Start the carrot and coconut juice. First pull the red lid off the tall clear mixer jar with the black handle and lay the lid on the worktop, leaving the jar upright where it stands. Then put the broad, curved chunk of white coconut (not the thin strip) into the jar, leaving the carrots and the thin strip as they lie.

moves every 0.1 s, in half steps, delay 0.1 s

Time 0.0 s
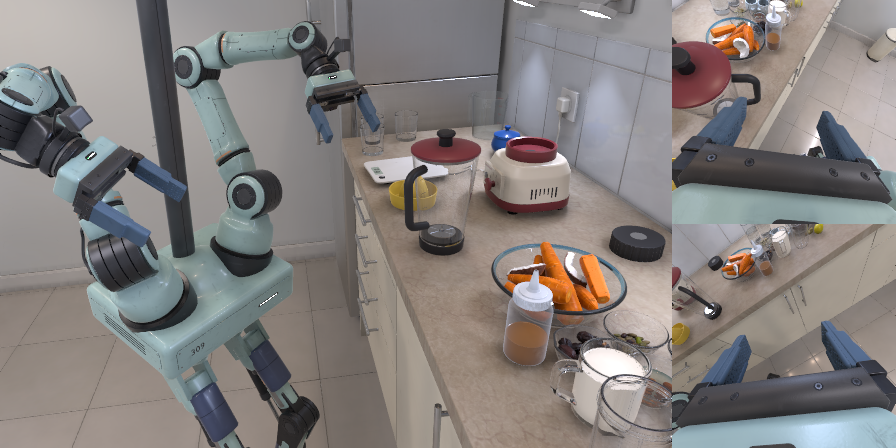C528 R437576404580560491476517404094e364549479 L505576486536565433411503455094e415552552

hold
R500494500 L500494500e496492489
R502478498e508480502 L502478498e490476473
R503456497e516464504 L503456497e487458458
R505442495498500500500e520452504 L505442495e487448450
R505438495e523450505 L505438495500500498500e487448450
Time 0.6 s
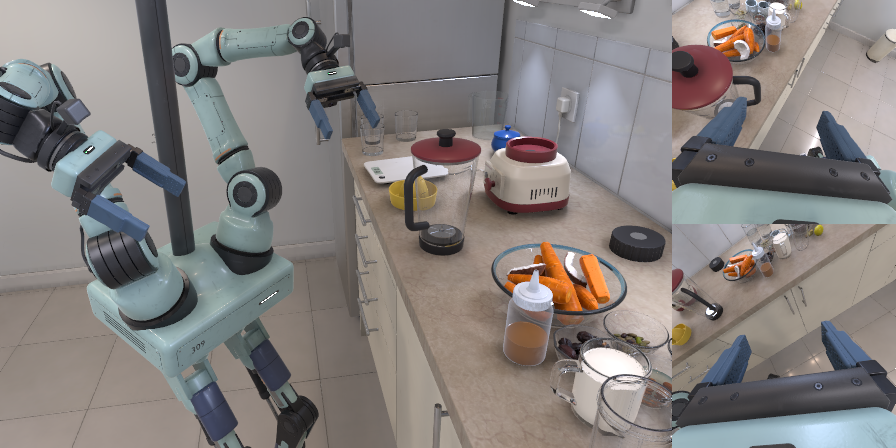C528 R437572404580560491476517404094e366544479 L505572486536565433411503454094e414547547

R502446498e523456507 L502446498e489454450
R498462502502500500500e525466508 L498462502500500500500e488466454
R495482505e519480508 L495482505500500502500e490480463
hold
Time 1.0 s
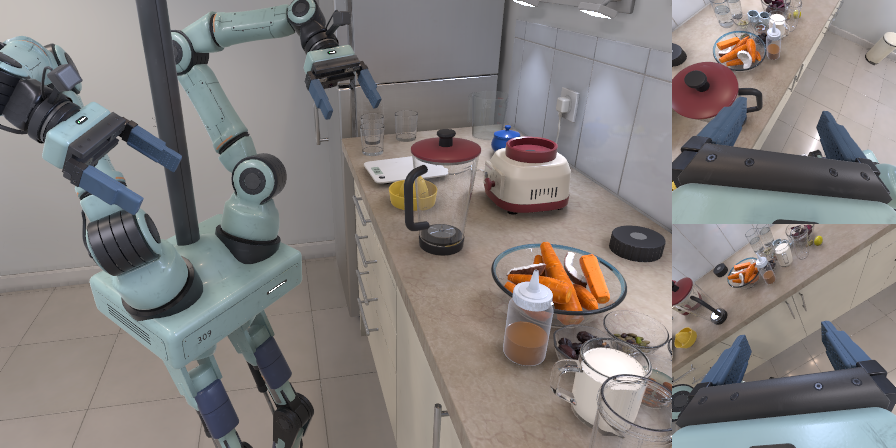C528 R438563403580559491476517404094e370538480 L505563486537565433411504454094e412540539

hold
R495500503
hold
hold
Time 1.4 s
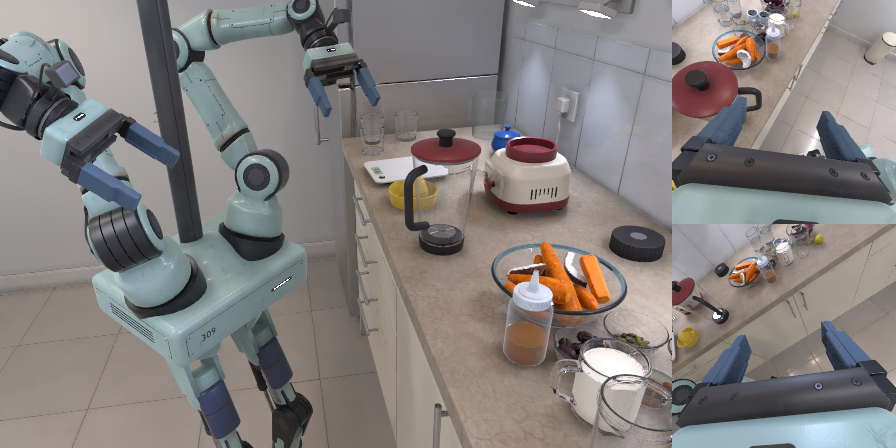C528 R437563404580560491476517404094e370538481 L504563487536565433411503455094e411540538

R508502502500498500460 L507500495498498498476
R513504507500496500460 L511498496497496495500
R521510517498494498475 L518498494492490490500
R532514524499492496500 L526494492485486484500
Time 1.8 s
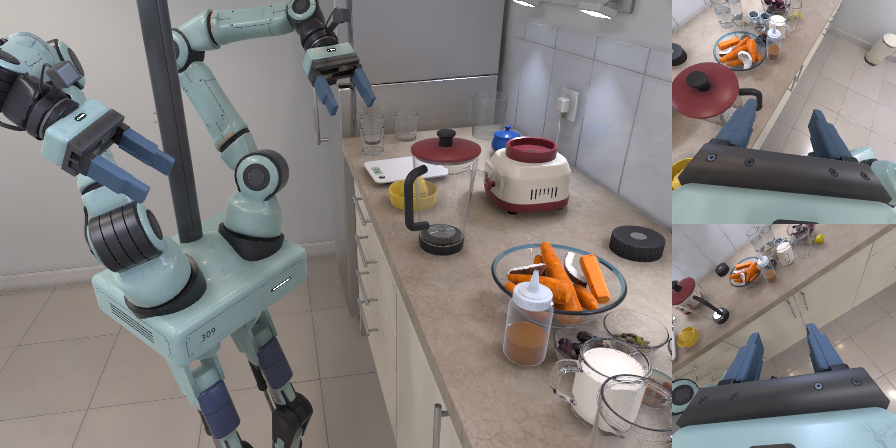C528 R438563404580560492478517404052e370538480 L506563486538564433412503453070e411540538

R546522533497488493500 L538494486481480477500
R558528542497484493500 L549492484478476472500
R567534550495482493500 L553492485476472472500
R574536556496480491500 L554490486474470471500
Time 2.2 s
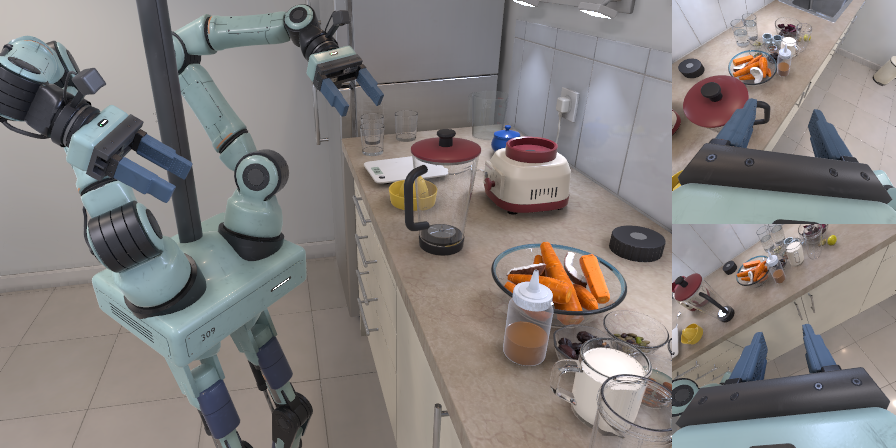C528 R446567410582557497485517403048e368539481 L512562484553551432418509443070e408543539

R577538558496478491500 L556492488474470471500
R579538559498478489500 L558492488474468471500
R579540559496478489500 L559492491475466474500
R579540559496478489500 L563492494477464476500
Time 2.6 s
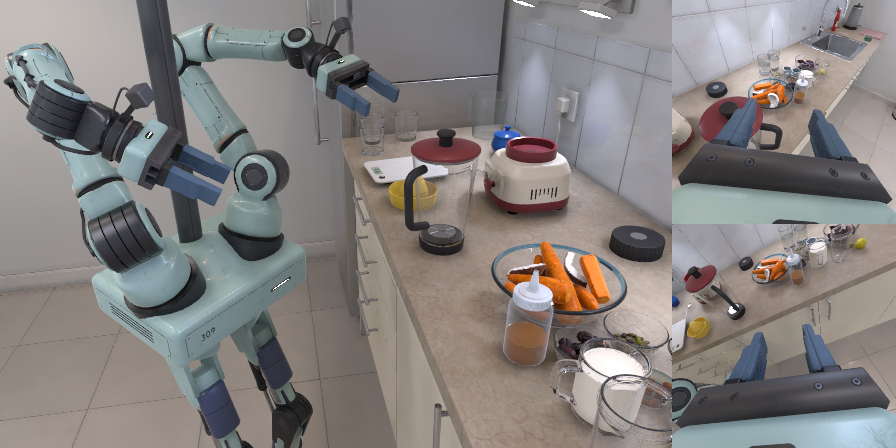C528 R459574420585553506498515401048e365538476 L521561482571531436431511429070e410544545

R579540559496478491500 L566494497479460483500
R579538561496478491500 L569498501482458488500
R579538559496478491500 L569502505487456501500
R576538556496478489500 L563504510492458510500
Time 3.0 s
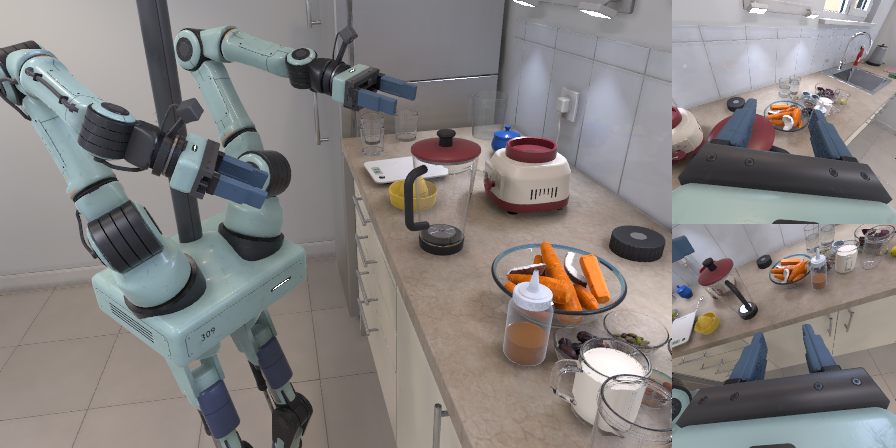C528 R472580430586548516511513401048e365535465 L532560481585517451449508414070e424541554

R563532547498482491500 L548506513496466518500e493458402
R547526537499486494500 L530506511500478518500e482472408
R539520529499490496500 L518504510502486519500e483482431
R535516528499490496500 L514500509502490517500e506490475
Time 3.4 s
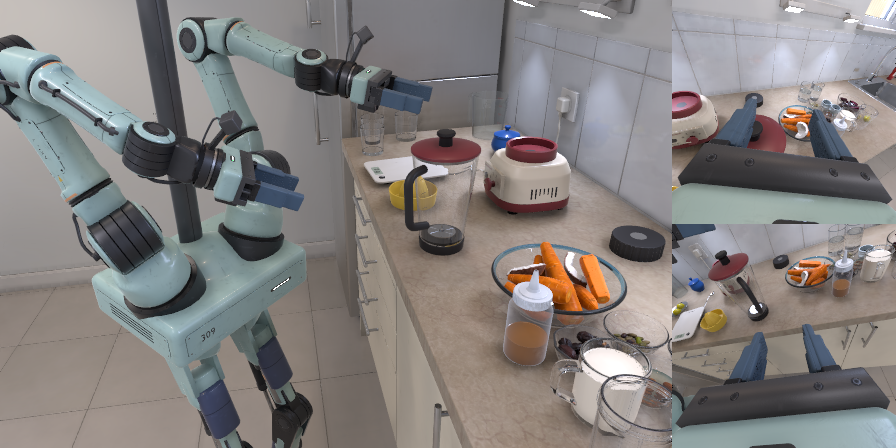C528 R482585437586545524522511403048e369532452 L540561483591524467465502406070e423535540

R539518529497490493500 L514502509504490519500
R553526539497486493500 L516508512506490528500
R565534549496482491500 L513512517508488539500
R573538558496478491500 L508516520510490545500
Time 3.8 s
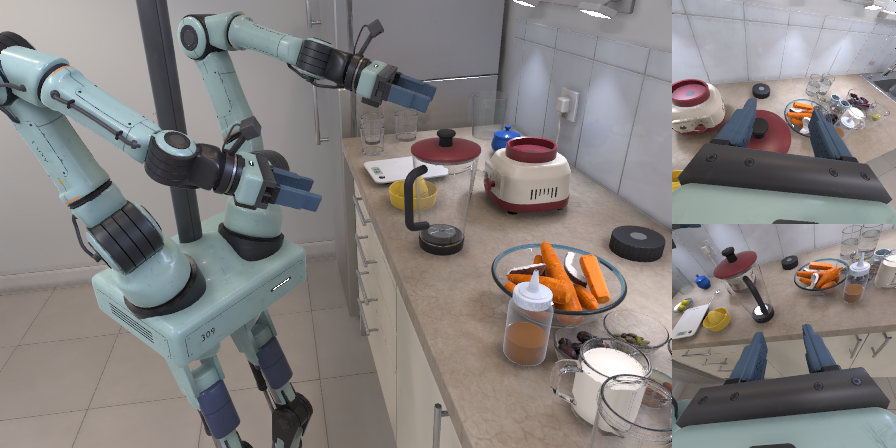C528 R489589443586542529528509404048e376530441 L542562485589536473471500404070e432534546

R577540558496478491500 L504518517512492548500
R577540556496478491500 L500516516514494548500
R576538556496478491500 L498512520514494548500
R572536555496480491500 L495512521514496548500
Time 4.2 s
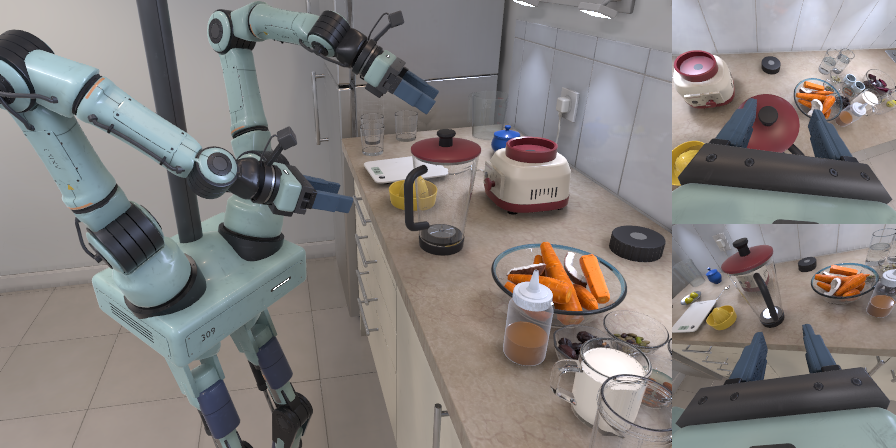C528 R502596452584539539541505409048e394530423 L543564488577560481476499403070e444533550

R565532549498482491500 L496510520512496546500
R552528542498484491500 L494508517511498541500
R542522532497488493500 L495506515509498535500
R530516523499492496500 L495504511507498524500
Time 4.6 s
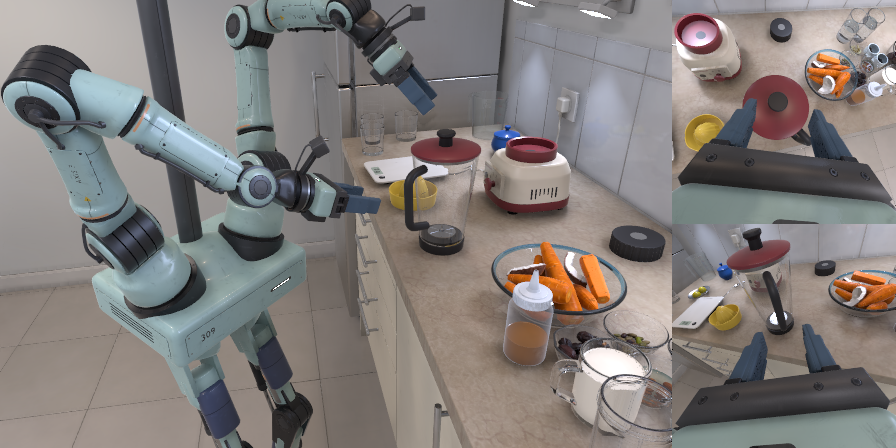C528 R512601461581535547550502413048e409535413 L542566491560579487478500402070e453532548

R519510515498496498500 L496504507505498515500
hold
hold
hold
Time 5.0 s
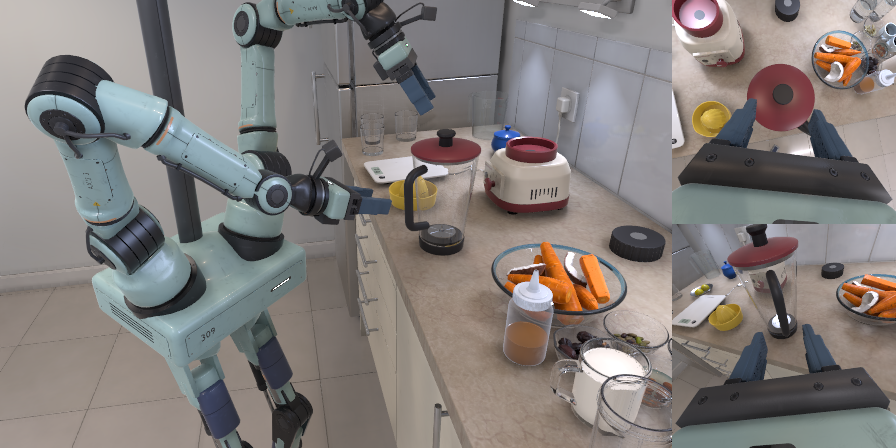C528 R515603463580535549552500415048e413537412 L542566492552585489479501402070e455531546

R505502503 L504504501
R513506507 L508510500
R526510514 L515522497
R538516521 L522534495
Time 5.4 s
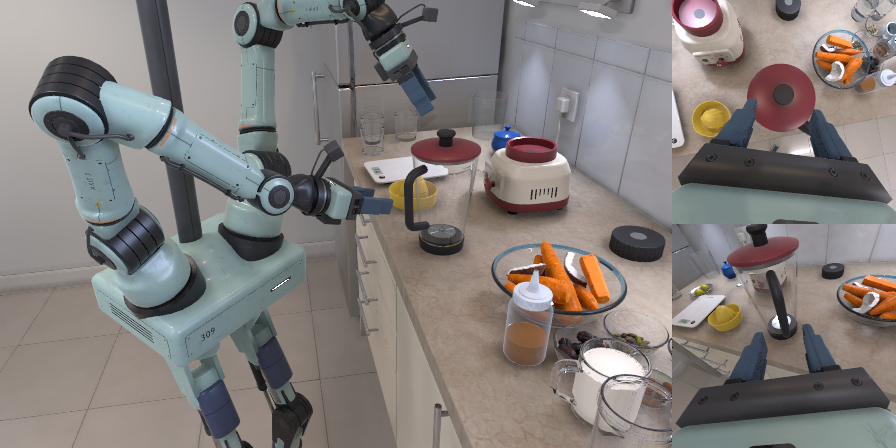C528 R517603464580535549552500415048e415537411 L543568492552585489479501402070e456531546

R552522532 L528546494
R561526538 L532556493
R561526538 L532554493
R556524533 L530548494
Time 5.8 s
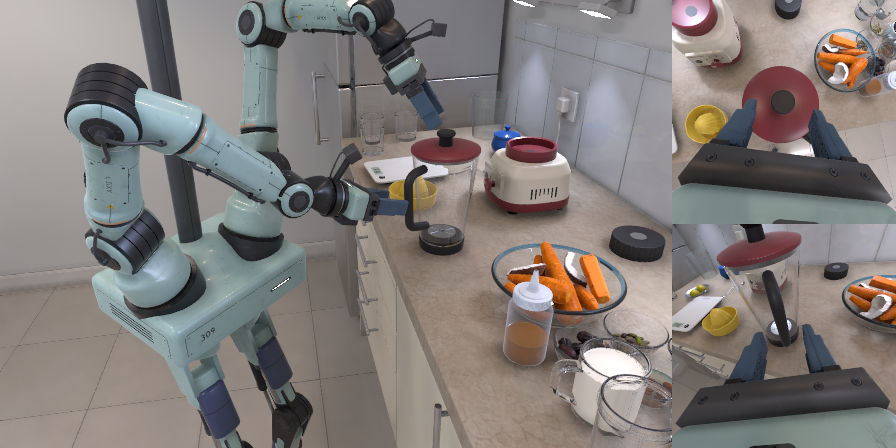C528 R526607470580535549552500415048e427541413 L548576491552585489479501402070e459531544

R543518526 L524538495
R534514520 L517530496
R525510516 L513524497
R520508513 L511518498
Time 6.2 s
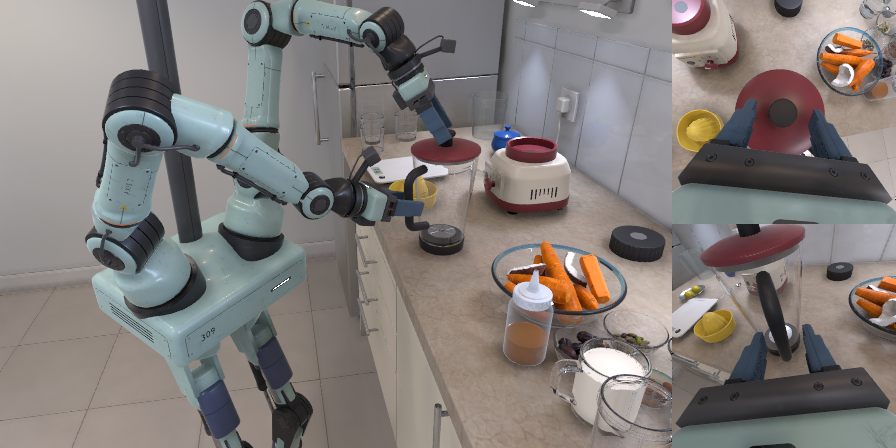C528 R532610474580535549552500415048e435543415 L551582490552585489479501402070e461531543

hold
L504506499
hold
R500500500
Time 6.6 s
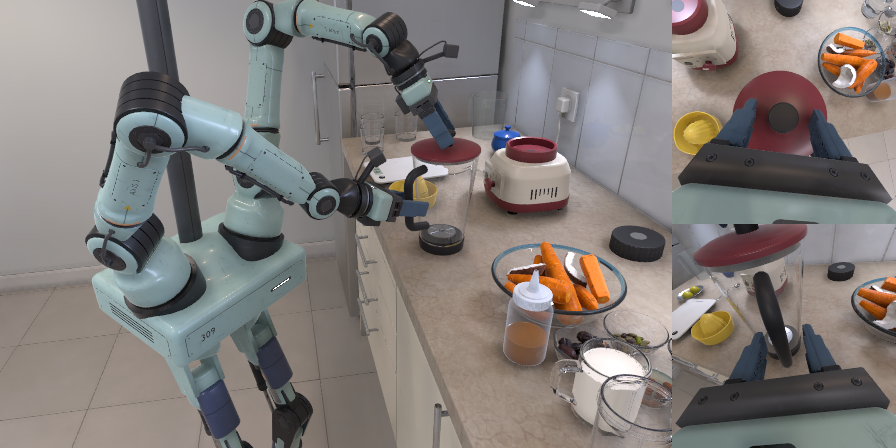C528 R534611475580535549552500415048e436544416 L552583490552585489479501402070e462531542

hold
hold
R500500500500498500460 L500500500500500500460
R500500500500498500460 L498498500500500500460
R500500500500500500472 L498500500500500500460
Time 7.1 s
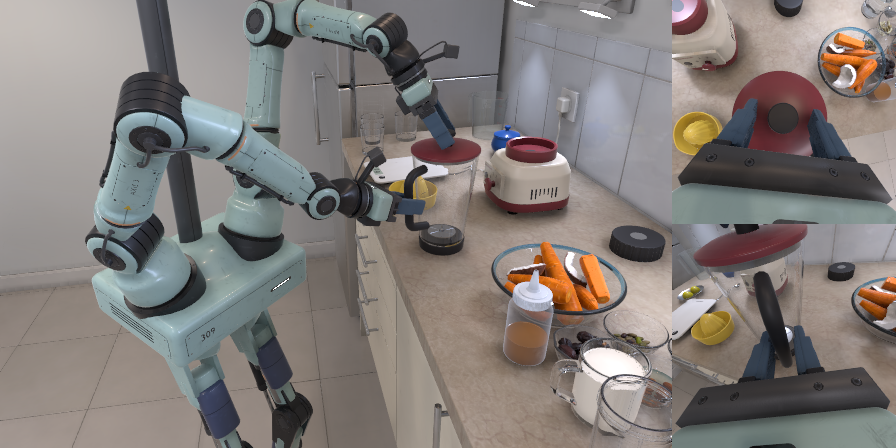C528 R534611475580535550553500415018e436544415 L552583490552585489479501402038e462531542

L500500500500500500462
hold
hold
hold
hold
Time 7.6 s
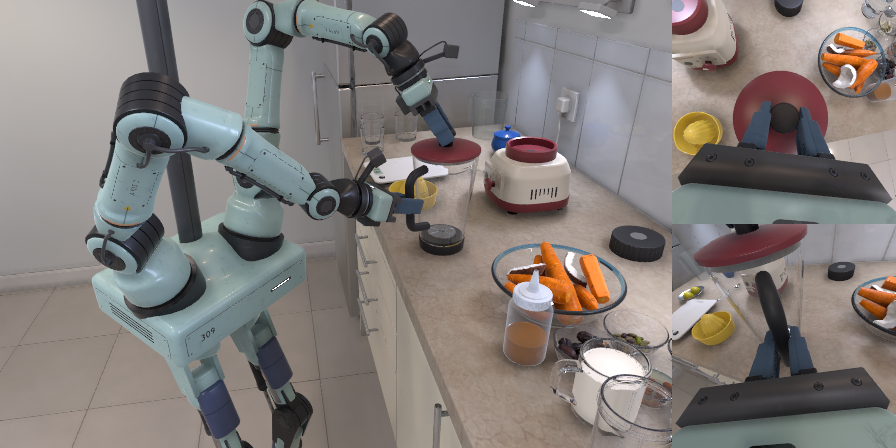C528 R534611474580535549552501415018e436544415 L552583490552585489479501402035e462531542

R500502500 L498496500
R500504500 L498490500
R500506500 L498484500
R500510500 L500476500
L500468498
R496514499 L500462498
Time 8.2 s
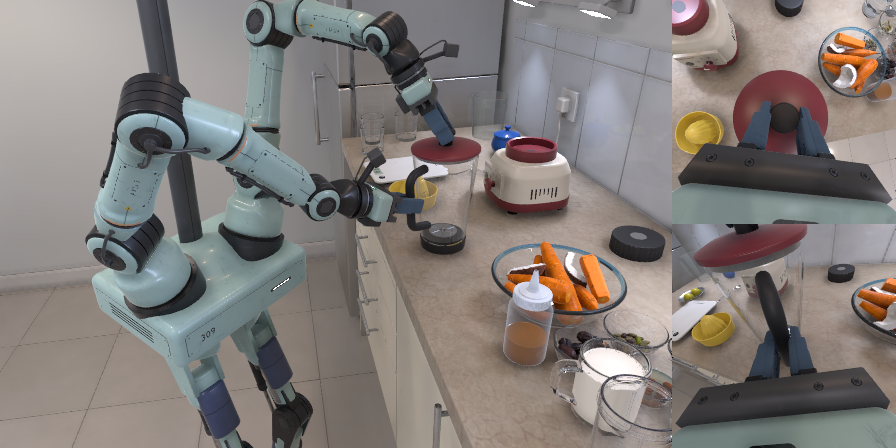C528 R534610475581533549552500415018e437544415 L552582490552585490479502402035e462531542

L498464500498500502500
R498508500 L500468502
R500504502 L500468502
R500502502 L500468502
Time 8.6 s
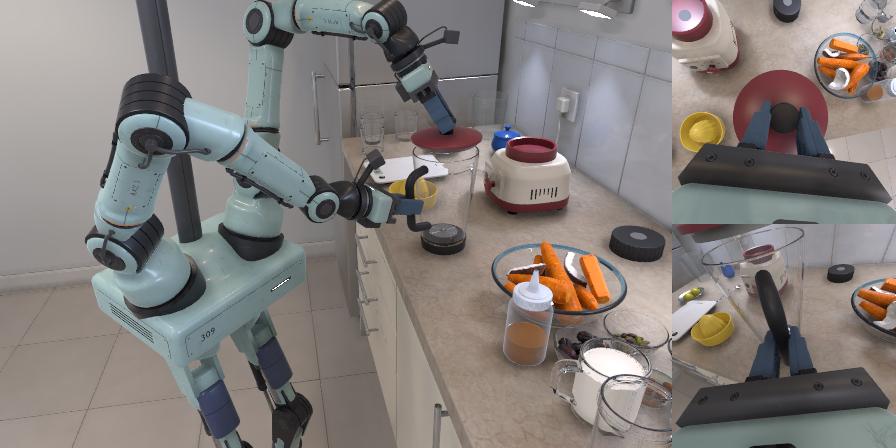C528 R534611474581533549552500415018e437544415 L552575490552585489479500402035e462531542

R498500500 L500468500
R498498500 L500472500
hold
hold
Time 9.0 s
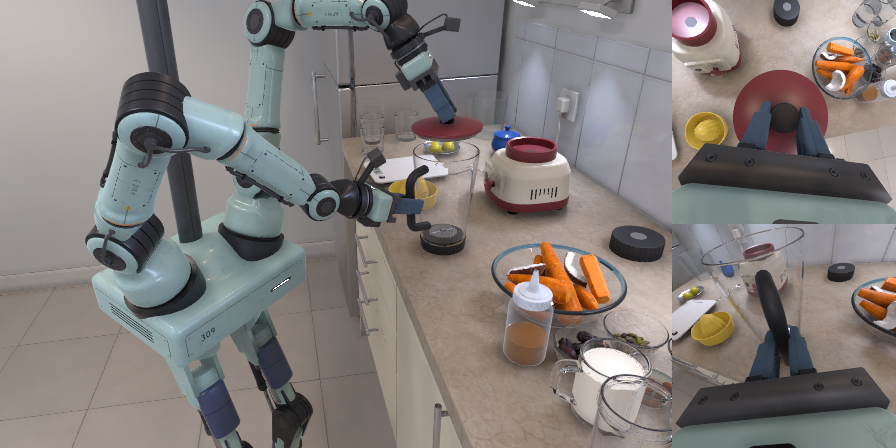C528 R534611475580534549552500415017e437544416 L552570490552585489479500402035e463531542

hold
L500498500
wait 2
R500498500500498498531 L500500500
hold
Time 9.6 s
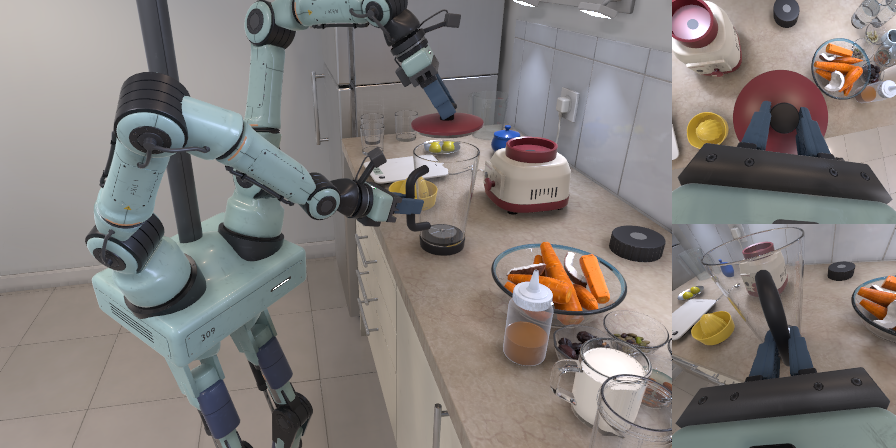C528 R534611475580535549552500415017e437544415 L552570490552585489479500402035e463531542

hold
hold
R497500497
R489498493
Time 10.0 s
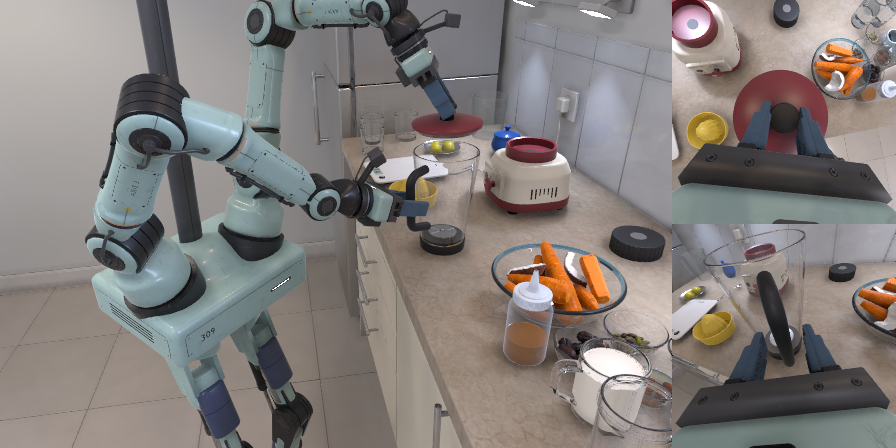C528 R534610475580534550553500415048e437544415 L552570490552585489479500402035e463531542

R476492486e476492488
R464486478e458486484
R446476465500502502500e437478480
R429468449500504502500
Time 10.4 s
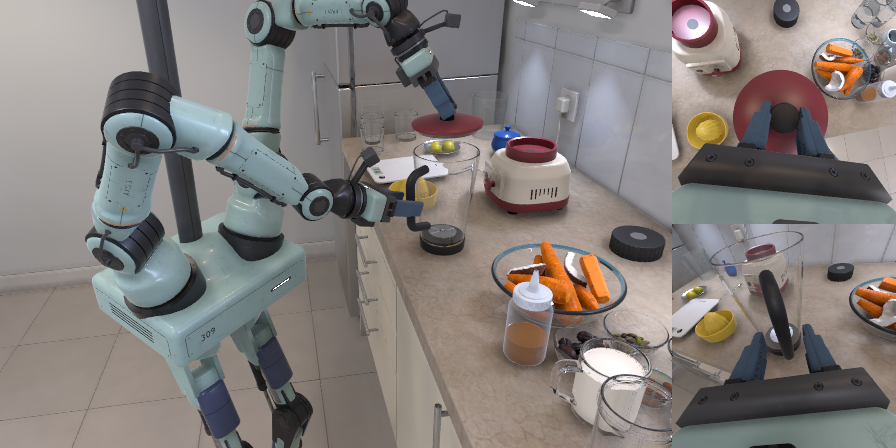C528 R529609471580534550553500415048e431542413 L552570490552585489479500402035e463531542

R422464427500510502500 L499498494
R425464403499518504500 L498500483
R439470382499530506500 L494500464
R456474369498538508500 L491498441
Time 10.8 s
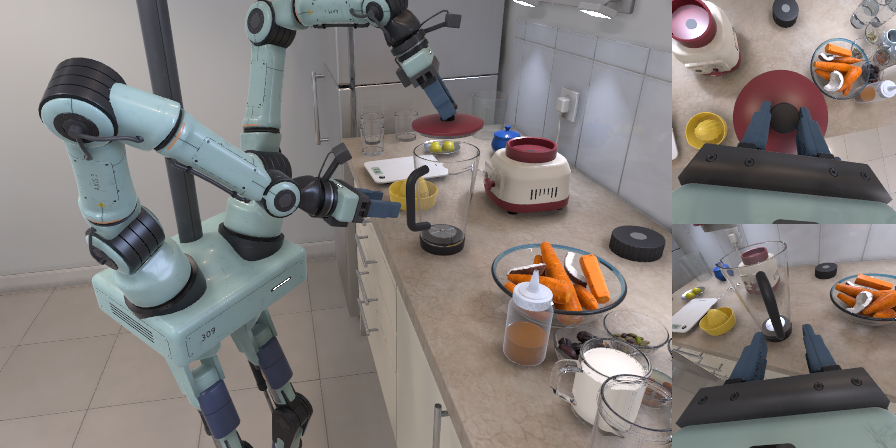C528 R517602457583536542545501411048e412536412 L552570488552585489479500402035e464530541

R470478360500544508500 L486496415
R479480358500548508500 L484496390
R481482356500548510500 L483502373500498500500
R479482356498548510500 L481512365
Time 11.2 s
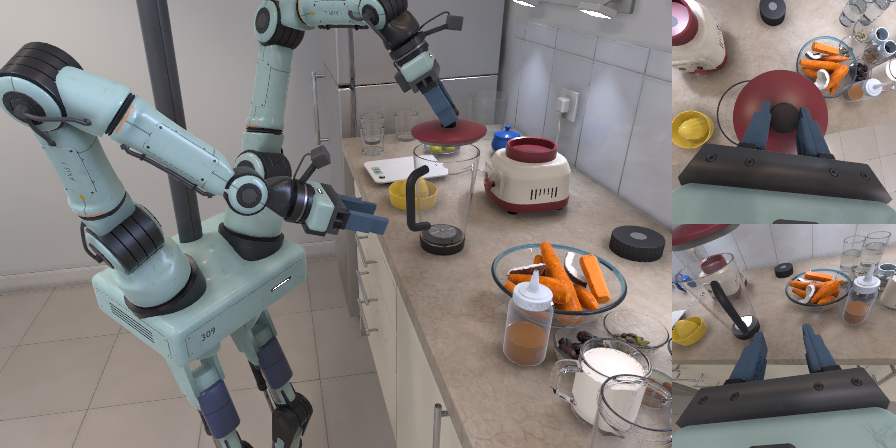C528 R513599434590540520520502402048e399532418 L549569472552585489479500402035e471530535

R479480356498548510500 L482534373
R477480355498550510500 L484562388
R479484376500542508500 L488574417
R483488412501530506500 L493564451
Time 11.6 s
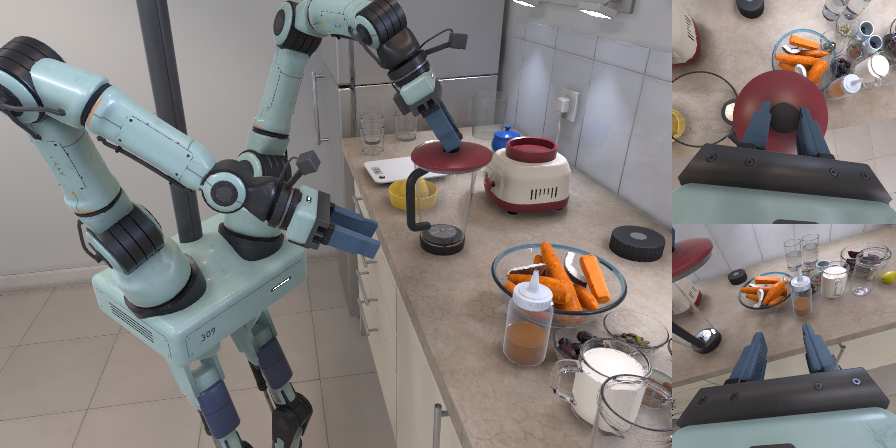C528 R509596411589545495493502400048e393531422 L547577453552585490480501402035e481532525

R490492446499518504500 L497546479
R494494464500514502500 L497532495
R494494470500512502500e501496513 L498530498
R494496470500510502500e503496515 L500528498
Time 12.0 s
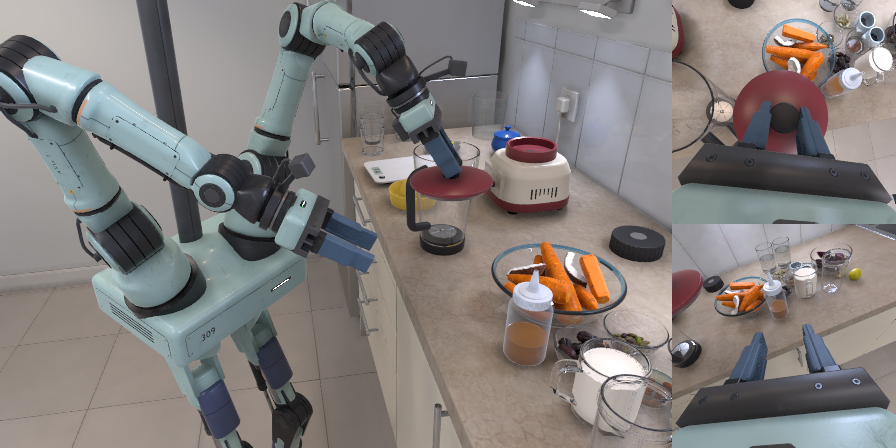C528 R508595403587547487484502401048e392531422 L546584450552585489480500402035e482532523

R494496470500510502500e506494520 L500528498
R494498470500510502500 L500528500
R494498470500512502500 L500528500
R496498470500510502500 L500530498
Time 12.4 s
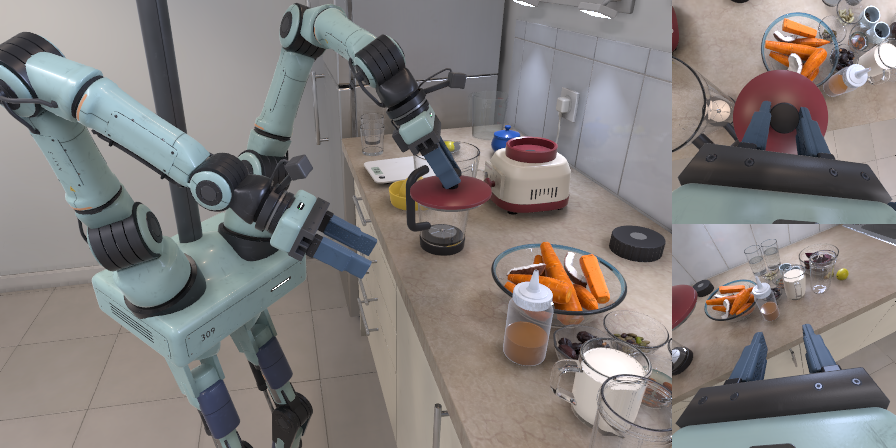C528 R507594398586548482478501402048e393530425 L546589450552585489480500402035e483532523

R492494453499516504500 L498558498500498500500
R488492434499522504500 L500592498
R487492431499524504500 L500624500
R490494444499520504500 L500636500
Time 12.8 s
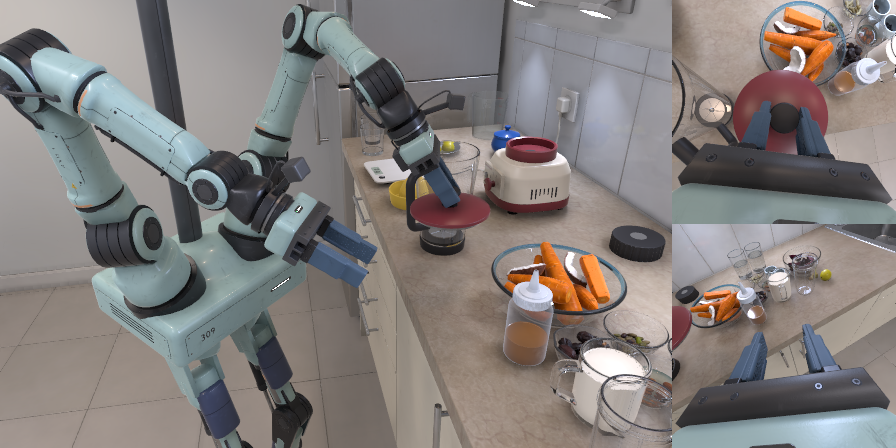C528 R505593389583549472468500405048e395529428 L547602449552585490481500402035e485533521

R493496466 L498636500
R496496483500506502500 L498632502
R497500493 L498616502
L498598502
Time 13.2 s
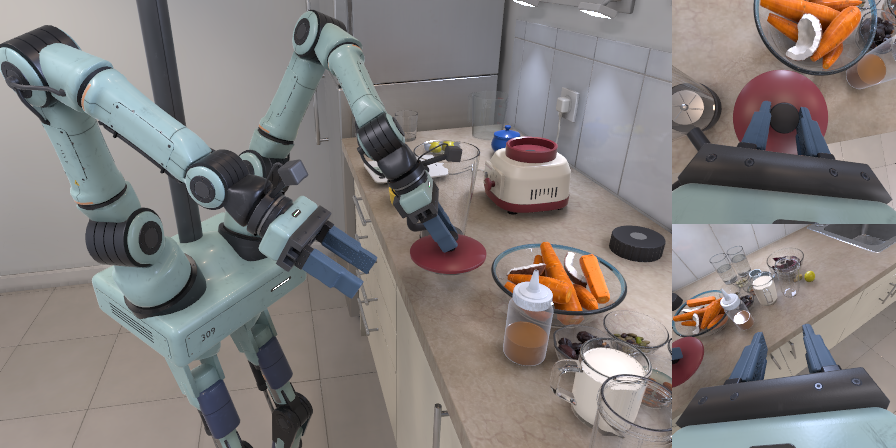C528 R505593384580550468463500407048e397528430 L546624449552585490480500402035e492536516

L498572502
L498552500
L500536500
L500526500
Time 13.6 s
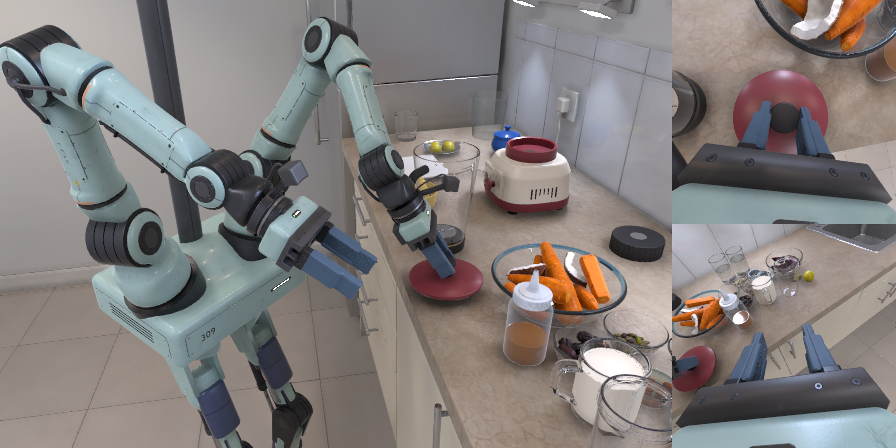C528 R505593384580550468463500407048e397528430 L546634449552585490480500402035e496539512

L500518500
hold
hold
hold
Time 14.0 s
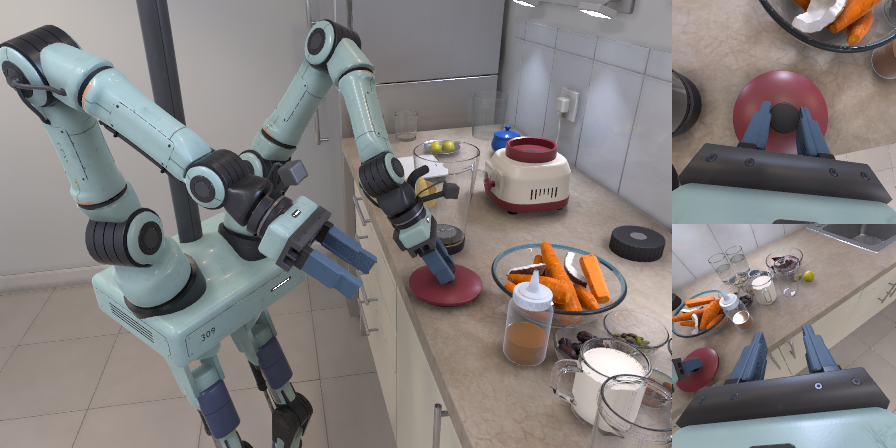C528 R505593384580550468463500407048e397528430 L546636449552585490480500402035e497540511

L500500500
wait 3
L500500500500500500517
hold
hold
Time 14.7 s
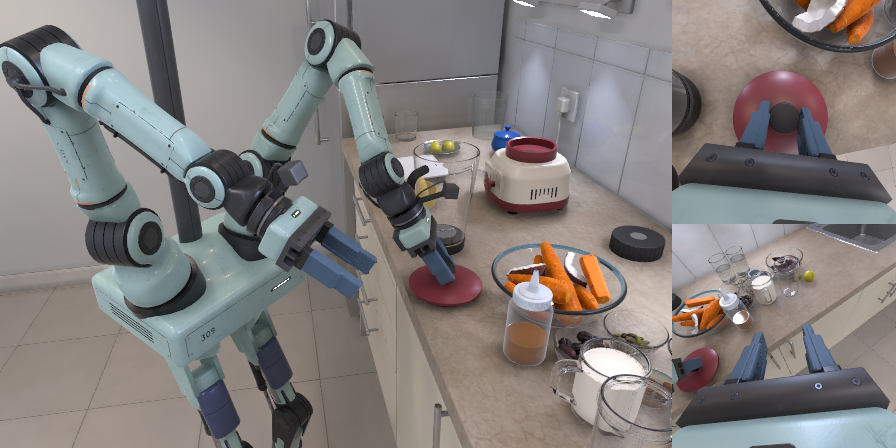C528 R505593384580550468463500407048e397528430 L546636449552585490480500402052e497540511

L500496500500498500500
L496488501500496500500
L493474503502492500500
L489460504502488500500
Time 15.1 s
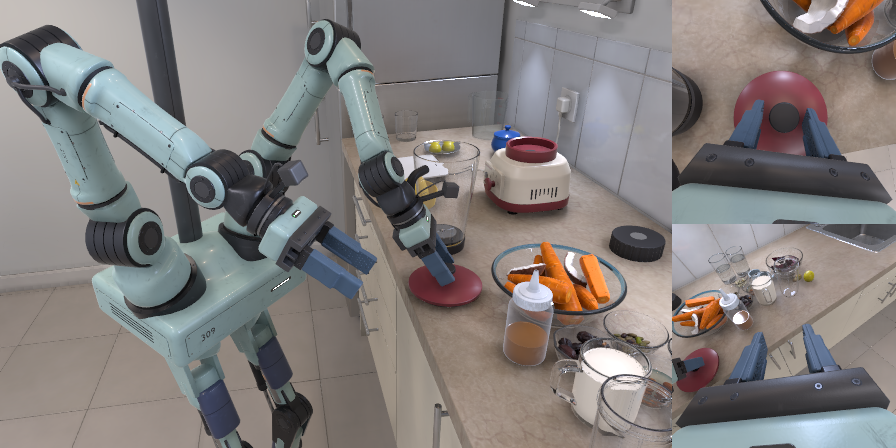C528 R505593384580550468463500407048e397528430 L546635450552585491482500402052e496539511

L493442503502482502500
L501426496503476503500
L528422486503470505500
L558432470505466505500
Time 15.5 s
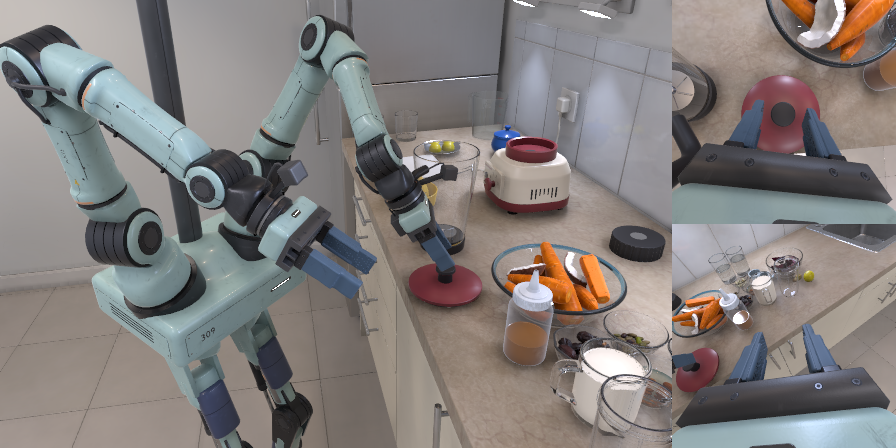C528 R504593385580550468463500407048e397528430 L546624449552586499494502400052e493538512

L585446458505464505500
L599454451505464505500
L606458450505464503500
L605458452505464503500
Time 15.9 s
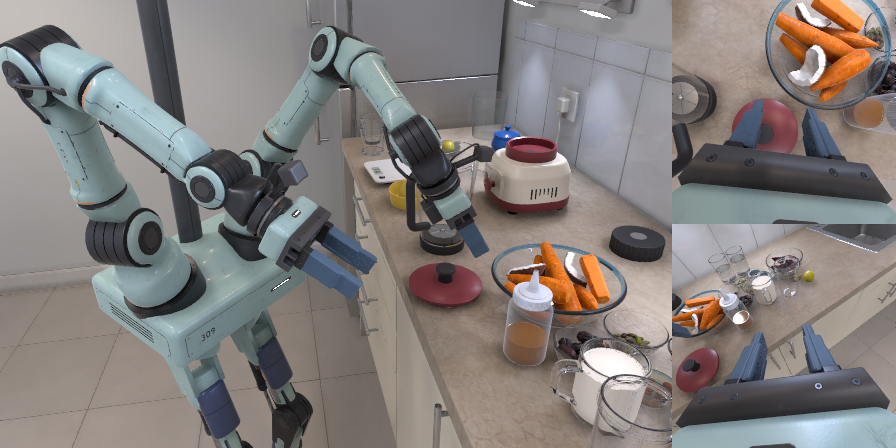C528 R505593384580550468463500407048e397528430 L561615442548587512515505401052e501545500

L596460454503468503500
L583464459502472502500
L564472469502480500500
L546482480502486500500
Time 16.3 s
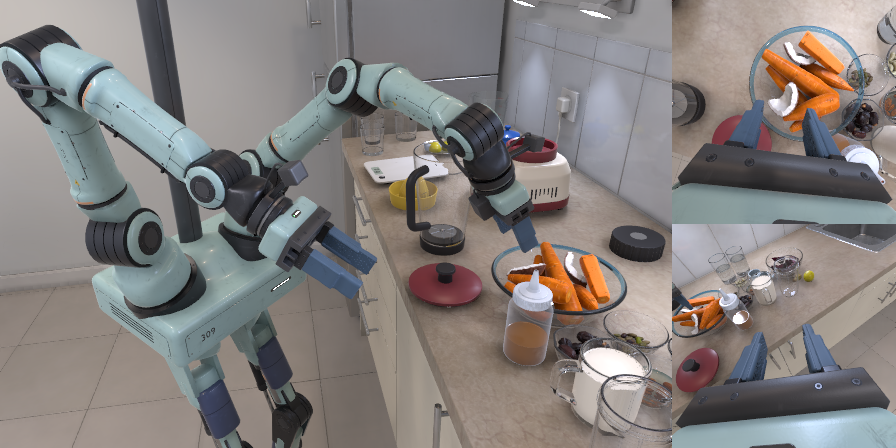C528 R505593384580550468463500407048e397528430 L575609435543588521531508405052e507558484

L527488488500492498500
hold
hold
L502498500500498500500
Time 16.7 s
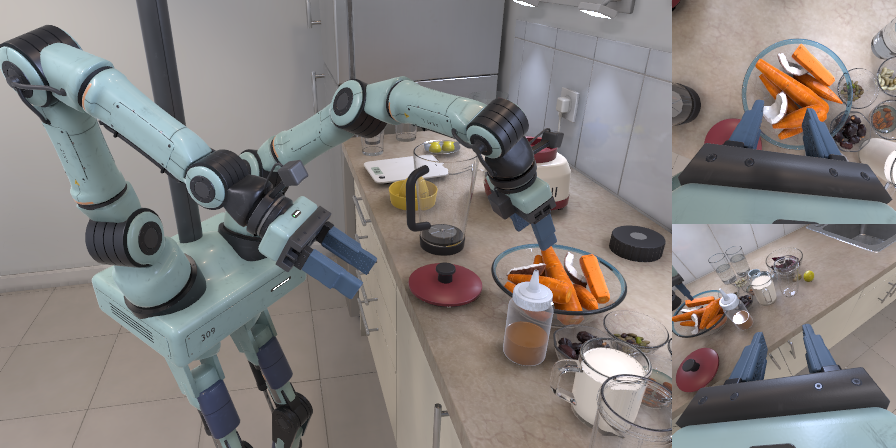C528 R505593384580550468463500407048e397528430 L579608434542588523535508406052e508563479

hold
hold
hold
L502506500500500500473
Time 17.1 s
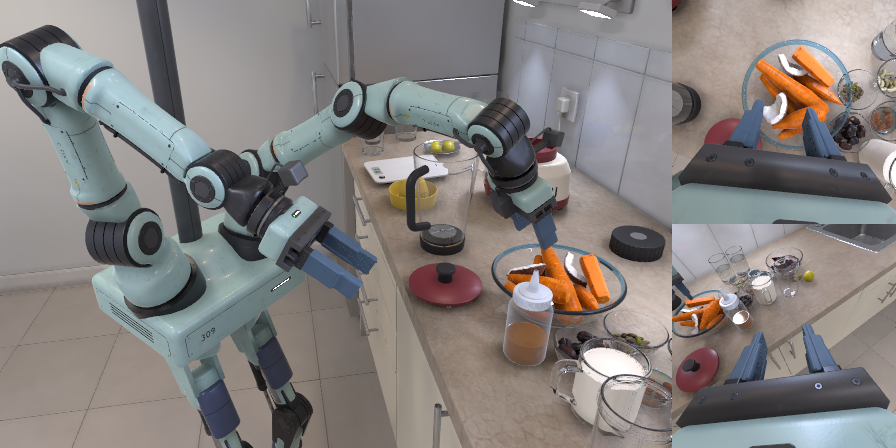C528 R505593384580550468463500407048e397528430 L579608434542588523535508407052e508563479

L505516503
L509532506
L514544509498500500500
L516554510498498500500
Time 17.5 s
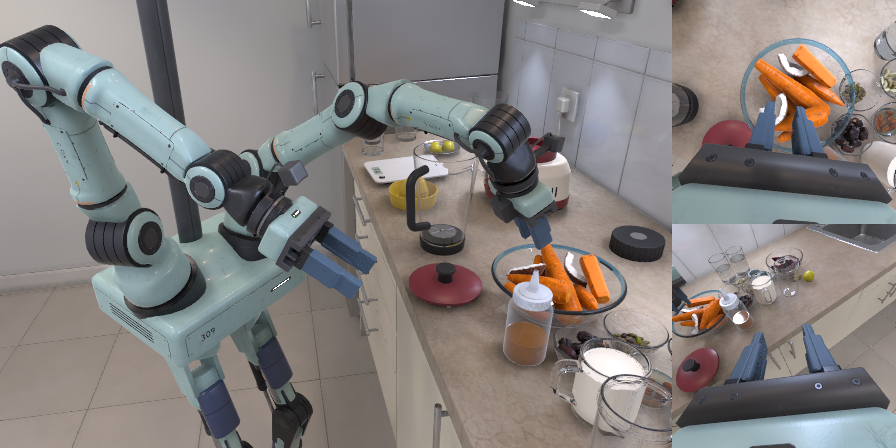C528 R505593384580550468463500407048e397528430 L580612434542588523535508407025e509564480

L516558510
L514552509
L511542507
L509534506
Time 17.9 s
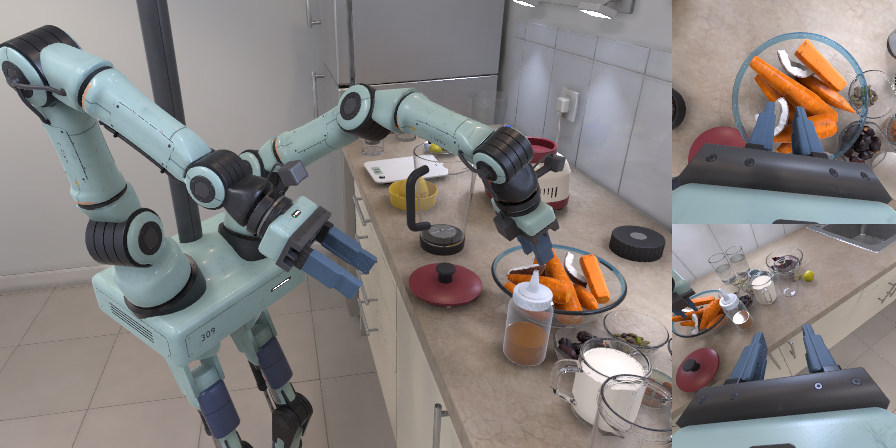C528 R505593384580550468463500407048e397528430 L582621436542588523536507407025e512565481

L507530504
L507526504
L505522503
hold
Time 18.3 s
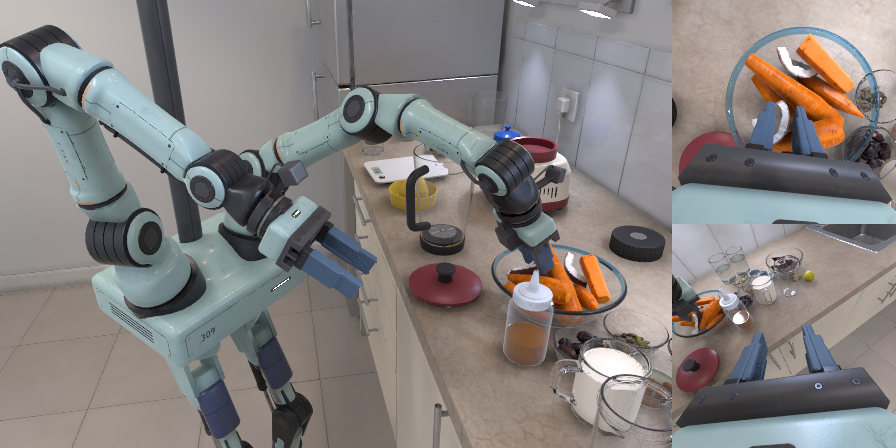C528 R505593384580550468463500407048e397528430 L584625437542588523536507407025e513567482

hold
hold
hold
L500500500500500500496
hold
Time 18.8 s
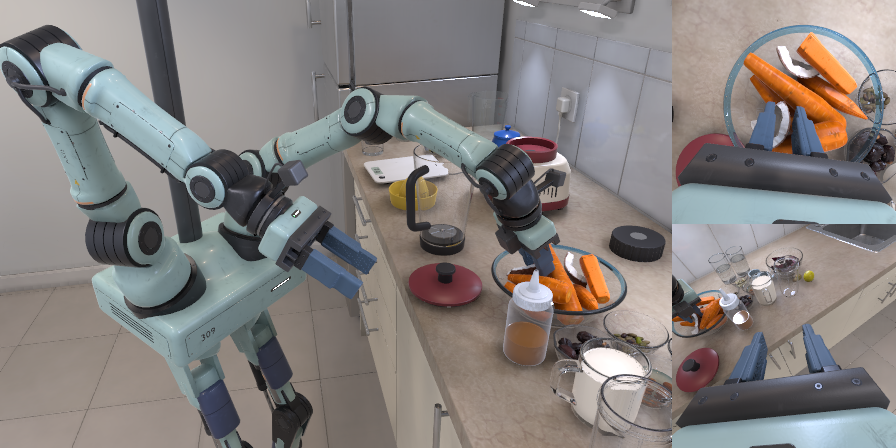C528 R505593384580550468463500407048e397528430 L584626437542588523536507407024e513567482

L500500500500500500496
hold
L500500500500500500496
hold
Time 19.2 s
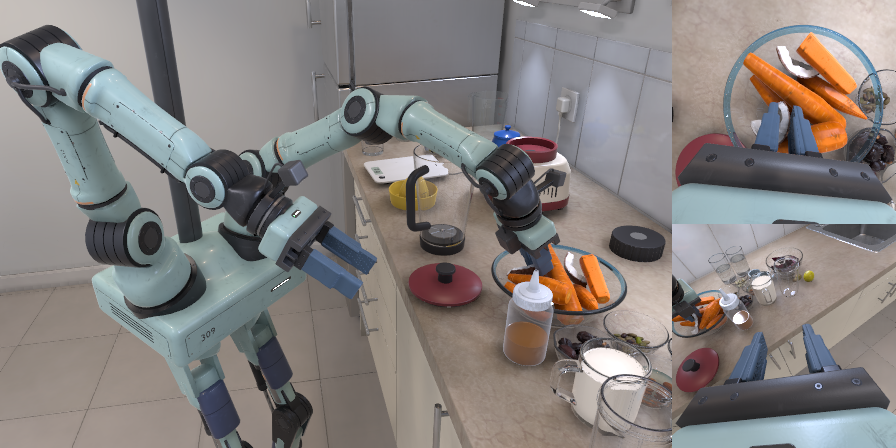C528 R505593384580550468463500407048e397528430 L584626437542588523536507407014e513567482

L500502500500500500496
hold
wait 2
L501500504500500500497
L503498507500500500497
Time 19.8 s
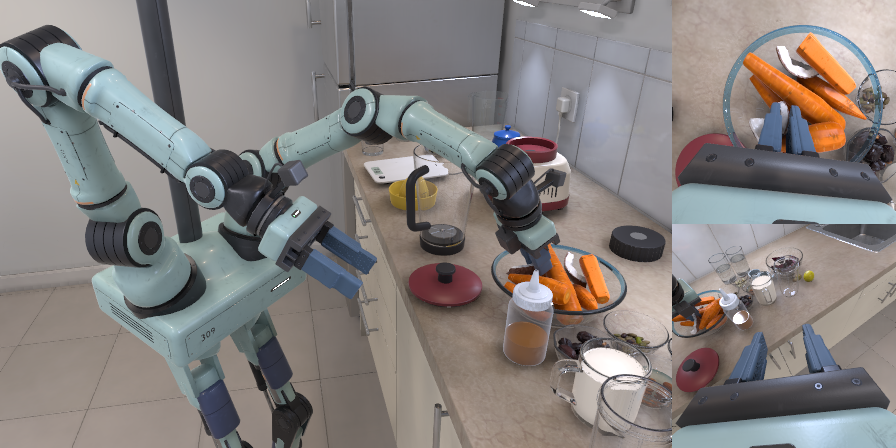C528 R505593384580550468463500407048e397528430 L584626437542588523536507407013e513567482

L504496509
L504494511500500500497
L503494513
L503494513500500500497
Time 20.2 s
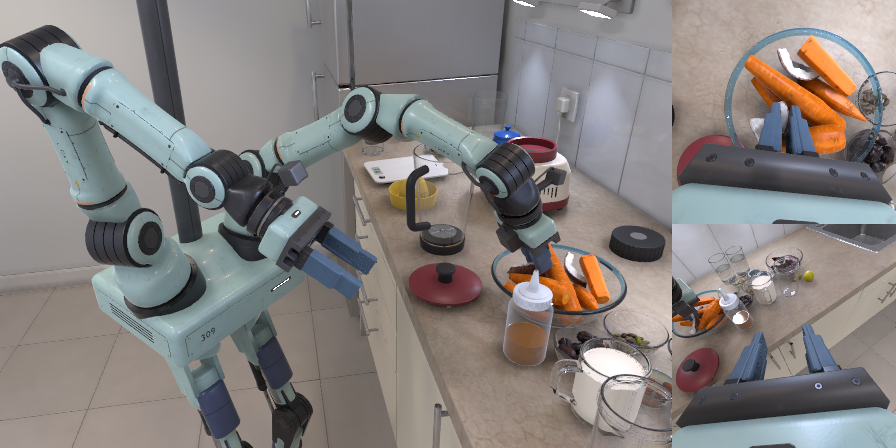C528 R505593384580550468463500407048e397528430 L584625438542588523536507407012e513566483

L503494513
L502492511
L501484513
L499472514
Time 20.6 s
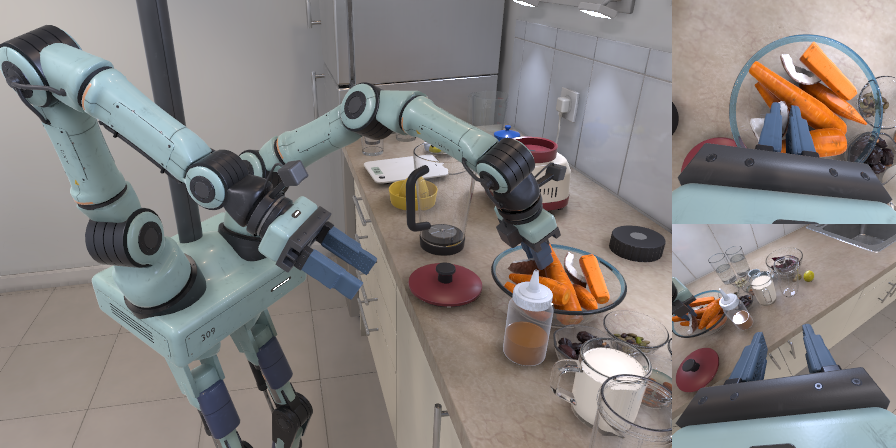C528 R505593384580550468463500407048e397528430 L585624439542588522536506407012e513565484

L498446518
L494422519500502502500
L485396521497506503500
L474380523497508505500
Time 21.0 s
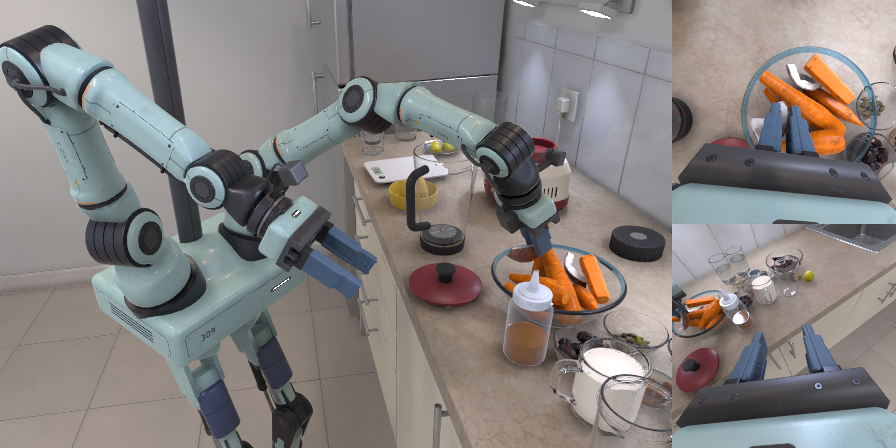C528 R505593384580550468463500407048e397528430 L584615442542588522536507407012e511561487

L468370524495510505500
L463368527494512507500
L460370532494514509500
L458376542494514509500
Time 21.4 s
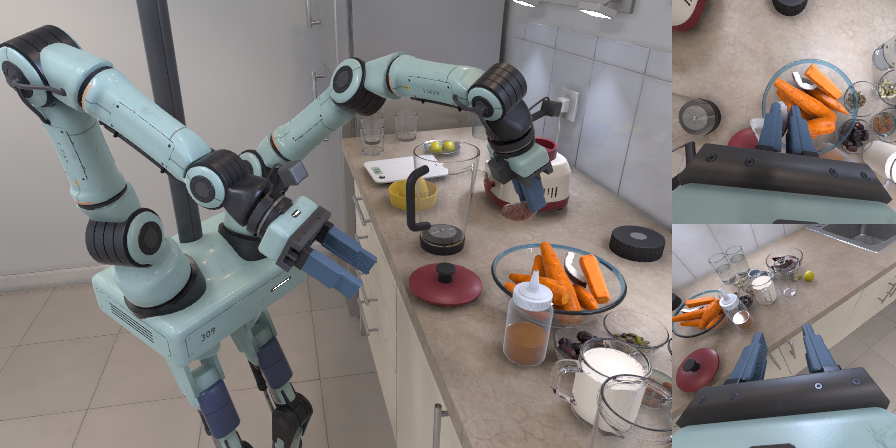C528 R505593384580550468463500407048e397528430 L579594446540590517530505405012e507552493

L452390559493516511500
L447408578491520512500
L441436599491522514500
L440462613491524514500
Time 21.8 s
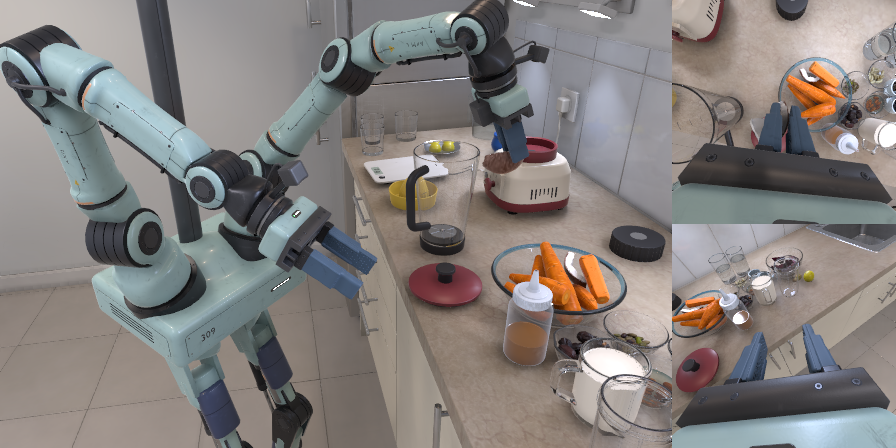C528 R505593384580550468463500407048e397528430 L571576456536593509520502402012e500543506

L438484621491524514500
L440496622491522514500
L444502610491520514500
L452504594491518512500
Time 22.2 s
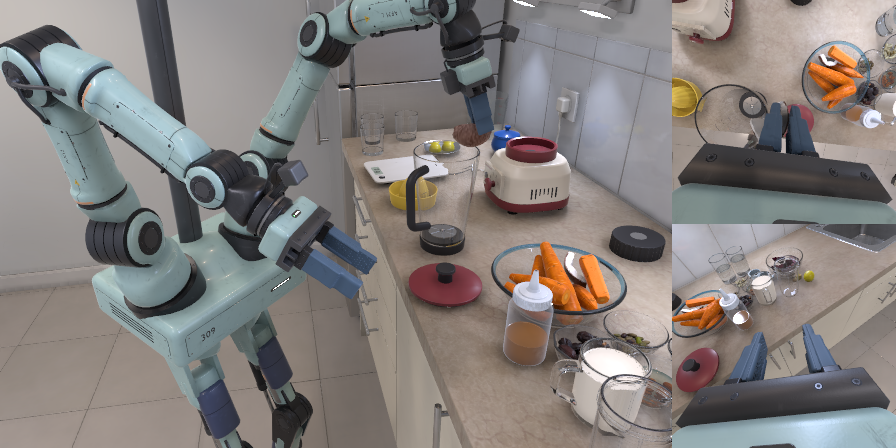C528 R505593384580550468463500407048e397528430 L561573476529596500506498400012e487534525

L466504570494514509500
L477502548495508505500
L488500526497504503500
hold
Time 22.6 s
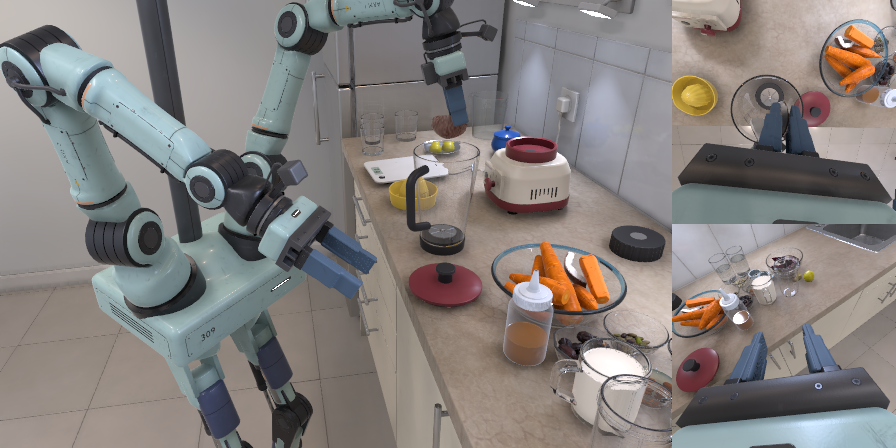C528 R505593384580550468463500407048e397528430 L555574487525597494499494400012e479532531

hold
L500500502
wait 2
L500508500
L502516500
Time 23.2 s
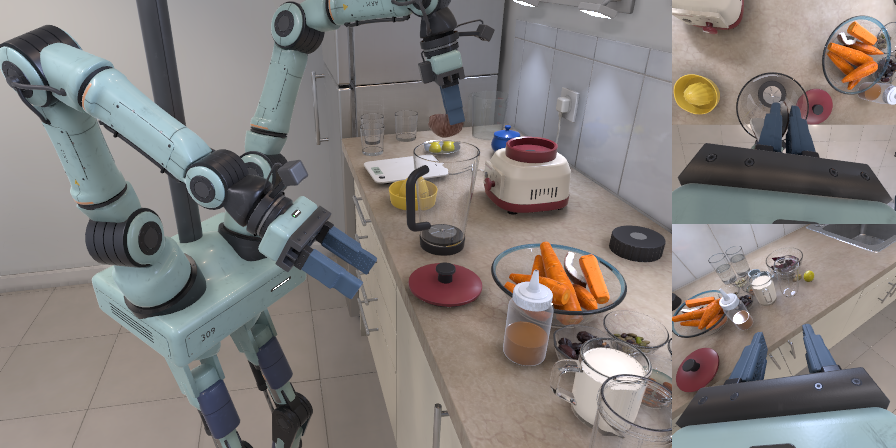C528 R505593384580550468463500407048e397528430 L555574488524597493499493400012e478532531

L502534500
L502550500
L502572500
L502586498
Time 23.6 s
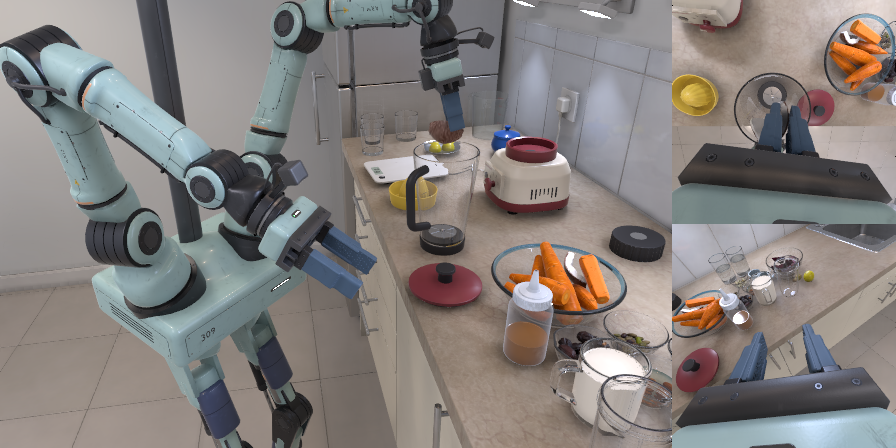C528 R505593384580550468463500407048e397528430 L555580488524597493499494400012e478532532

L502598498
L500602500
L500598500
L500588500
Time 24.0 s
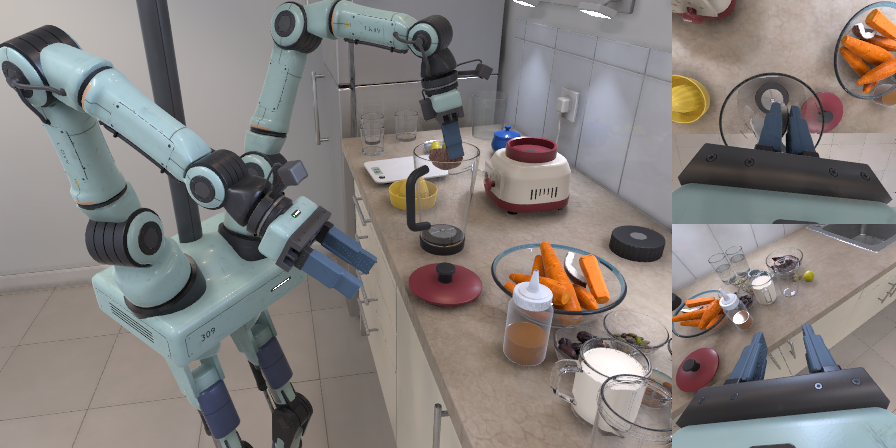C528 R505593384580550468463500407048e397528430 L556596488524597493499494400012e479532532

L500572500
L500560500
L498552500
L498548500
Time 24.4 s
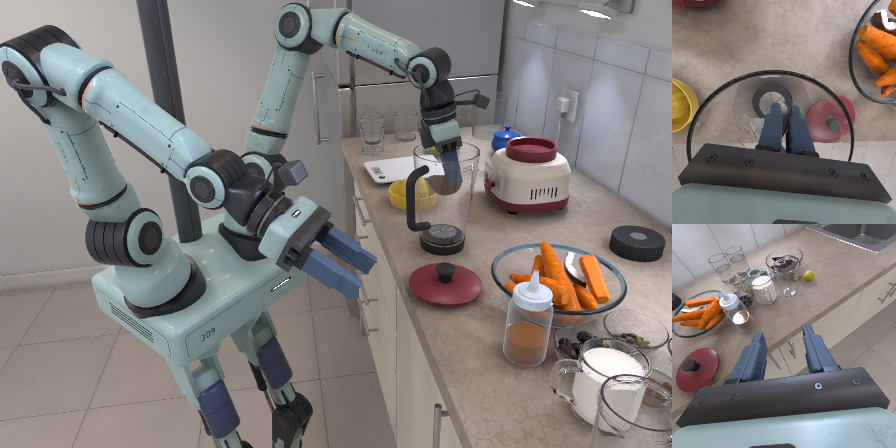C528 R505593384580550468463500407048e397528430 L556608488524597493499494400012e481533531

L500540500
L500530500
hold
hold
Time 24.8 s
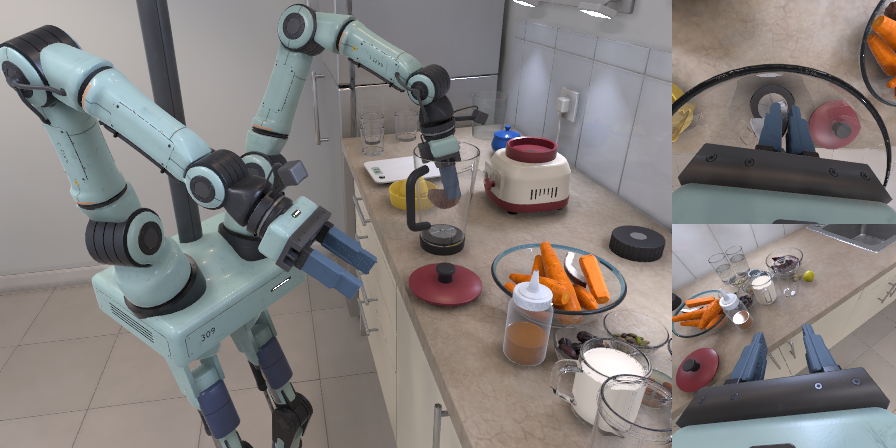C528 R505593384580550468463500407048e397528430 L556614488524597493499493400012e482533531

hold
hold
L500500500500500500524
hold
hold
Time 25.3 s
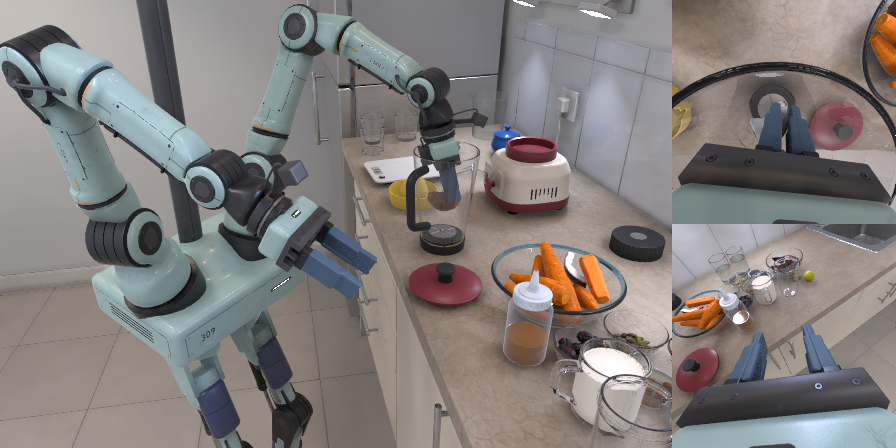C528 R505593384580550468463500407048e397528430 L555615488524597493499493400035e482533531

hold
hold
hold
L500496500
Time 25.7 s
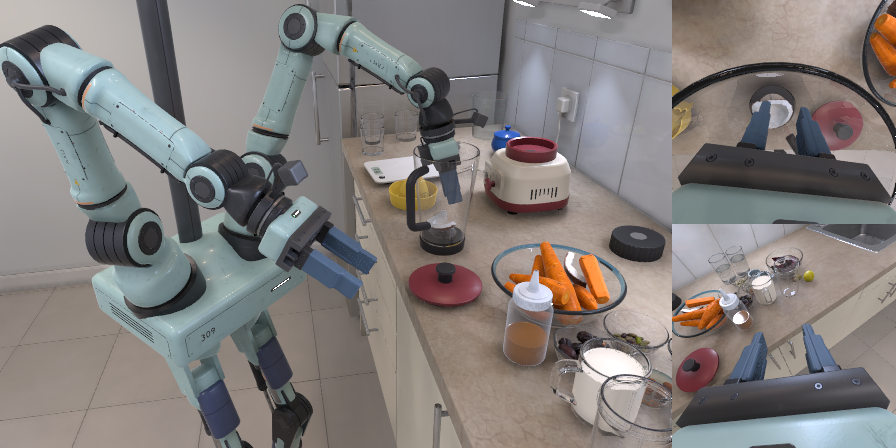C528 R505593384580550468463500407048e397528430 L555615488524597493499493400036e482533531

L500486500
L500470500
L500454500
L500436500
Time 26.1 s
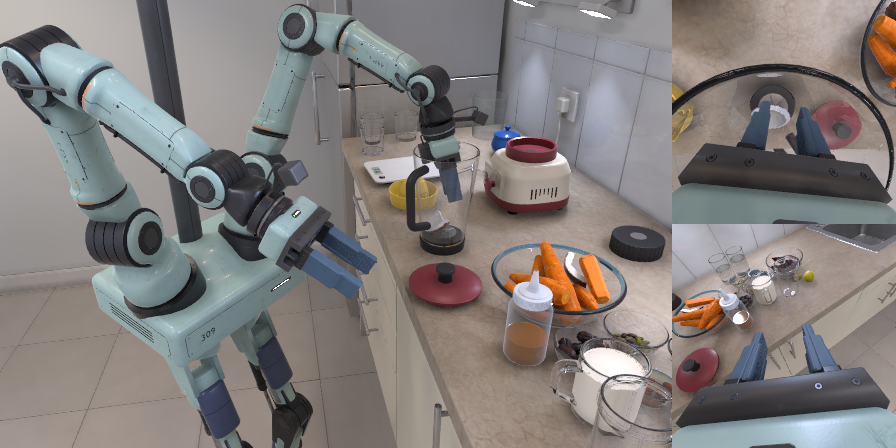C528 R505593384580550468463500407048e397528430 L555612488524597493499494400036e481533531

L500420500
L500402500
L500386500
L491378502501502496500
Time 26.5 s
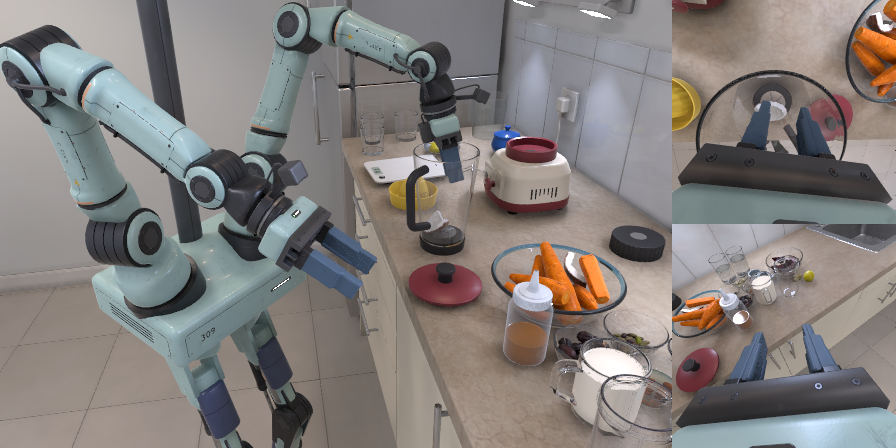C528 R505593384580550468463500407048e397528430 L556598488524597493499493400036e478532532

L478376507502502490500
L456388515504504482500
L431404523504506472500
L416428526506506466500
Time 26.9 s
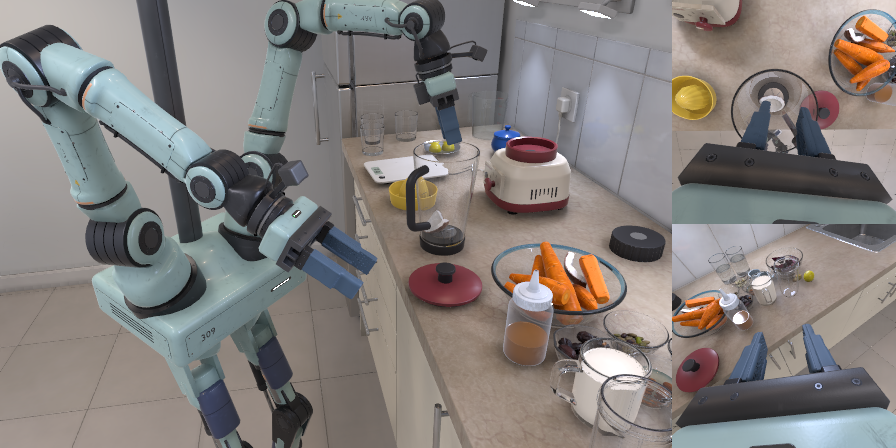C528 R505593384580550468463500407048e397528430 L551579489530595494497495400036e469530535

L418446527506506466500
L432460521506506473500
L451474516504504480500
L471484510503502488500
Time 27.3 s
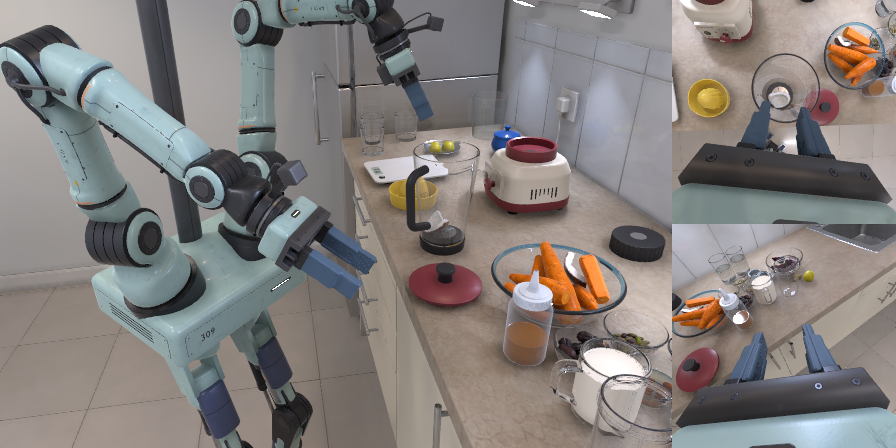C528 R504593384580550468463500407048e397528430 L538569494547588496493499400036e452530542

hold
hold
hold
hold
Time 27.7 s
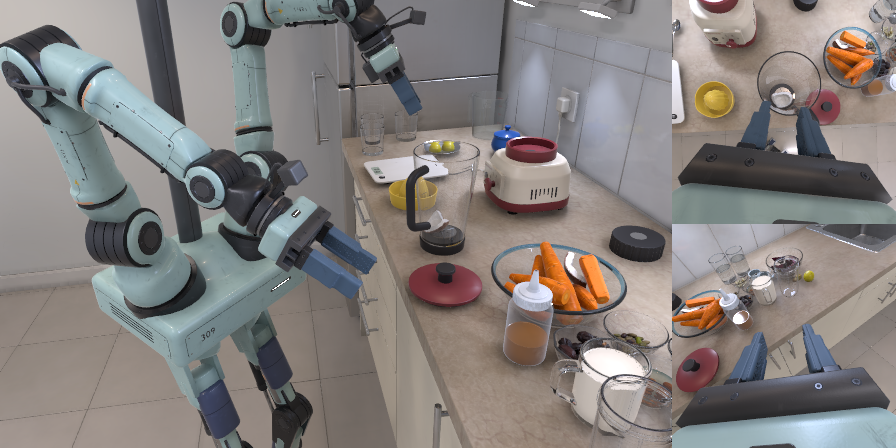C528 R505593384580550468463500407048e397528430 L536568495550587496492500400036e449530543

hold
hold
hold
hold
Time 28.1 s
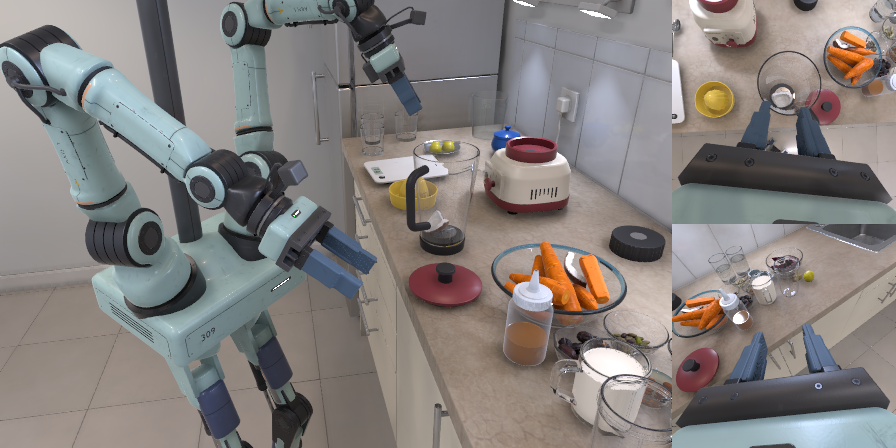C528 R505593384580550468463500407048e397528430 L536568495550587496492500400036e449530543

hold
hold
hold
hold
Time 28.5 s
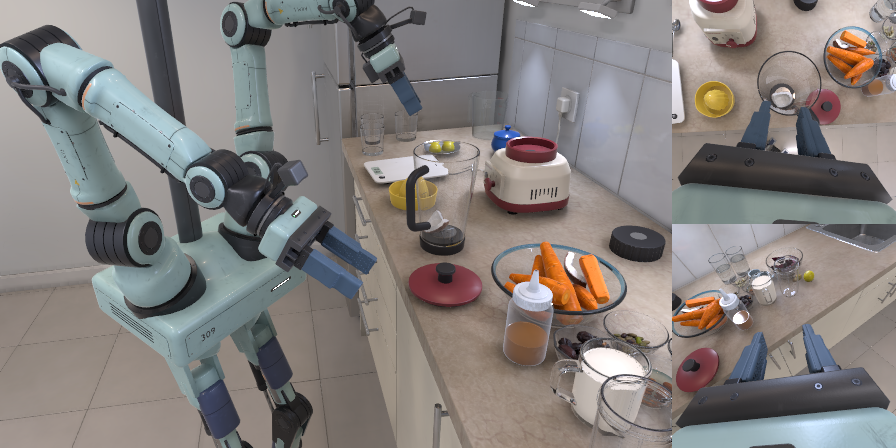C528 R505593384580550468463500407048e397528430 L536568495550587496492500400036e449530543

done
